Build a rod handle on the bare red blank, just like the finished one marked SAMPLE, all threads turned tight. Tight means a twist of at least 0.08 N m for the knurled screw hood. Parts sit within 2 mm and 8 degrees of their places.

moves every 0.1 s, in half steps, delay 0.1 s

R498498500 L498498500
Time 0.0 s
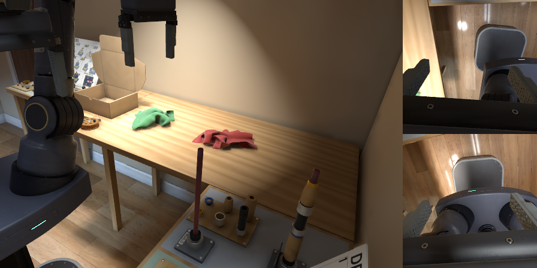C528 R433541343500600500441500419110e358492321 L473534397500600500441500419110e408496436

B500500504
B500501515
B500503529
B500504544
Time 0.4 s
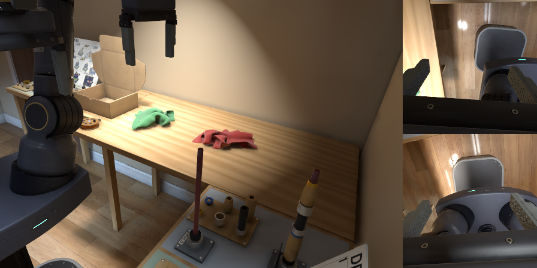C528 R435541347500600500445500417110e361492322 L472534402500600500445500417110e406496438

R498500502 B500504554
B499505564
B499506569
B499506572
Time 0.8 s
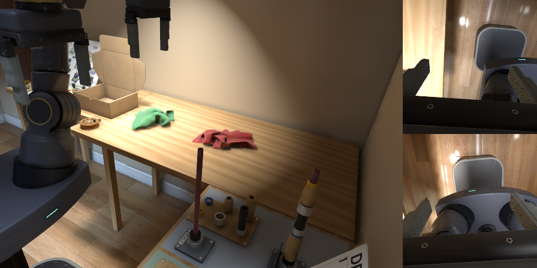C528 R440541362500600500461500408110e372492324 L466534424500600500461500408110e395496447

B500506572
B500505570
B499505564
B499504553
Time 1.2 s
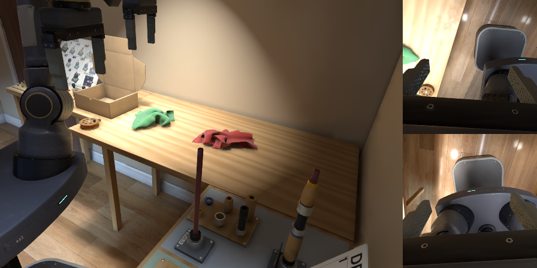C528 R442541381500600500481500402110e384492329 L456534446500600500481500402110e381496454

B500504542
B500502528
B500501513
hold
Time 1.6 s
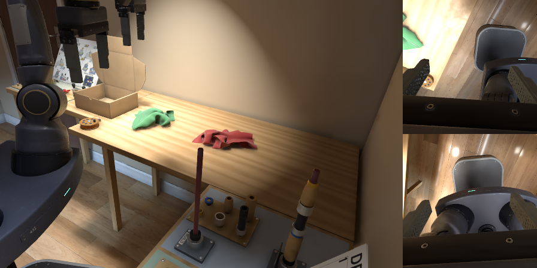C528 R442541389500600500490500401110e389492332 L449534455500600500490500401110e374496456

hold
hold
hold
R519518498498502495460
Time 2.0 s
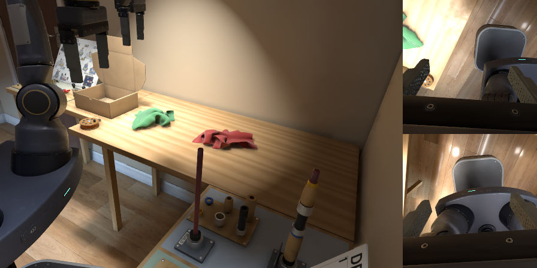C528 R442541389500600500489500401110e389492332 L450534455500600500490500401110e374496456

R541538497496506489460
R559556496494508484460
R568566496494510480460
R575572495495510478460
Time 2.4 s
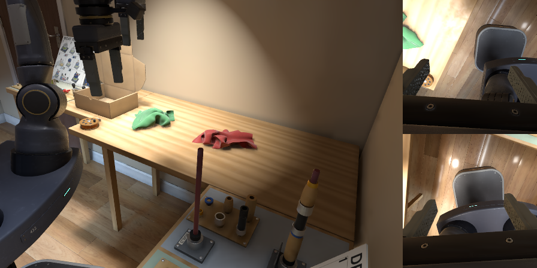C528 R454552388510599496484497401079e392493336 L450534455500600500490500401110e374496456

R579574495493512477465
R585578497493512477500
R585576497494510475500
R583572497494510475500
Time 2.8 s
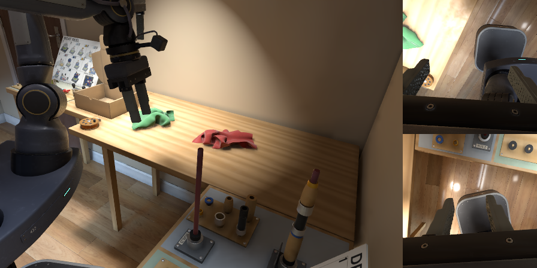C528 R472569388526596489475496403044e398496345 L450534455500600500490500401110e374496456

R583574497493512477500
R585572497495512478500
R585572497494510475500
R583570497494510475500
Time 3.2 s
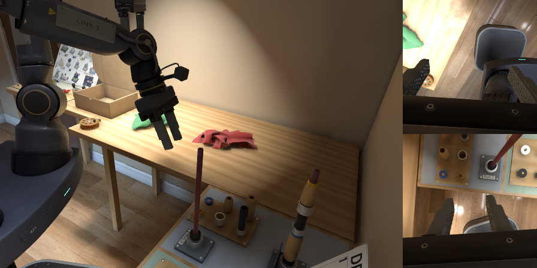C528 R491585387540590481466495406044e407503358 L450534455500600500490500401110e374496456

R585570497493510477500
R588568496493510477500
R588566496494510475500
R588568496494512475500
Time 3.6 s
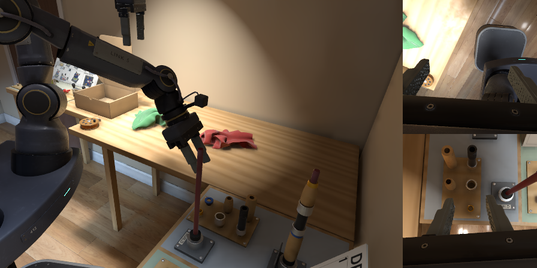C528 R510601387553580473459496409044e417516372 L450534455500600500490500401110e374496456

R585564497495512478500
R585564497496508480500
R576558498496506485500
R563550496498504490500
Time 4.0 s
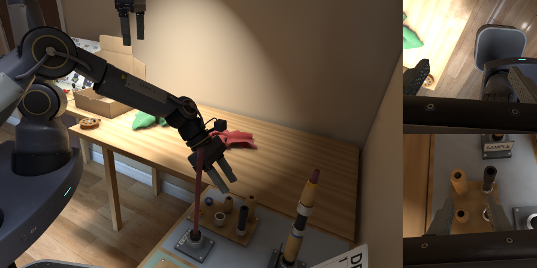C528 R528615386561572466452499412044e428535381 L450534455500600500490500401110e374496456

R547536499
R524518500
hold
hold
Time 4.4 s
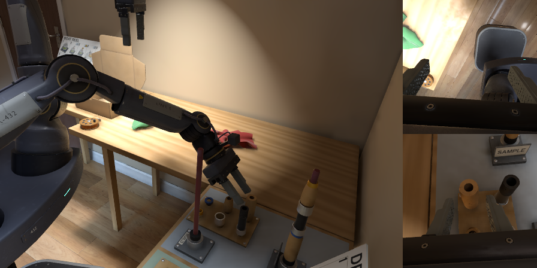C528 R535620386562571465451500413044e433542381 L450534455500600500490500401110e374496456

hold
R499498497
hold
hold
R497496497
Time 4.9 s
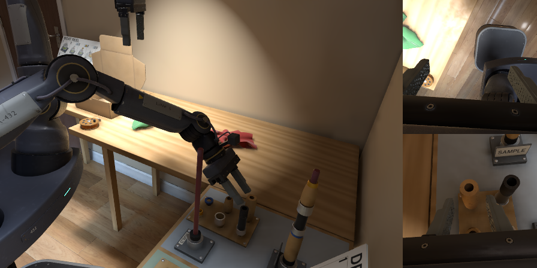C528 R535620386562571466452500412044e433542381 L450534455500600500490500401110e374496456

hold
hold
hold
R510516492
R522534486
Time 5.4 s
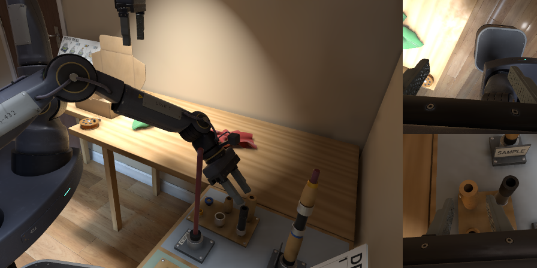C528 R535620386562570466452500412044e434543381 L450534455500600500490500401110e374496456

R527544484
R525536485
R517526488
R507512494
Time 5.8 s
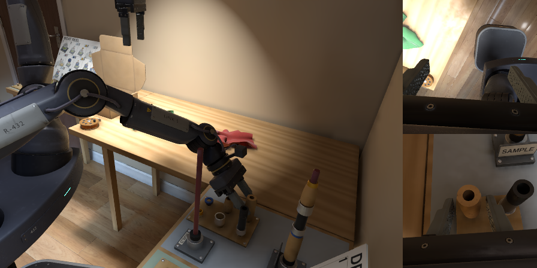C528 R541629383562571465451499413044e439551379 L450534455500600500490500401110e374496456

hold
R499498497
R499498497502500501481
hold
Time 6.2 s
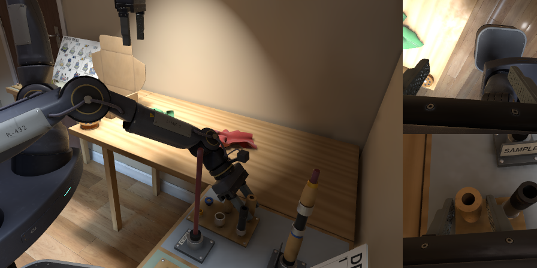C528 R541630383562571466452500412044e440552379 L450534455500600500490500401110e374496456

R498498499500500500500
hold
hold
hold
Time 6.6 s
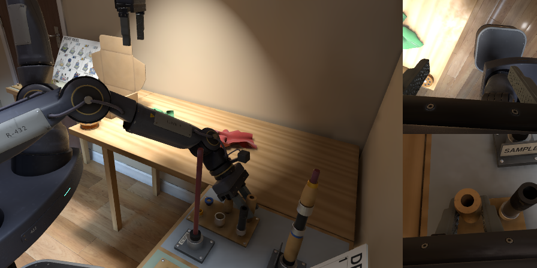C528 R541630383562571466452500413028e440552379 L450534455500600500490500401110e374496456

hold
hold
R496498498
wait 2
R495470497
R488440497
R481414493
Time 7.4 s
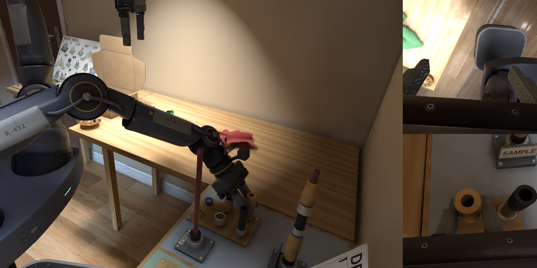C528 R541624383562571466452500412028e438547379 L450534455500600500490500401110e374496456

R472404489
R467398485
R465398481
R460398477
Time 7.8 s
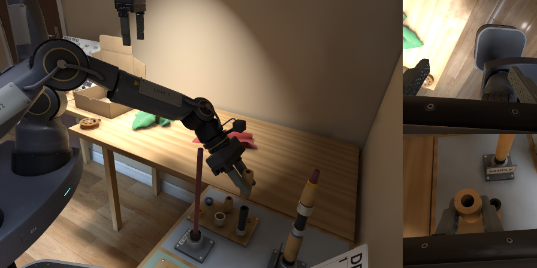C528 R534602380562571466452500412028e430530375 L450534455500600500490500401110e374496456

R456398475
R454398475
R452400471
R446402468
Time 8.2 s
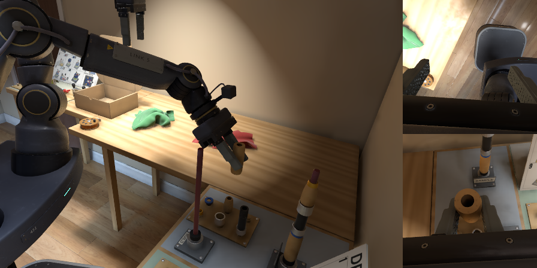C528 R525581375562571466452500412028e419514368 L450534455500600500490500401110e374496456

R444406468
R445416466
R446428464
R447446462
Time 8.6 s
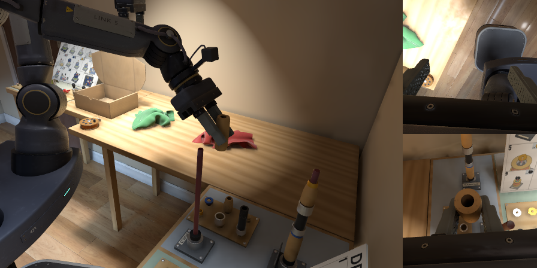C528 R513563368562571466452500412028e406503359 L450534455500600500490500401110e374496456

R452468467
R463492470
R473508477
R486510487
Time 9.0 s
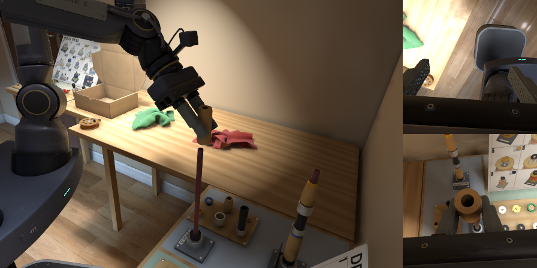C528 R505560362562571466452500412028e399498353 L450534455500600500490500401110e374496456

hold
hold
hold
R496502498
R496506498
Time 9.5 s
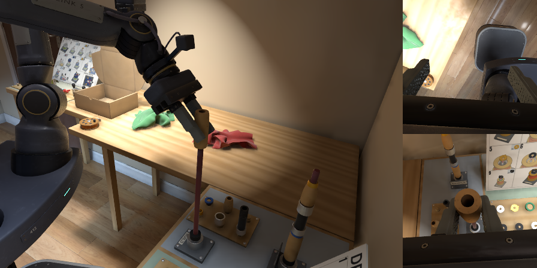C528 R505561361562571466452500412028e398498353 L450534455500600500490500401110e374496456

R497508497
R497510497
R496508498
R496506498
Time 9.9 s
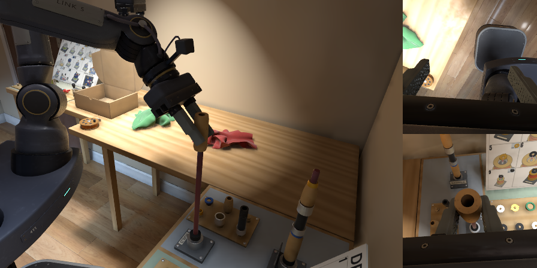C528 R505563361562571466452500412028e398498354 L450534455500600500490500401110e374496456

hold
hold
R498524499
R498554499
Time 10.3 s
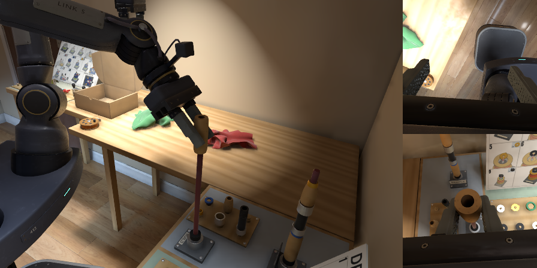C528 R505564361562571466452500412028e399498355 L450534455500600500490500401110e374496456

R498582499
R496596498
R496604500
R496602498
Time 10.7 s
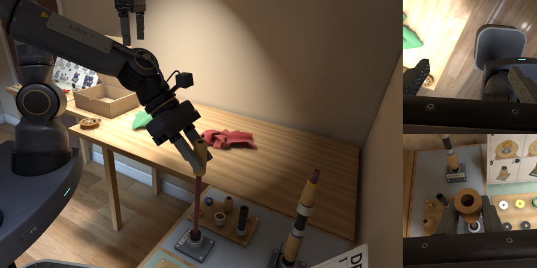C528 R505582361562571465451500413028e404503363 L450534455500600500490500401110e374496456

R496604498
R498602499
R498602499
R496600498
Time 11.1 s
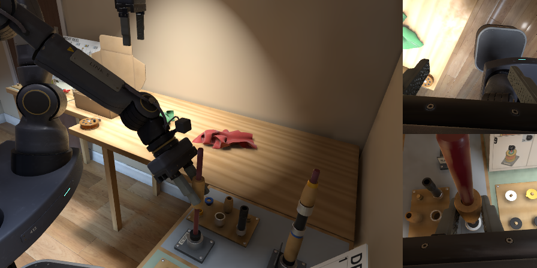C528 R505605361562571465451500413028e410514377 L450534455500600500490500401110e374496456

R496580498
R498556499
R498532499
R498514499500500500514
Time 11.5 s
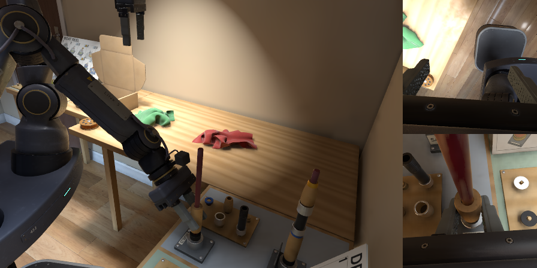C528 R505621361562571466452500413028e413525385 L450534455500600500490500401110e374496456

R498504499
hold
hold
hold
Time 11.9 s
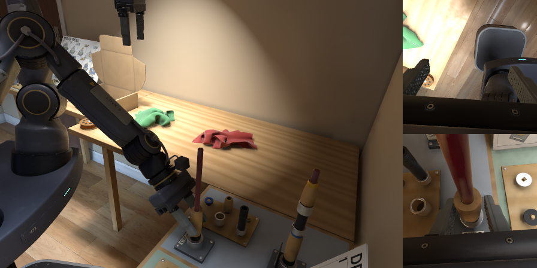C528 R505623361562571465452499413042e414525386 L450534455500600500490500401110e374496456

hold
R481498507
R466500517
R455500526
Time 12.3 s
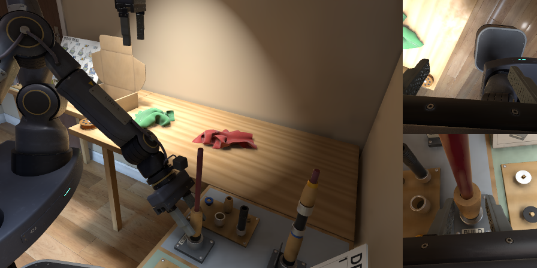C528 R501623363562571466452500412042e411525388 L450534455500600500490500401110e374496456

R457502531
R471504544
R488504559
R505504566e505508503
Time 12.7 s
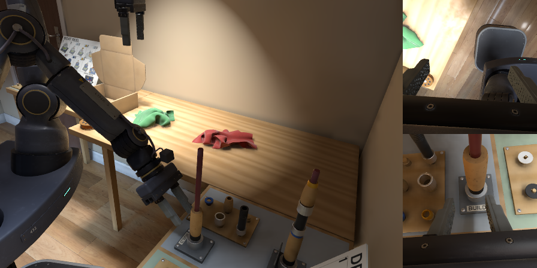C528 R495623372562571465452500413042e405526392 L450534455500600500490500401110e374496456

R515504573
R524502577
R526502576
R527504574
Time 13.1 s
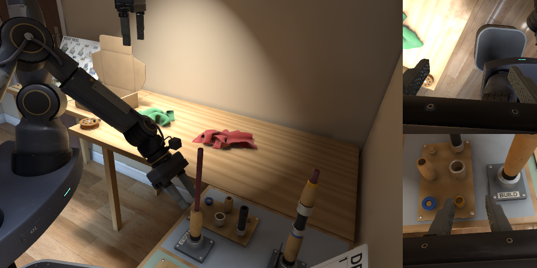C528 R500625389561571465451499413042e408530393 L450534455500600500490500401110e374496456

R525502565
R520502556
R517500545
R508500521
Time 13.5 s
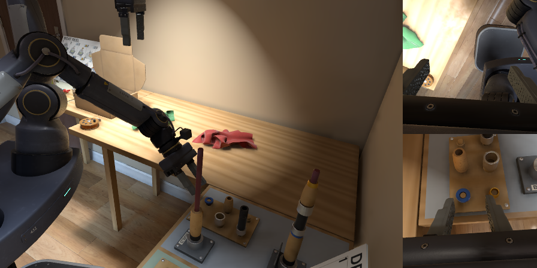C528 R505625402561571465451499413042e413536395 L450534455500600500490500401110e374496456

R502498505
hold
R498498499
R501502498
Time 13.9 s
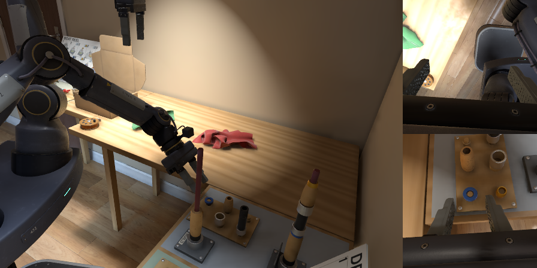C528 R506625402561571465451499413042e413537395 L450534455500600500490500401110e374496456

R510516492
R522532486
R526540481
R523536484
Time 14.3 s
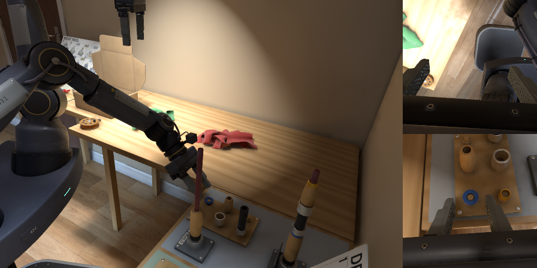C528 R510631400561571465451499413042e417542395 L450534455500600500490500401110e374496456

R516524490
R508512493501500498500
hold
R499500497
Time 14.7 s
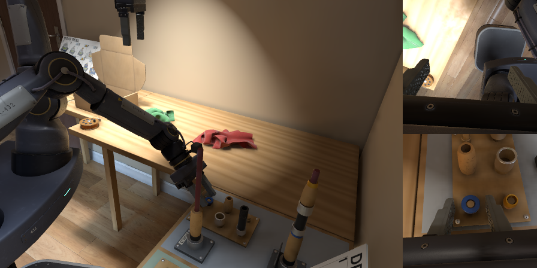C528 R512635399562571465451500413042e419545395 L450534455500600500490500401110e374496456

hold
R498498499500500500480
hold
hold
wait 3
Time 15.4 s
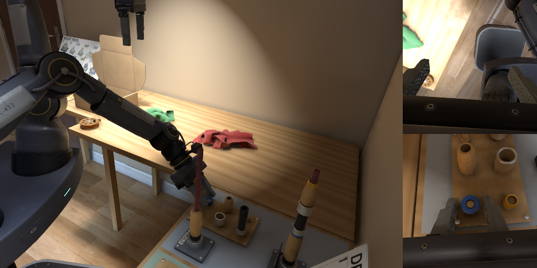C528 R512635399562571465451500413026e419545395 L450534455500600500490500401110e374496456

hold
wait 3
R498472495
R496446489
R493424481
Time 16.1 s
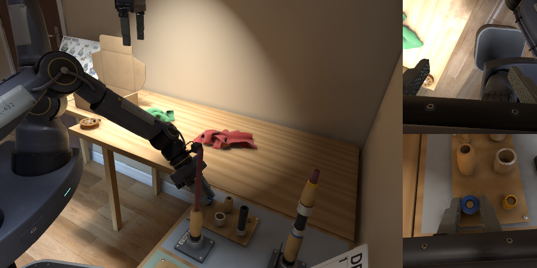C528 R512632398562571466452500413025e418541394 L450534455500600500490500401110e374496456

R492410474
R490400469
R488394464
R487392461
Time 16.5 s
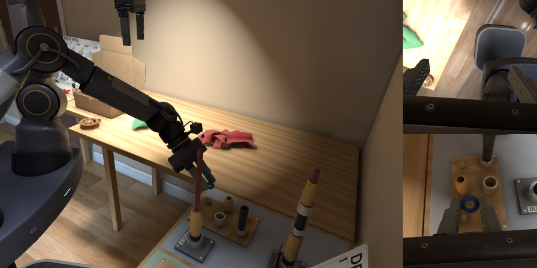C528 R511612393562571466452500412025e413525386 L450534455500600500490500401110e374496456

R488396459
R487396457
R484398453e476438438
R483402450e475444435
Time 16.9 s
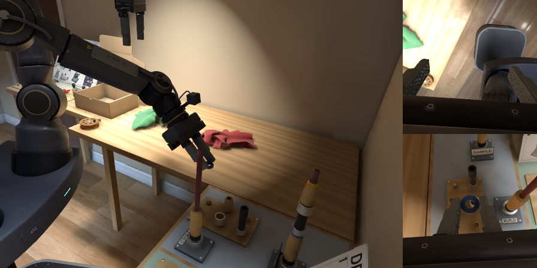C528 R508589384562571466452500412025e407511374 L450534455500600500490500401110e374496456

R483404446e471450438
R484412444e470458442
R485426447e473466448
R485446447e477474454
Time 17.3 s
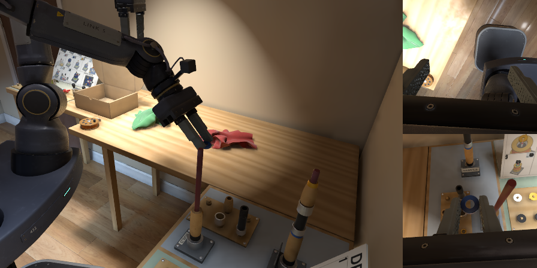C528 R505570373562571466452500412025e401501361 L450534455500600500490500401110e374496456

R486468449e481480465
R489492457
R491508467
R495510482
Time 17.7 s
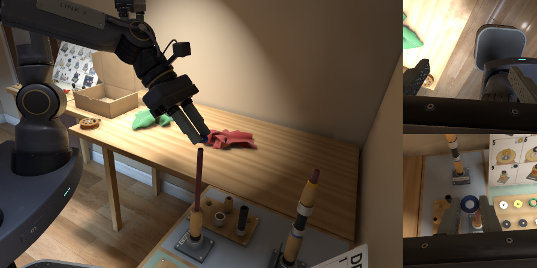C528 R503565363562571466452500413025e398498355 L450534455500600500490500401110e374496456

hold
R497500497
hold
hold
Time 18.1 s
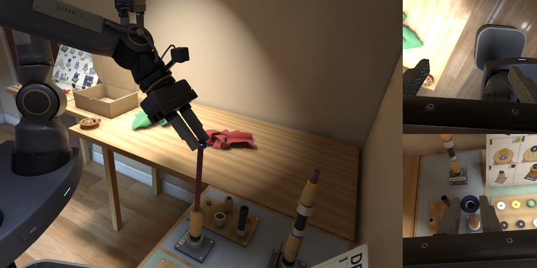C528 R503566362562571465451500413025e398498355 L450534455500600500490500401110e374496456

R498502499
R498506499
R497510497
R497510497
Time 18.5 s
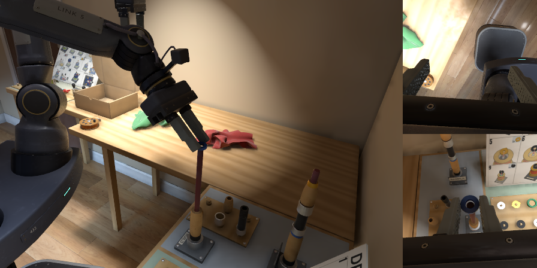C528 R503567362562571465451500413025e398498355 L450534455500600500490500401110e374496456

R498508499
hold
R496500498
hold
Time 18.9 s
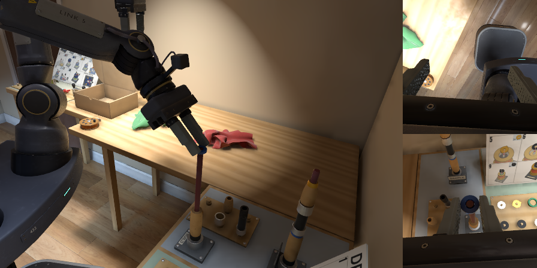C528 R503569362562571465451500413025e398498356 L450534455500600500490500401110e374496456

hold
R498518499
R498542499
R497566497
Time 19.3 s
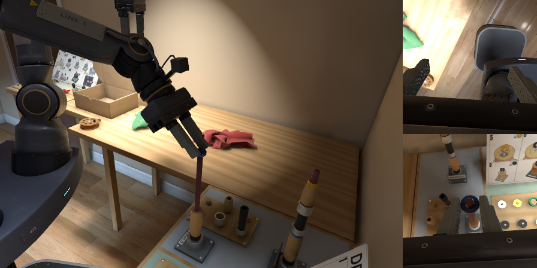C528 R503573362562571465451500413025e399499358 L450534455500600500490500401110e374496456

R497582497
R496590498
R496588498
R496588498502500501500
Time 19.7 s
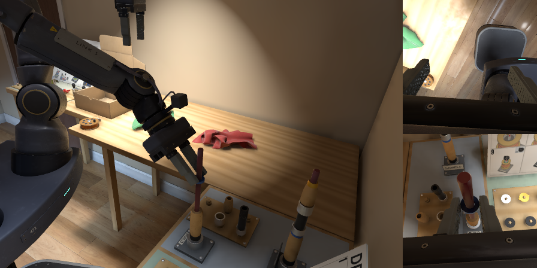C528 R503592362562571465451500413025e404505367 L450534455500600500490500401110e374496456

R496584498
R496568498
R497544497
R496524498
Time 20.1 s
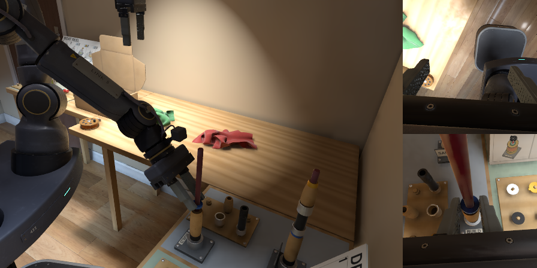C528 R503607362562571466451500413025e408513376 L450534455500600500490500401110e374496456

R496512498500500500515
hold
hold
hold
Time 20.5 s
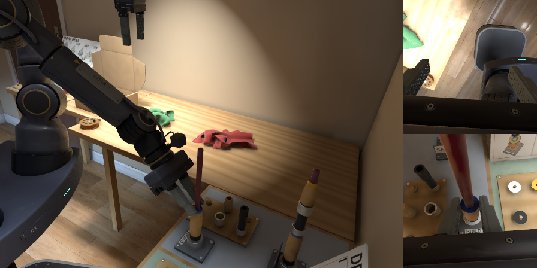C528 R503609362562571466451500413028e408514378 L450534455500600500490500401110e374496456

hold
hold
hold
hold
R483496514500502500495
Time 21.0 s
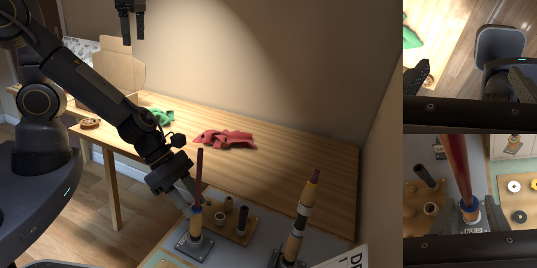C528 R502609362562571466451500413040e409514378 L450534455500600500490500401110e374496456

R467494529500504500500
R474498541500506500500
R494504546500508500500
R522512543500510500500
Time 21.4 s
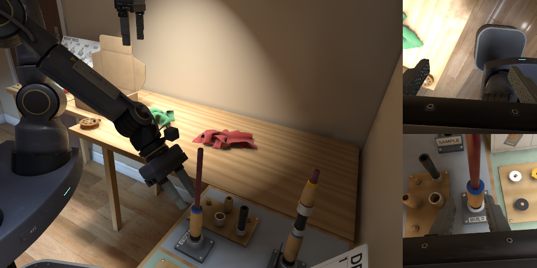C528 R498609370560571463448500415035e405515381 L450534455500600500490500401110e374496456

R543518535501510498500
R562524522500508500500
R576524511500508500500
R583524501501506498500
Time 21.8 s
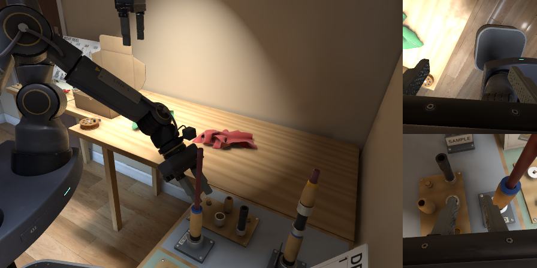C528 R512614376557571458441499419035e417525383 L450534455500600500490500401110e374496456

R581524496501504498500
R570520493
R555516490
R529506494
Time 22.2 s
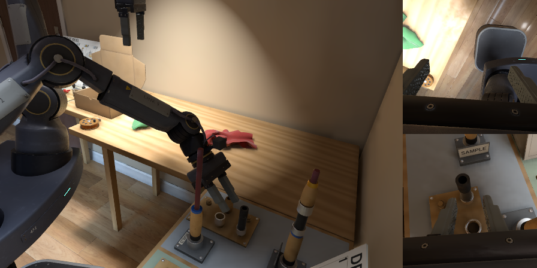C528 R527619375556571457440500420035e430536381 L450534455500600500490500401110e374496456

R508500497
hold
R498498499500500500500
hold
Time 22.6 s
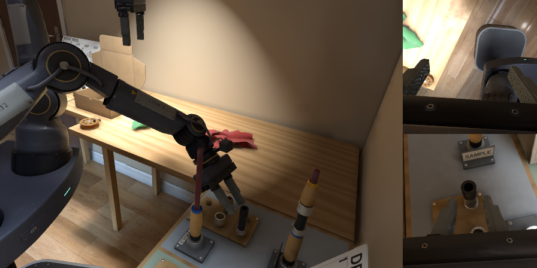C528 R528619375557571457440500420035e431537380 L450534455500600500490500401110e374496456

hold
R509516491
R519534482
R523542478
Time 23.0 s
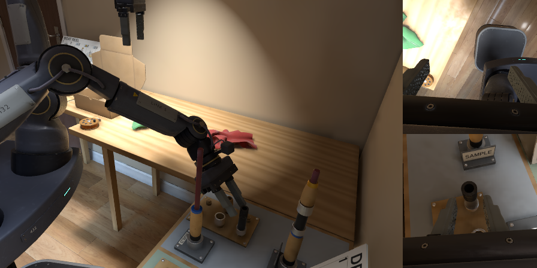C528 R531623373556571457440500420035e433540380 L450534455500600500490500401110e374496456

R521536479
R513524486
R506512492
R502502496
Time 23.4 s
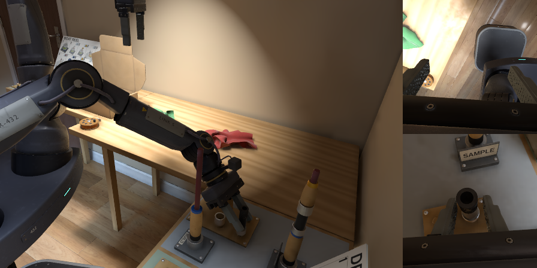C528 R534629370556571457440500420035e437545379 L450534455500600500490500401110e374496456

hold
R499498497500500500481
hold
hold
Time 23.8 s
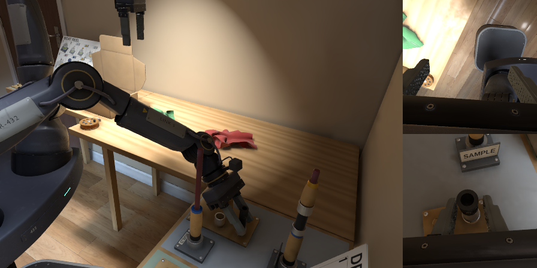C528 R535629370556571457440500420035e437545379 L450534455500600500490500401110e374496456

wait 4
R498498499500500500496
hold
hold
hold
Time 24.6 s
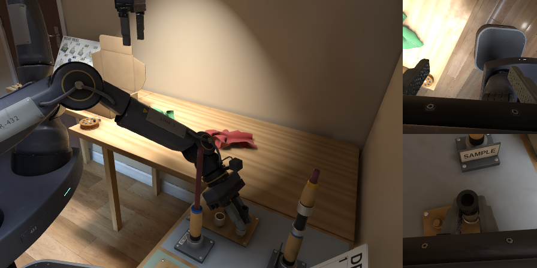C528 R535629370556571457440500420020e437545379 L450534455500600500490500401110e374496456

R495472502
R491444505500498500500
R488420508502496501500
R484408510500494500500
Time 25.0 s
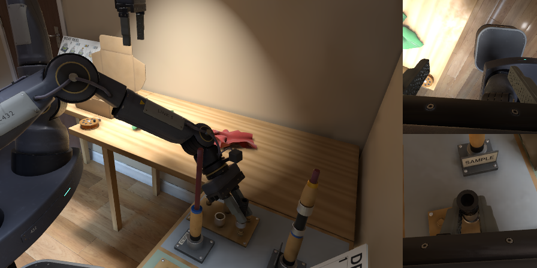C528 R533619371557571458441500419020e434538377 L450534455500600500490500401110e374496456

R480396510500494500500
R476392509500494500500
R473390505500494500500e463434470
R470390504500494500500e461436466
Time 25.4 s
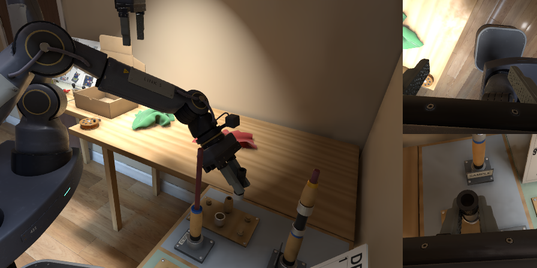C528 R529596373559571461445500416020e426523372 L450534455500600500490500401110e374496456

R465394495500496500500
R461396489500496500500
R456398480500494500500
R453406474500494500500
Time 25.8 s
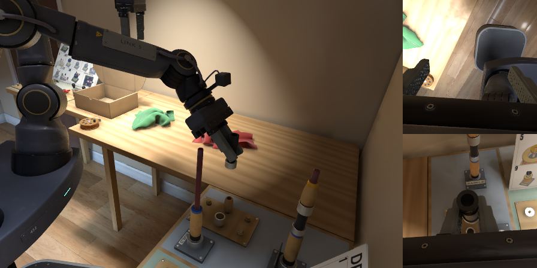C528 R521573371561571464449500414020e415509364 L450534455500600500490500401110e374496456

R451422468500496500500
R452432467500498500500
R452450465
R456470466
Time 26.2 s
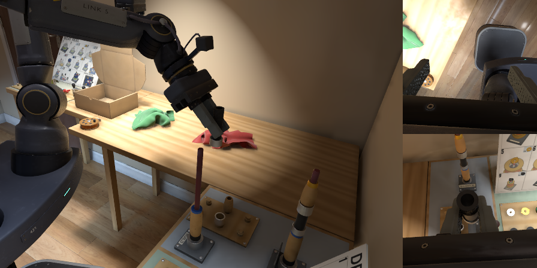C528 R511559365561571466451500413020e404500355 L450534455500600500490500401110e374496456

R464496472
R473510478
R484510488
hold
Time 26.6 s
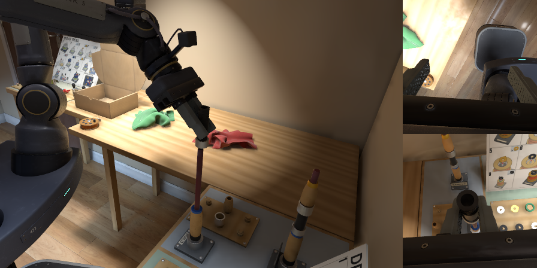C528 R505560360561571465451500413020e399497351 L450534455500600500490500401110e374496456

hold
hold
R498500499
R499504497
R499506497
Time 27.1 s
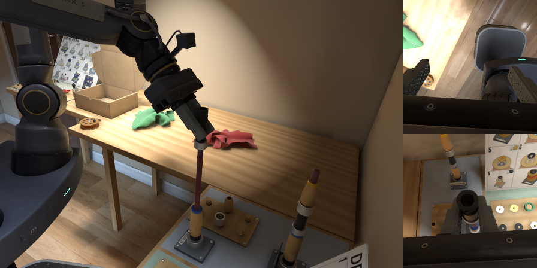C528 R505560360561571465451500413020e399498351 L450534455500600500490500401110e374496456

R498508499
R496510498
R496506498
hold
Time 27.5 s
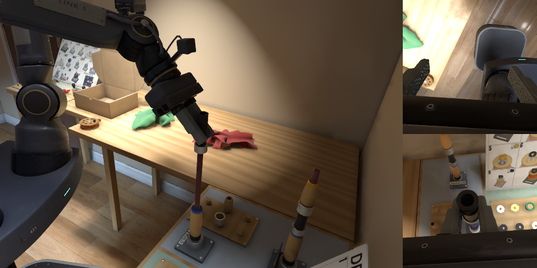C528 R505562360561571465451500413020e400498352 L450534455500600500490500401110e374496456

R496498498500498500500
hold
R496502498
R498524499
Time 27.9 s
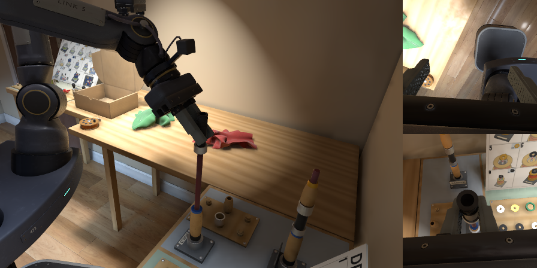C528 R505562360561571466452500412020e400498352 L450534455500600500490500401110e374496456

R498552499
R499582497
R497600497
R496608498
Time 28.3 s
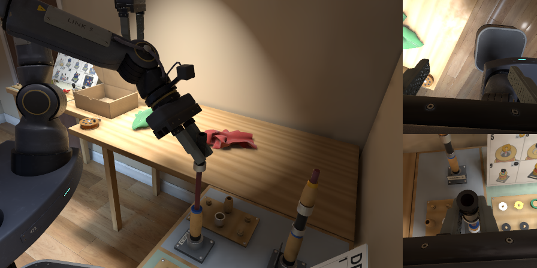C528 R505579360561571466452500413020e403501358 L450534455500600500490500401110e374496456

R496608498
R496588498
R496566498
R496534498
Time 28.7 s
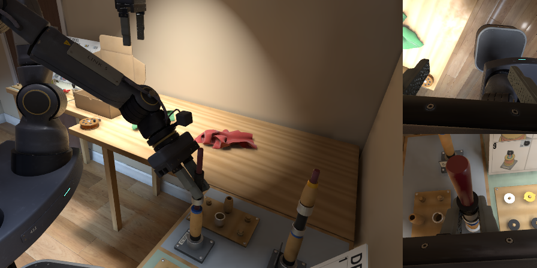C528 R505599360562571466452500412020e408508369 L450534455500600500490500401110e374496456

R498514499500500500524
R498504499
hold
hold
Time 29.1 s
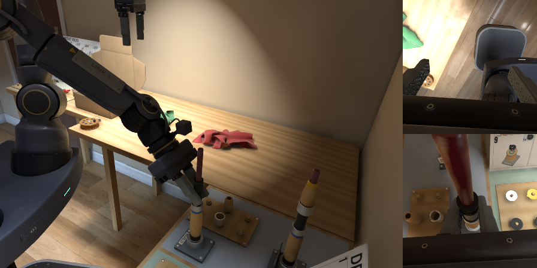C528 R505601360562571466452500413031e409509370 L450534455500600500490500401110e374496456

hold
hold
hold
hold
R475510511 L514514493495504496460
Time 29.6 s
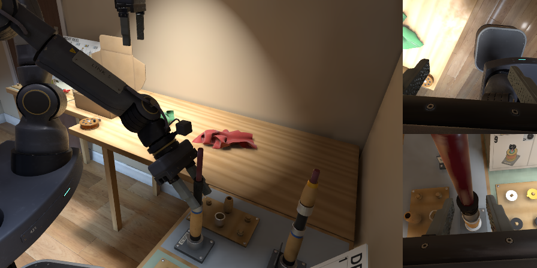C528 R505601360561571466452500412044e409509370 L450534455500600500490500401110e374496456

R455522526 L533532486490510489460
R457532542 L545546483483516483460
R472540551 L554552479479520479460
R500550557 L564558477476522476460
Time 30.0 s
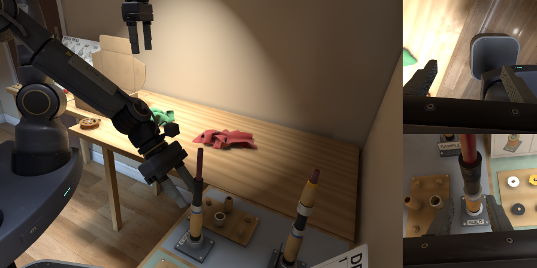C528 R497608369562571466452500412044e404513379 L459544452510599488478490403074e376496456

R528552555 L563558478476522476472
R549556547 L561556478478522477500
R559552538 L555550477478520477500
R556544526 L544542481481516478500
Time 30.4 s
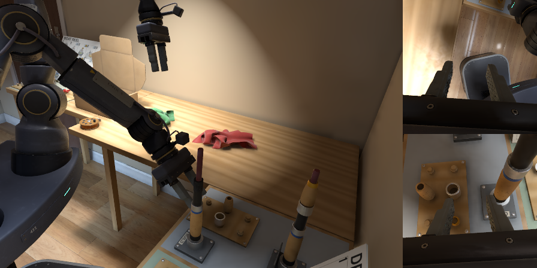C528 R507620380561571465451499413044e414525386 L473556448523592468460479411046e382496458

R545530517501500498500 L533530486488512483500
R524514509 L515514491493508492500
R507504503
L498498499
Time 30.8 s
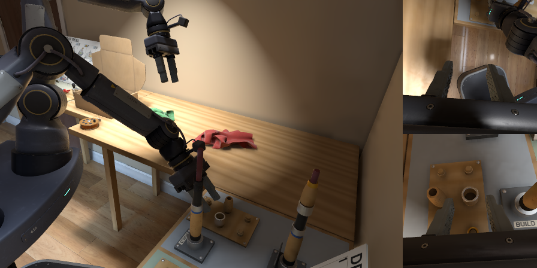C528 R513624382562571465451500413044e420531387 L478561446527588461453476415046e385496458

hold
R500500496
R509516491
R520532485e529526494 L497498497
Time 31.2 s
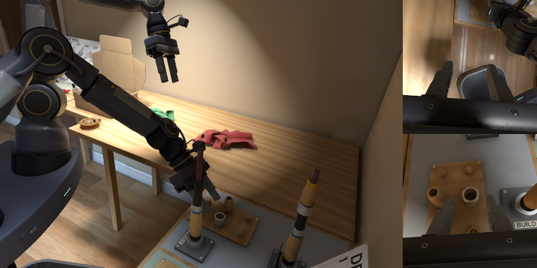C528 R514626382562571465451500413044e421533387 L478561446527588461453477415046e385496458

R526540481e534532494
R525536483
R516526490
R507512494
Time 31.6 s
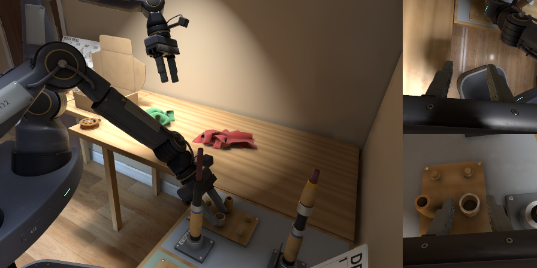C528 R519633379562571465451500413044e427539386 L478561446527588461453477415046e385496458

R502504496
hold
hold
R498498499500500500481
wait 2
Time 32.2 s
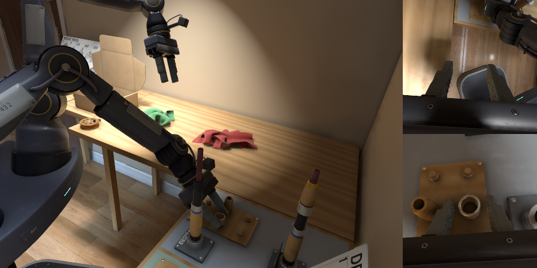C528 R520634378562571465451500413044e427540386 L478561446527588461453477415046e385496458

hold
hold
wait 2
R499496497500500500496
hold
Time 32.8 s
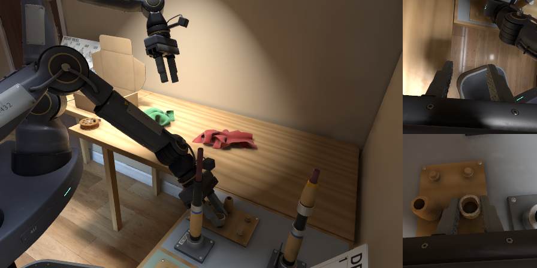C528 R520634378562571465451500413028e427539386 L478561446527588461453477415046e385496458

R498498499
hold
R496494498 L497500497499500497500
R495470497 L503506484494504493500
R493440497501500498500 L508512468490510489500
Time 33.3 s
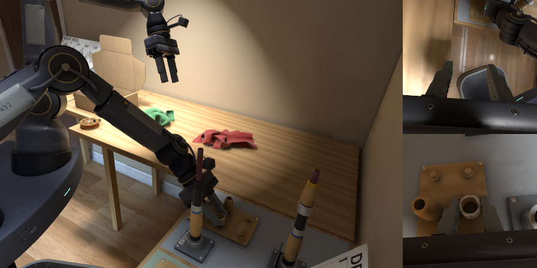C528 R520633378561571465451500413028e426537385 L478561445528587460453476415046e385496458

R488414497499500497500 L511520452485516484500
R487398494497500497500 L515524443481520480500
R488390492497500497500 L517528435478522477500
R487390490 L519532430476522476500
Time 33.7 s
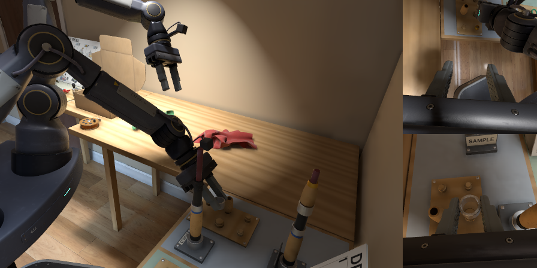C528 R518614378563569465452500413028e419524380 L481566435532578446439473425046e389496459

R486388487497500497500 L520536423477522478500
R486386483 L522538420477520478500
R483390479497500497500 L523540416478520477500
R480392476 L522540413476522476500
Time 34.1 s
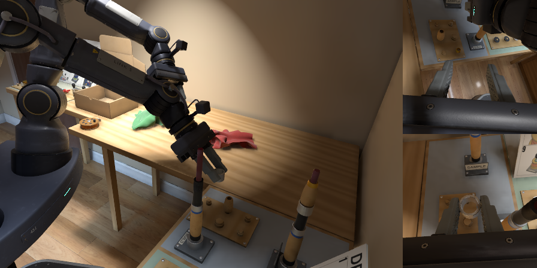C528 R515590375565568464452500412028e411511371 L486574419534561428424473441046e401499462

R476394471498502495500 L523542412476522476500
R473402468 L522542413478522477500
R468416463497500497500 L521542413478522477500
R466438460497500497500 L521540413476522476500
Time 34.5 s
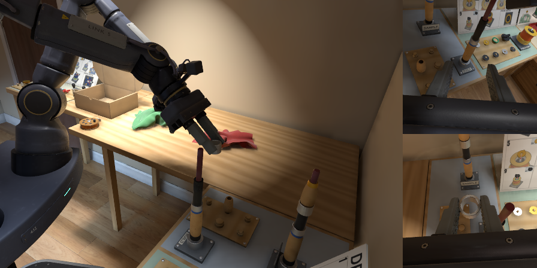C528 R510568369566565463451500413028e402502361 L492584400529542414411478459046e422508467

R467472463 L522540415476520476500
R471502467499500497500 L522540415478522477500
R480536476497500497500 L518536418478522477500
R488560488 L516536422478522477500
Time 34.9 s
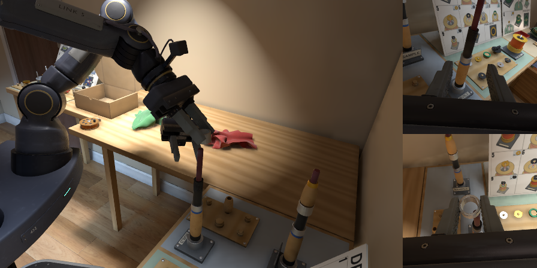C528 R504564361568563463452500412028e396498358 L497593382520522404403489477046e443527468

R496574498 L515534430481516480500
R499576502e524524540 L513532433485512484500
R499564502e520522533 L512530441
R496544500e513516524 L510526450499502497500
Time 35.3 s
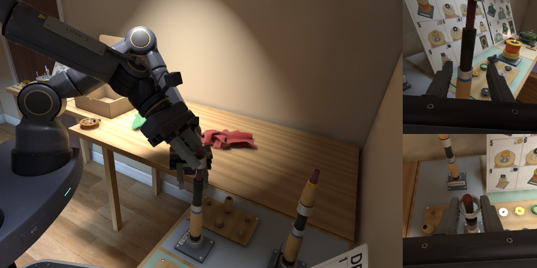C528 R504580361568563462452499413028e399503366 L501601367510507401401500490046e456543464

R494520499e508508512 L505520460
R496506498e505502504 L502514472
Re504502502 L500508485
R498498499
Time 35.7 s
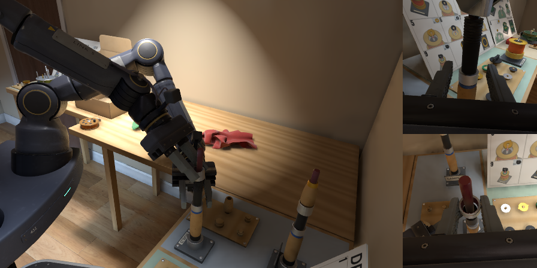C528 R503584361568563462452499412028e400504367 L502605359510507401401500490046e459547460

R498498499501500498500
L496498498500500500475
hold
L498500499
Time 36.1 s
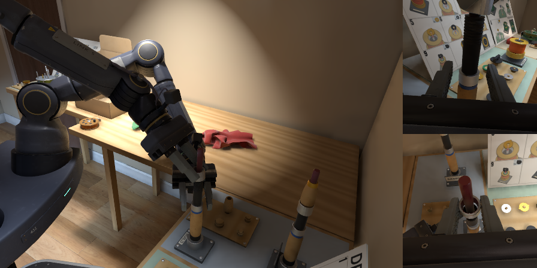C528 R503584361568562462452500412028e400504368 L502605359510507401401500490046e459547460

hold
hold
L496498498
hold
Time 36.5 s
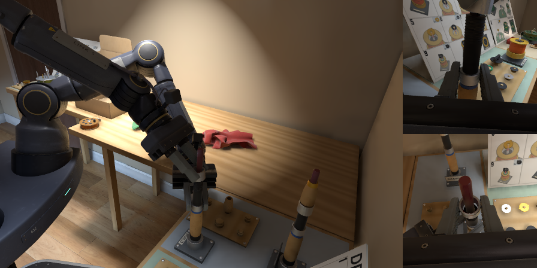C528 R503584361568562462452500412028e400504368 L502605359511507401401500489026e459547460

L496498498500500500494
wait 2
R496500500499500497500
R493502501494502493500
R493502501493502490500
R496500498495500491500
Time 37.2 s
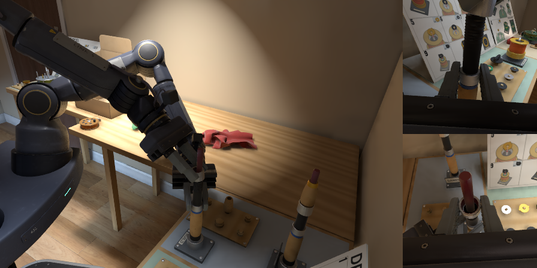C528 R503585361571558460451499413028e398506372 L502605359511507401401500489026e459547460

R499500497499500497500
R500502496503500503500
R500502496504500506500
R499504497506500511500
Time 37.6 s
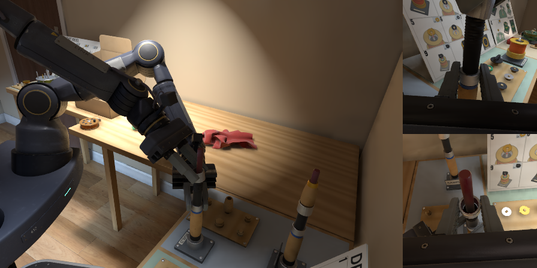C528 R503585361570559460451499413028e398506372 L502605359511507401401500489026e459547460

R498506499509500515500
R498504499508500512500
hold
hold
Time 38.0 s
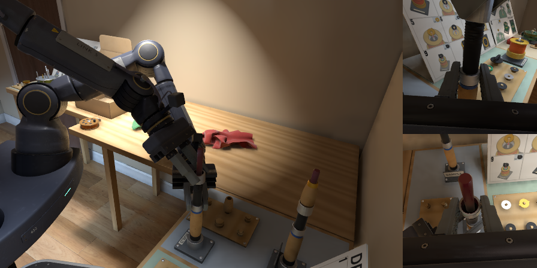C528 R504586361565566463451499413028e402504366 L502605359511507401401500489026e459547460

R496504498
R496508498
R497508497
R499508497500502500500
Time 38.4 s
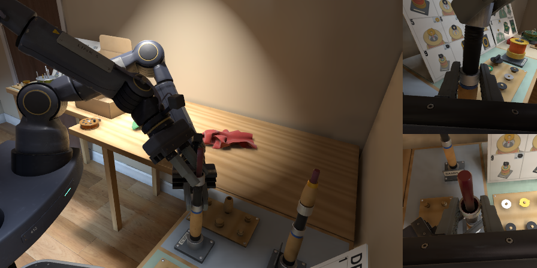C528 R504588361565566463451499413028e402504367 L502605359511507401401500489026e459547460

R497504497500516500500
R497500497500530500500
R497500497500536500500
R497500497501534498510
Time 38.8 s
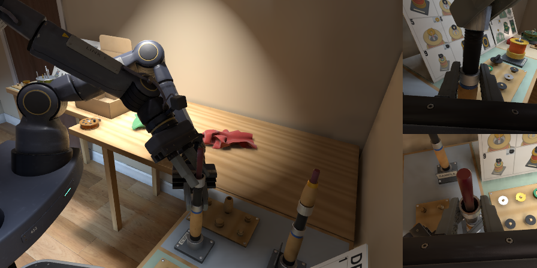C528 R504588361557566452436499423028e405508371 L502605359511507401401500489026e459547460

R496500498501522498507
hold
hold
hold
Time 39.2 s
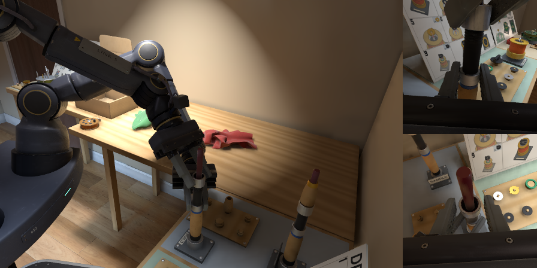C528 R503588361553566446429500430038e407510373 L502605359511507401401500489026e459547460

Re495508515
R497500497e485518537
Re480526548
Re480528548
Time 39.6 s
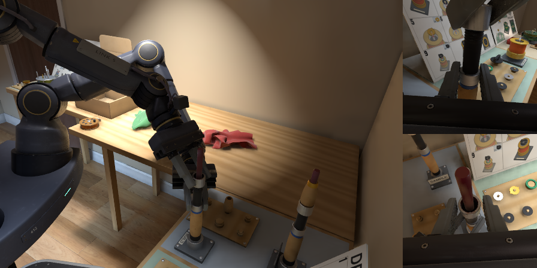C528 R503589361553566446429500430035e404513379 L502605359511507401401500489026e459547460

Re481530546
Re484532543
R498498499495492496500e478528538
R498500499491480487497
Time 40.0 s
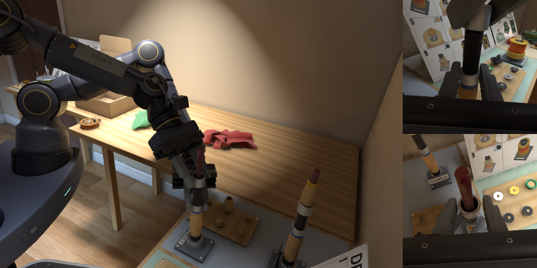C528 R503589361555565447431500428035e399519389 L502605359511507401401500489026e459547460

R496502498488472479500
R497500501488470479500
R497500501488470479500
R497502501488470479500
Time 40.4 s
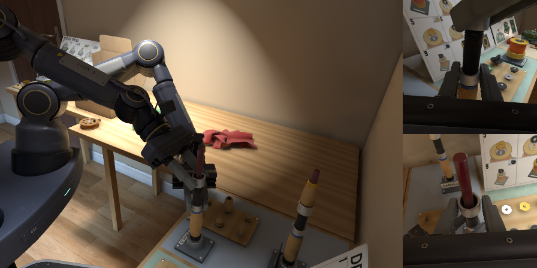C528 R503589361574550456448502415032e389526397 L502605359511507401401500489026e459547460

R495502502488470479500
R495502502488470479500
R495500496490478484500
R493498486
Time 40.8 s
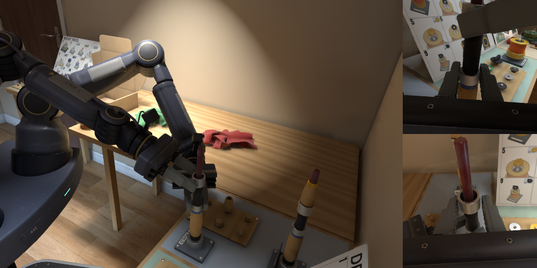C528 R503590361588535469466500406032e383541407 L502605359511507401401500489026e459547460

R507498481499498497500
R528500473
R543502469
R548502467
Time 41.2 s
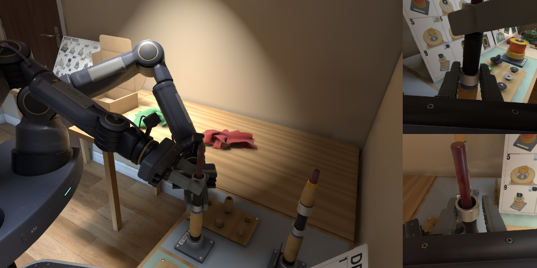C528 R508590359589534471469500405033e389543407 L502605359510507401401500489026e459547460

R539500483
R523500506
R498500523
R469500525
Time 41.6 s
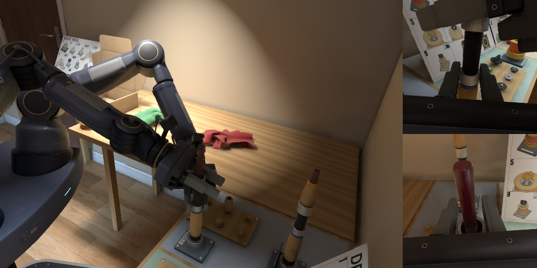C528 R514590359589534468467499406033e394543406 L502605359511507401401500489026e459547460

R452500528
R449500529
R458500514
R471498491
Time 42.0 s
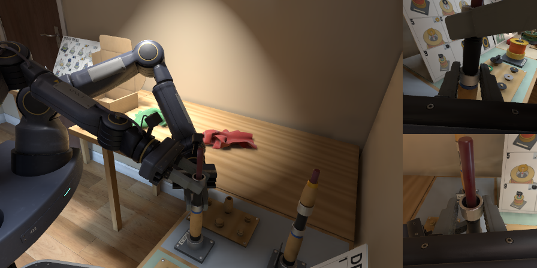C528 R504590362589534469467499406032e383544408 L502605359511507401401499489026e459547460

R499498473
R527500471
R543502469
R547502469
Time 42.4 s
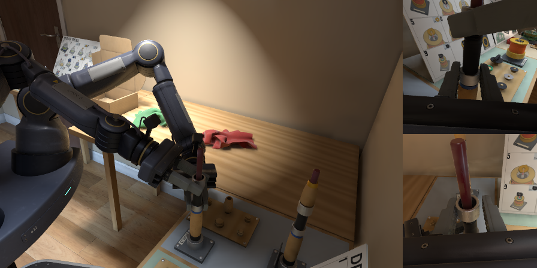C528 R509590359589534470469500405033e389543407 L502605359510507401401500489026e459547460

R538502485
R523500506
R498500523
R469500525
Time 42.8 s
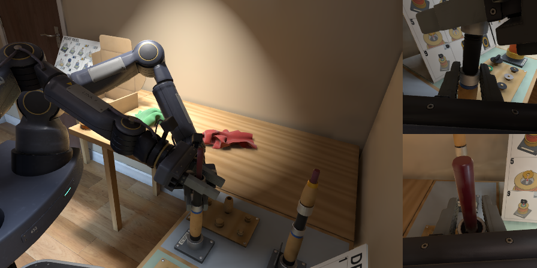C528 R513591359588534468467499406033e394544406 L502605359511507401401500489026e459547460

R452500528
R447500528
R458500514
R472500489
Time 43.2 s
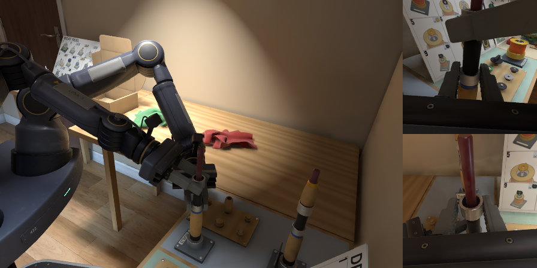C528 R504591362589534469467499406032e383544408 L502605359511507401401500489026e459547460

R498498475
R526500472
R543500469
R547500469
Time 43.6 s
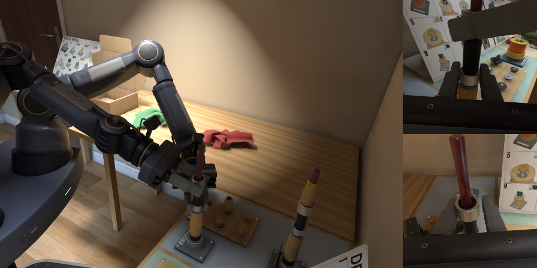C528 R508591359589534471469500405033e389544407 L502605359510507401401500489026e459547460

R539500483
R523498508
R498498523
R470500526
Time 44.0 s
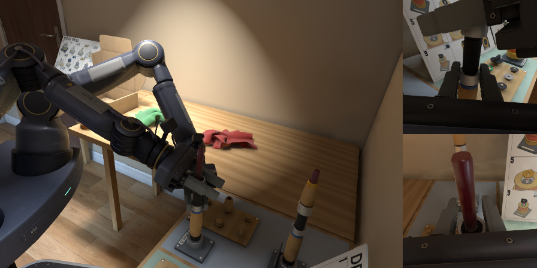C528 R514591359588534468467499406033e394544406 L502605359511507401401500489026e459547460

R452500528
R446500530
R460500524
R482500516
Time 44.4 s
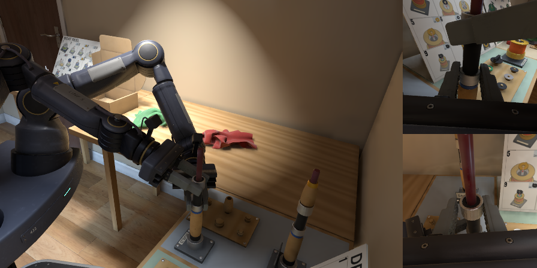C528 R504592362588534468466499406033e384545409 L502605359511507401401500489026e459547460

hold
hold
R498498508
R494498495
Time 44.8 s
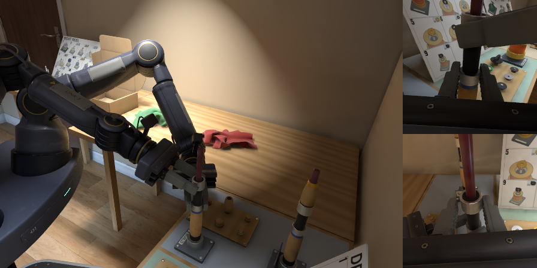C528 R503592362588534468466499406033e383545409 L502605359511507401401500489026e459547460

R492498479
R512500470
R535500472
R546500468e560504490
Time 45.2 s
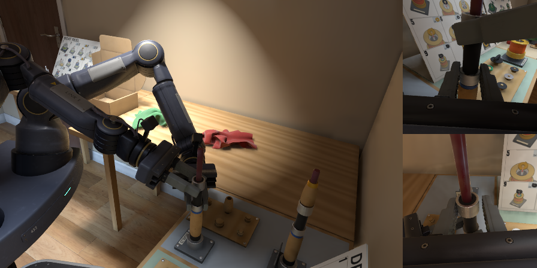C528 R507592360589534470469500405033e388544408 L502605359511507401401500489026e459547460

R547500471e558506489
R532500493e534504494
R515500516e510502498
R486498526e480502506
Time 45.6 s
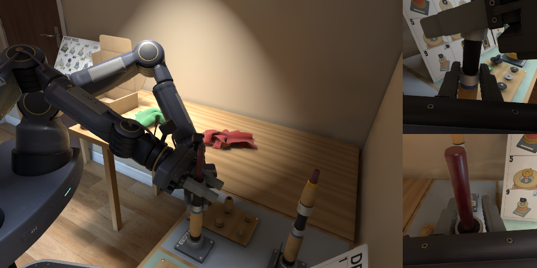C528 R514592358589534469467499406033e394545407 L502605359511507401401500489026e459547460

R461500526e460502510 L496498498
R450500528e448504511
R449500525e449506510
R463500503
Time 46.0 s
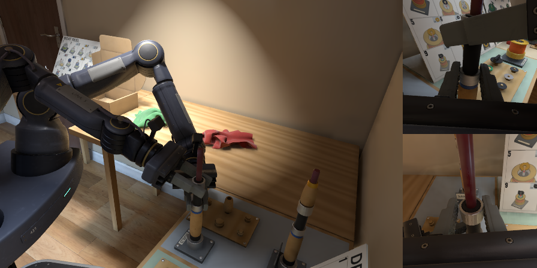C528 R505593362589534468467499406033e385546409 L502605359511507401401500489026e459547460

R482498483
R509498471
R535500472
R548502467
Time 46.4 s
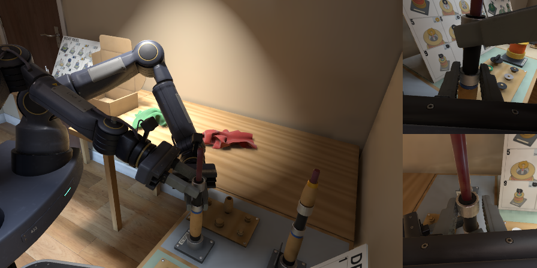C528 R507592360589534471469500405033e387546408 L502605359511507401401500489026e459547460

R548500472
R535500492
R515500516
R486498526
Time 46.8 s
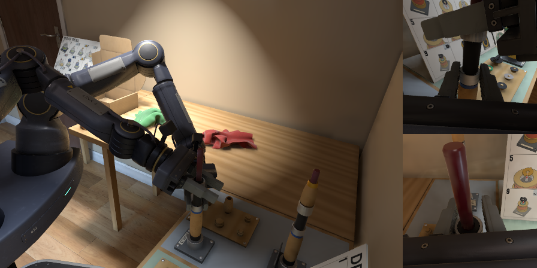C528 R514593359589534469467500406033e395546407 L502605359511507401401500489026e459547460

R461498526
R447498528
R445498528
R460496515
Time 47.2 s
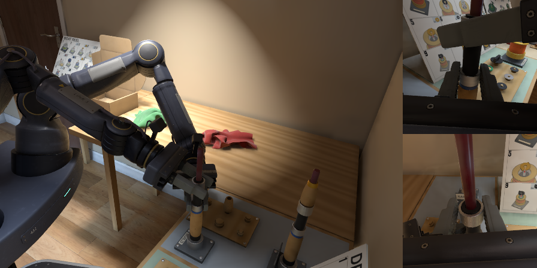C528 R505593361589534469467499406033e385546409 L502605359510507401401500489026e459547460

R479498502501498503500
R493498497503494512500
R498496495505490522500
R502496496507488528500
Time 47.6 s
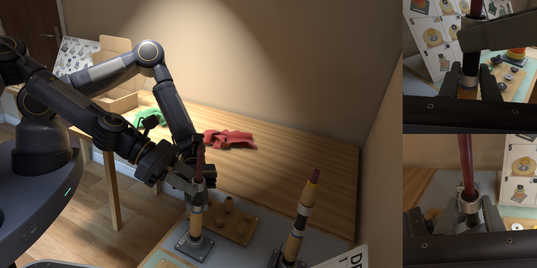C528 R503593362587542473471499404032e386534403 L502605359511507401401500489025e459547460

R501496498509486528500
R499496497507486528500
R499494497507486528500
R500494500506486529500
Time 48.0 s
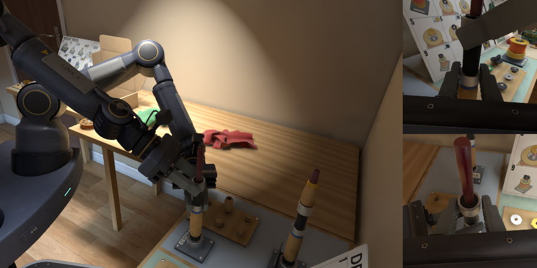C528 R504592362578561485481499402032e395510379 L502605359511507401401500489025e459547460

R500492500507488528500
R498490499506492516500e534464399
Re512488459
hold
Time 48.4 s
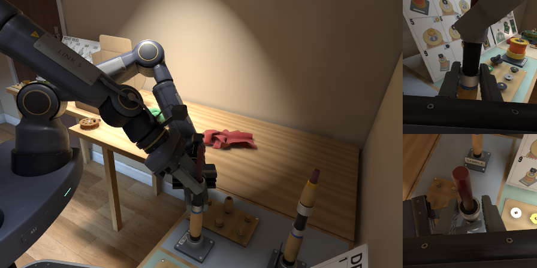C528 R504591362570571491488500401032e402501358 L502605359511507401401500489025e459547460

R497500501500500500490
hold
hold
R498498499
hold
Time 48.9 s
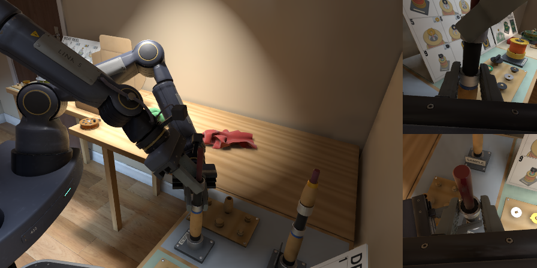C528 R504591362570571491488500401028e402501358 L502605359511507401401500489025e459547460

hold
R498498499500500500494
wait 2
R497498497500516500500
R497498497500532500500
R498498495501542498500
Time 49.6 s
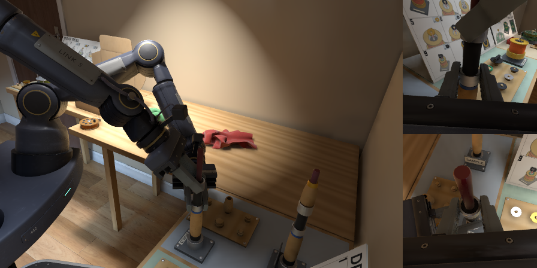C528 R504591362569571487481500402027e401502362 L502605359509507401400500491026e459547460

R498498495501542498500
R498498495500542500500
R497500497498538499500
R497500497499526497500
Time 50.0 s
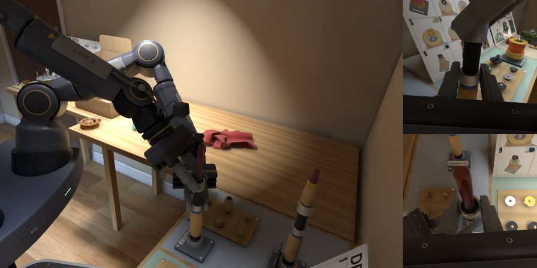C528 R504591361562571467454500411027e402507372 L502605359510507401400500490026e459547460

hold
hold
hold
hold
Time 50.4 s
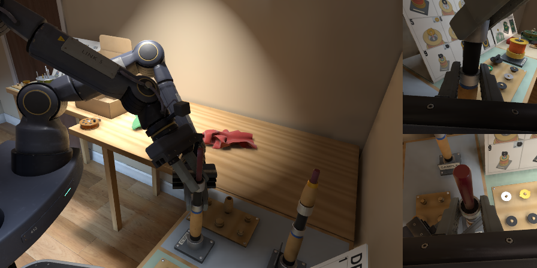C528 R504591361560571462447500415027e402508374 L502605359510507401401500490026e459547460

R499498497500516500500
R498498495500532500500
R498498495498538499500
R496498494501538498500
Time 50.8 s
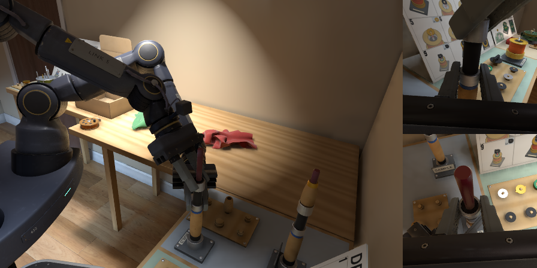C528 R504591361552571453433499426027e404512378 L502605359509507401400500491026e459547460

R495500496501526498500
R497500497
hold
hold
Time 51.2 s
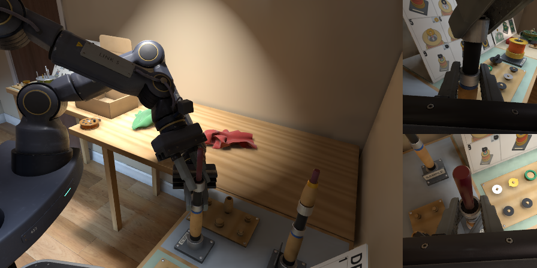C528 R503591361547571448426500433027e406514380 L502605359510507401400500490026e459547460

L498498499500500500500
hold
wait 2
R499498497498502499515 L498498499500498500520
L497498501
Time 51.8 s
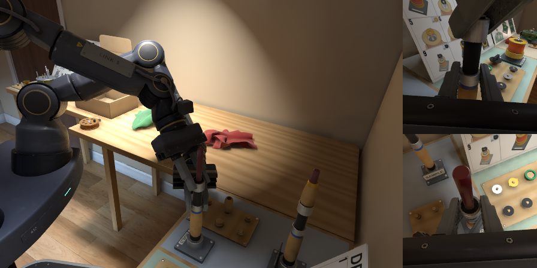C528 R503591361547571447425500434027e406515380 L502605359509507401400500491026e459547460

hold
hold
L498498499
hold
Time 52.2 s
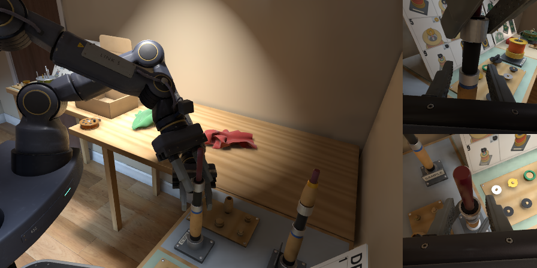C528 R504591360547570446425500434042e406515380 L502605359510507401401500490046e459547460

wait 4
R496498500502498501500 L498496508
R489500504502494501500 L499488535
R482502509500492500500 L499482564
R478504514501488498500 L503474589
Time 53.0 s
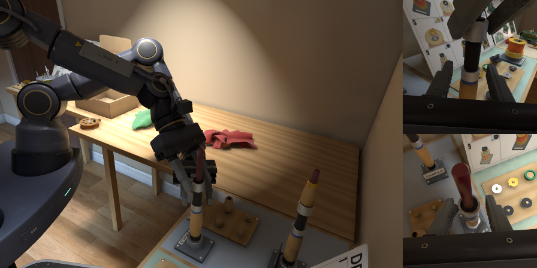C528 R502592362548571448427500431042e404514380 L503603367510507401401500490046e456544464

R481506518501486498500 L508472603
R485512522500486500500 L511472604
R491520529500486500500 L513472605
R499528535500484500500 L511472604
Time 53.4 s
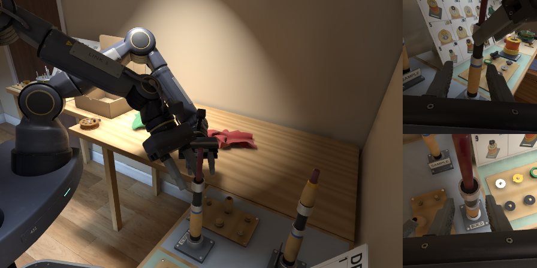C528 R499594367554571454435500424042e401513381 L505597390510507401401500490046e448538473

R512538541500484500500 L511474604e474486523
R526550548500486500500 L510476606
R538558555500486500500 L512478607
R549564560500486500500 L514482608
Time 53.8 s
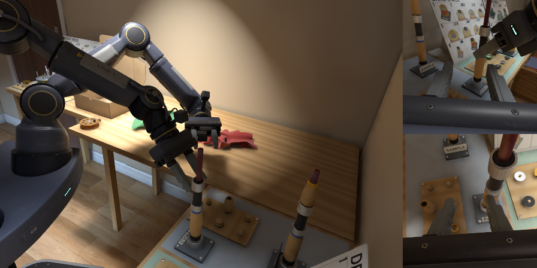C528 R505605378558571460444499417042e406521387 L508592414510507401401500490046e443536478

R556568561502486501500 L512486598
R557568557502488501500 L509490586
R552558549501492498500 L505494560
R541546539501494498500 L503496528
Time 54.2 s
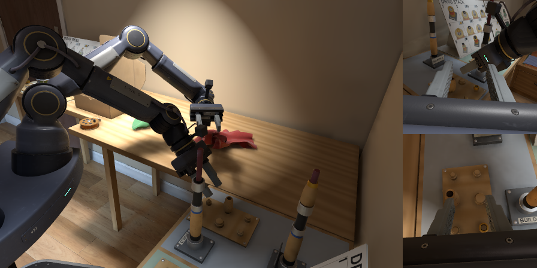C528 R517619390561571465451499413042e417535391 L510591432510507401401500490046e441540483

R529532527 L500496504
R514514513
hold
hold
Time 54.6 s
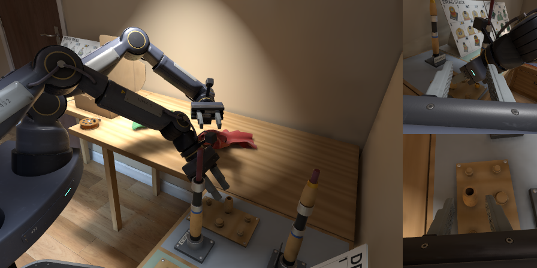C528 R521624394562571466452500412042e421541392 L510590433510507401401500490046e441540483

hold
hold
hold
L495496496
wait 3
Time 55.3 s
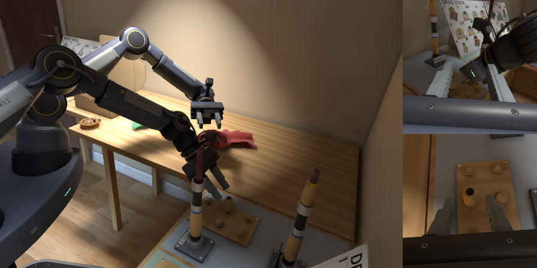C528 R521624394562571466452500412042e421541392 L510590433510507401401500490046e441540483

R509516491
R520534485
R526542481500502500500
R525536485
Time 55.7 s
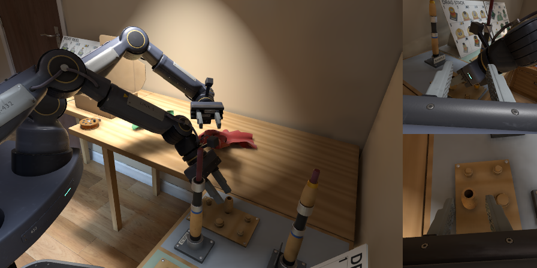C528 R524629392562571466452500412042e425546392 L510590433510507401401500490046e441540483

R516524490
R507512494
R502502496
R499500497
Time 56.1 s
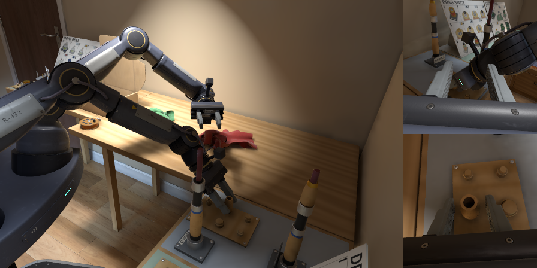C528 R527634390561571465451500413042e428550391 L510590433510507401401500490046e441540483

hold
R498498499500500500481
hold
hold
hold
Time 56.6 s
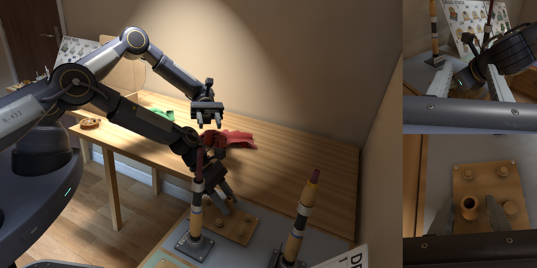C528 R527634390561571465451500413034e428550391 L510590433510507401401500490046e441540483

hold
hold
R497498497500500500496
hold
hold
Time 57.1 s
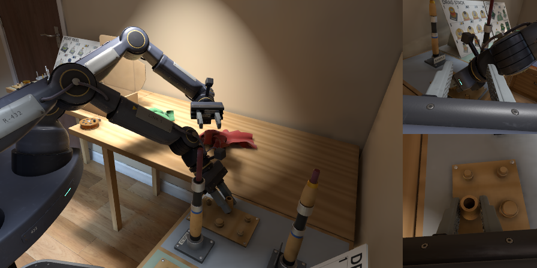C528 R527634390561571465451500413026e428550391 L510590433510507401401500490046e441540483

R498498499
hold
R498494499
R495474496
R493448492
R487424485
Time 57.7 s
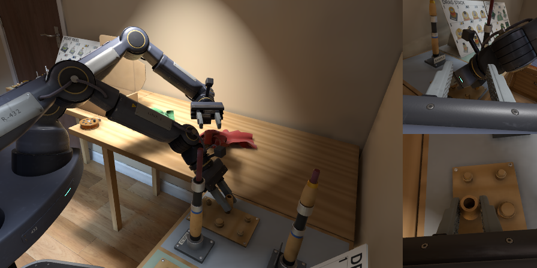C528 R527628390562571465451500413026e427546390 L510590433510507401401500490046e441540483

R483410479
R480400476
R480396473
R477394469
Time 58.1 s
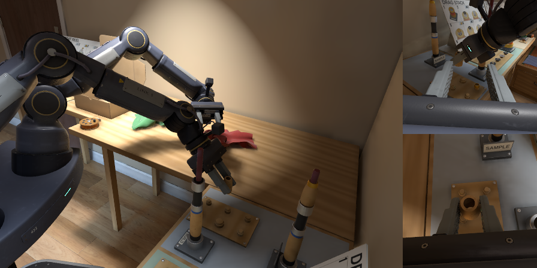C528 R523607385562571466451500413026e420530385 L510590433510507401401500490046e441540483

R475394469
R472396465497500501500
R471398462
R470400460
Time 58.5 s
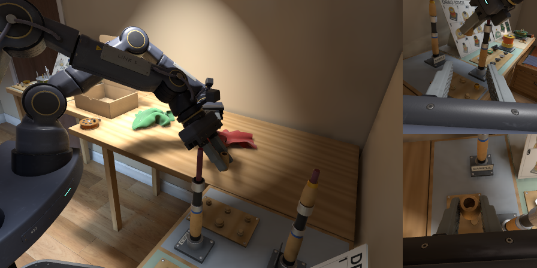C528 R518585378561571465452499412026e412515376 L510590433510507401401500490046e441540483

R469402457
R466414455
R464426455
R465448457
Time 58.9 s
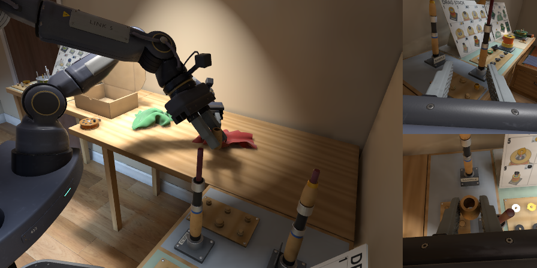C528 R511566369561571465452499412026e403504365 L510590433510507401401500490046e441540483

R467468458
R470492464
R474508475
R487510485
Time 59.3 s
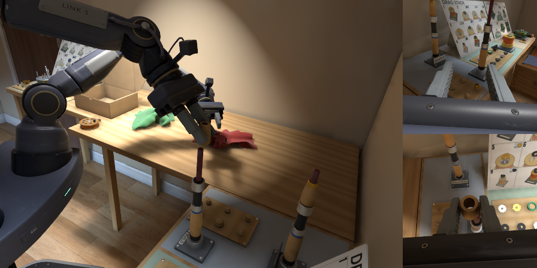C528 R505564362561571465452499412026e397500360 L510590433510507401401500490046e441540483

R494504493
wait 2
R496500498
R496504498
R498508499
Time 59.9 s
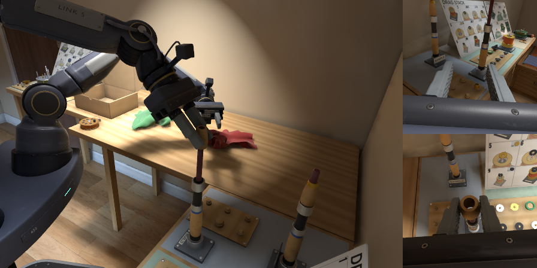C528 R504565361561571465451499413026e396500360 L510590433510507401401500490046e441540483

R498510499
R496510498
R496506498
hold
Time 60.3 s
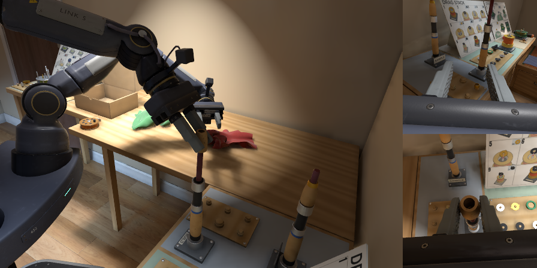C528 R504567361561571465451498413026e397500361 L510590433510507401401500490046e441540483

L498498499
hold
R498500499
R498516499
R496536498
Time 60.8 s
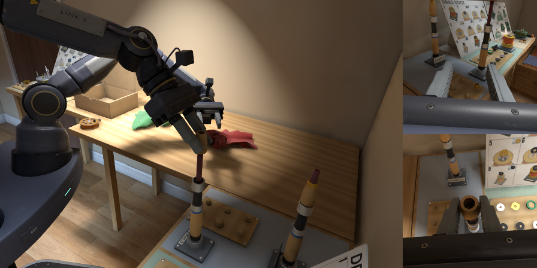C528 R504568361561571465451498413026e397501361 L510590433510507401401500490046e441540483

R496556498
R496568498
R498558499
R499542497
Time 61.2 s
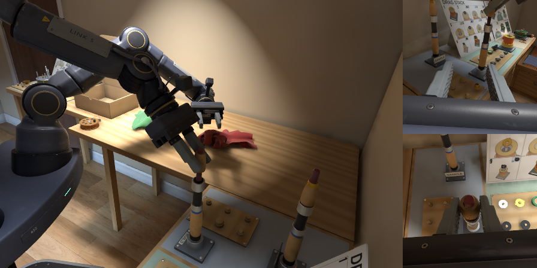C528 R504581361561571465451498413026e400504367 L510590433510507401401500490046e441540483

R497524497
R496512498500500500514
R496504498
hold
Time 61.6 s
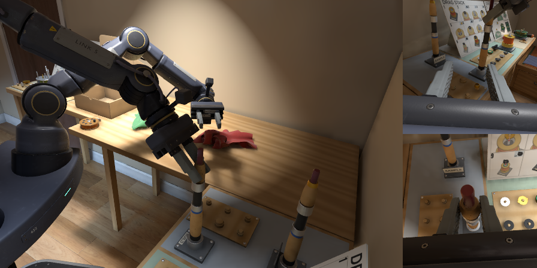C528 R504585361561571465451498413026e401505369 L510590433510507401401500490046e441540483

hold
hold
hold
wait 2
R480510506500500500494
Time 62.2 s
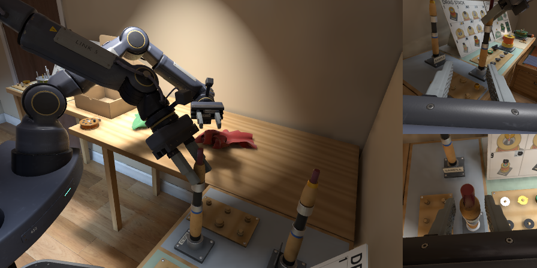C528 R504585361561571465451498413040e401505369 L510590433510507401401500490046e441540483

R460524515
R457538526
R464552534501500498500
R477566545
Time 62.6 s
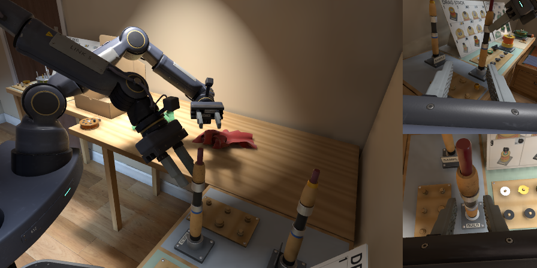C528 R497593366562570465452499413034e396508376 L510590433510507401401500490046e441540483

R488576554
R500578557502500501500
R506578558
R509574557
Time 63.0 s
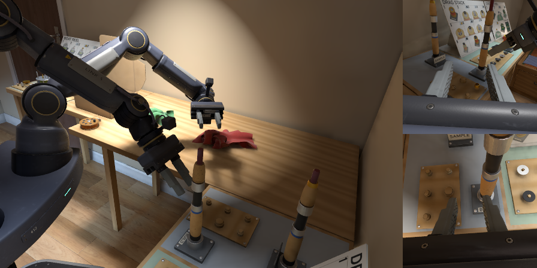C528 R496611379561571465451499413034e400520389 L510590433510507401401500490046e441540483

R511570553
R511558543
R509544533
R504522520
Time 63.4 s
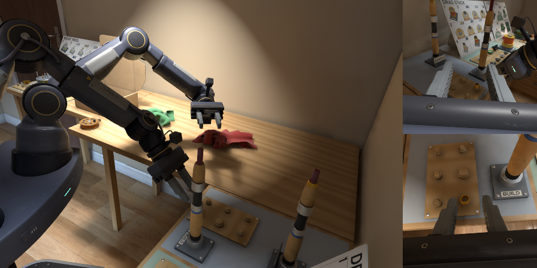C528 R499624389561571465451499413034e404532397 L510590433510507401401500490046e441540483

R499506506
R498498499503500499500
hold
hold
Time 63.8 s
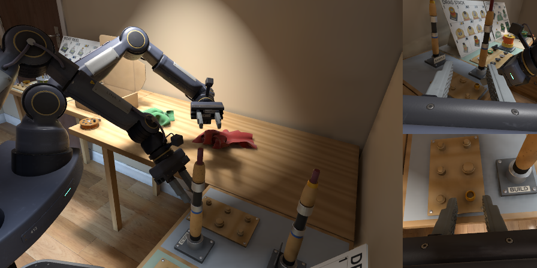C528 R499625390561571466451500413034e404533397 L510590433510507401401500490046e441540483

R509516491
R520534485
R526542481
R525536485e532530502
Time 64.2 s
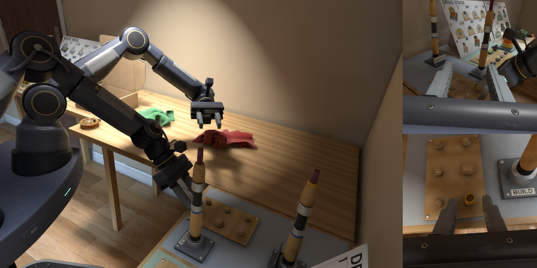C528 R503631388561571466451500413034e408538398 L510590433510507401401500490046e441540483

R517526488e524522500
R507512494e513512500
R502504496498498499500e504506500
hold
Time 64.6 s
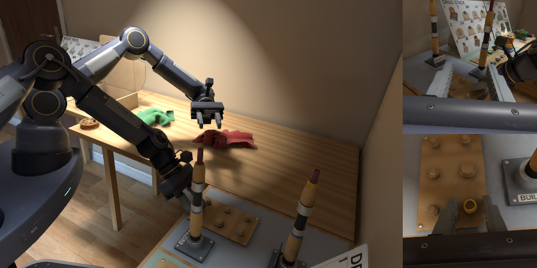C528 R506635386562571465452500413034e412541398 L510590433510507401401500490046e441540483

hold
R496498498500500500481
hold
R498498499
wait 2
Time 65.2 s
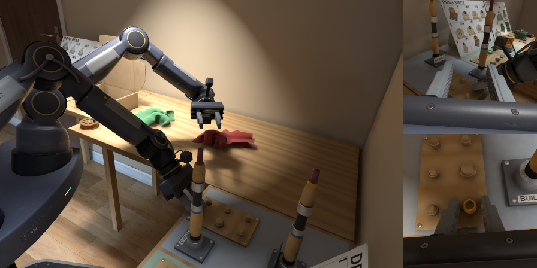C528 R506635386562571465452499412019e412541398 L510590433510507401401500490046e441540483

hold
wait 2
R498470495
R498438490
R498410486
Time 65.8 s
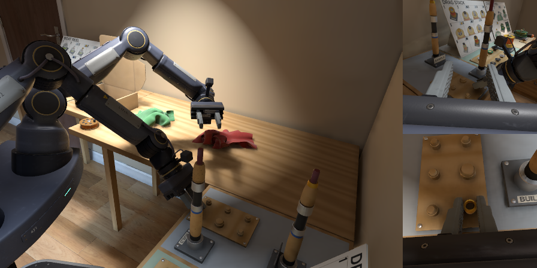C528 R506630386562571465452499412018e410536396 L510590433510507401401500490046e441540483

R499396484
R499386482
R498388479500502500500
R498390477
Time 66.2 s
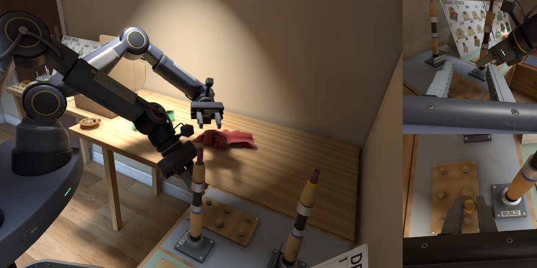C528 R506608383562571466452499412018e406520386 L510590433510507401401500490046e441540483

R498390475
R497392472
R496390470
R493394462
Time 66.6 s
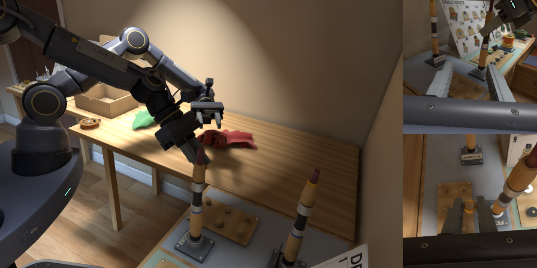C528 R506585377561571465451500413018e401508374 L510590433510507401401500490046e441540483

R492402455
R490420449
R489444448
R490478456
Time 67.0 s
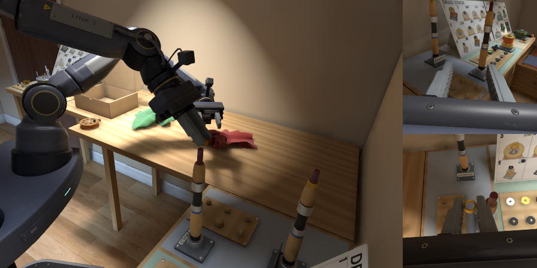C528 R504566368561571465451500413018e396501362 L510590433510507401401500490046e441540483

R491502463
R495508478
hold
hold
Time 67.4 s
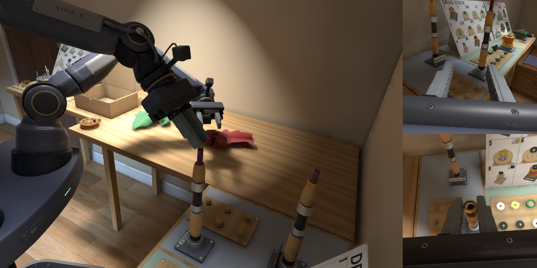C528 R503565362561571465451499413018e395499360 L510590433510507401401500490046e441540483

hold
R496502498
R496506498
R496510498
R496510498
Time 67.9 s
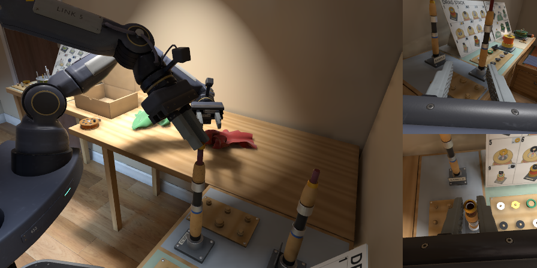C528 R503566362561571465451499413018e396500361 L510590433510507401401500490046e441540483

R499508497
R498504499
hold
hold
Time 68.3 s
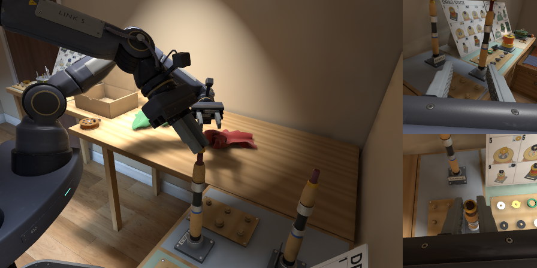C528 R503568362561571465451499413018e396500361 L510590433510507401401500490046e441540483

R496512498
R496526498
R496532498
R499528497
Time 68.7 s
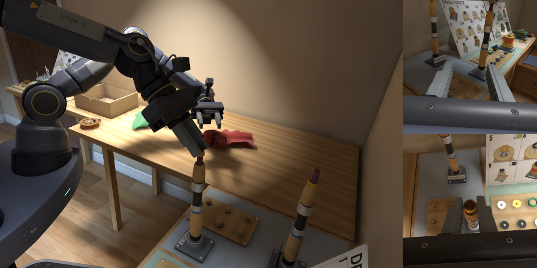C528 R503572362562571465451499413018e397501363 L510590433510507401401500490046e441540483

R499518497
R497508497500500500532
R496502498
hold
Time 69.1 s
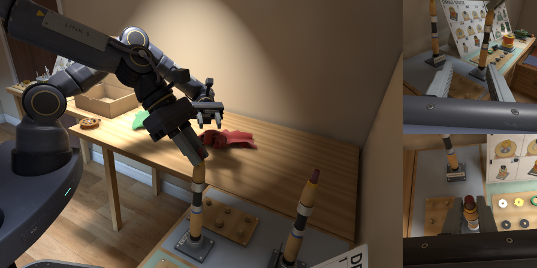C528 R503576361561571465451499413019e397502364 L510590433510507401401500490046e441540483

hold
hold
hold
hold
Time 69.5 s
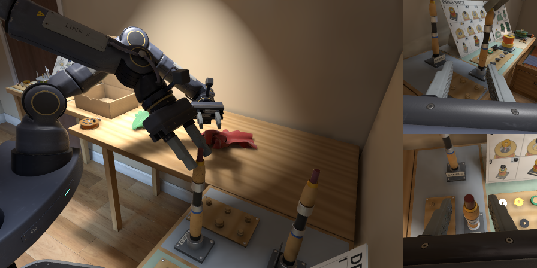C528 R503576362561571465451499413050e398502364 L510590433510507401401500490046e441540483

hold
R476498509500500500510
R452496522
R430492536
R418490544
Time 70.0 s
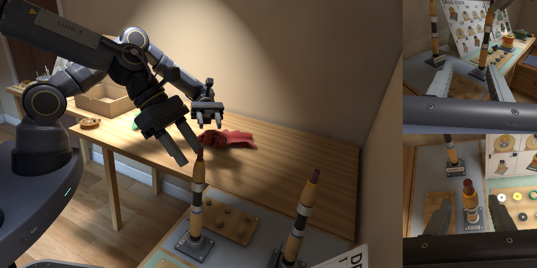C528 R495575366561571465451499413050e390500365 L510590433510507401401500490046e441540483

R415492546
R418492544
R434494533
R451494524
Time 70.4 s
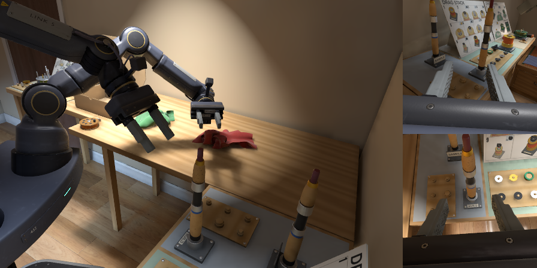C528 R478573376562571465451499413060e377499365 L510590433510507401401500490046e441540483

R473498512
hold
hold
hold
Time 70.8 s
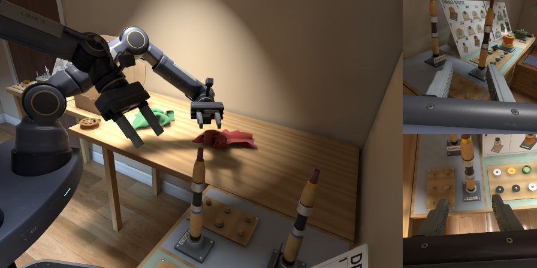C528 R475573377561571465451499413060e375499365 L510590433510507401401500490046e441540483

hold
hold
hold
hold
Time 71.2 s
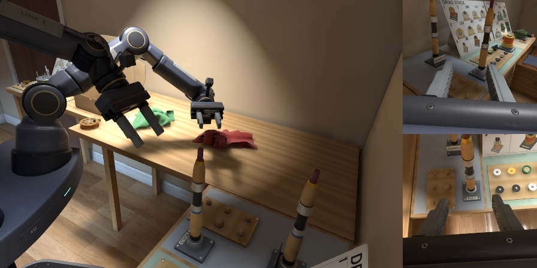C528 R475573377561571465451499413060e375499365 L510590433510507401401500490046e441540483

hold
hold
hold
hold
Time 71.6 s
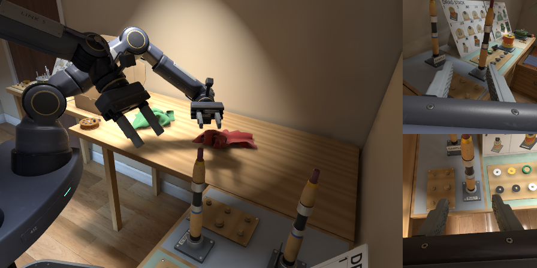C528 R475573377561571465451499413060e375499365 L510590433510507401401500490046e441540483

done
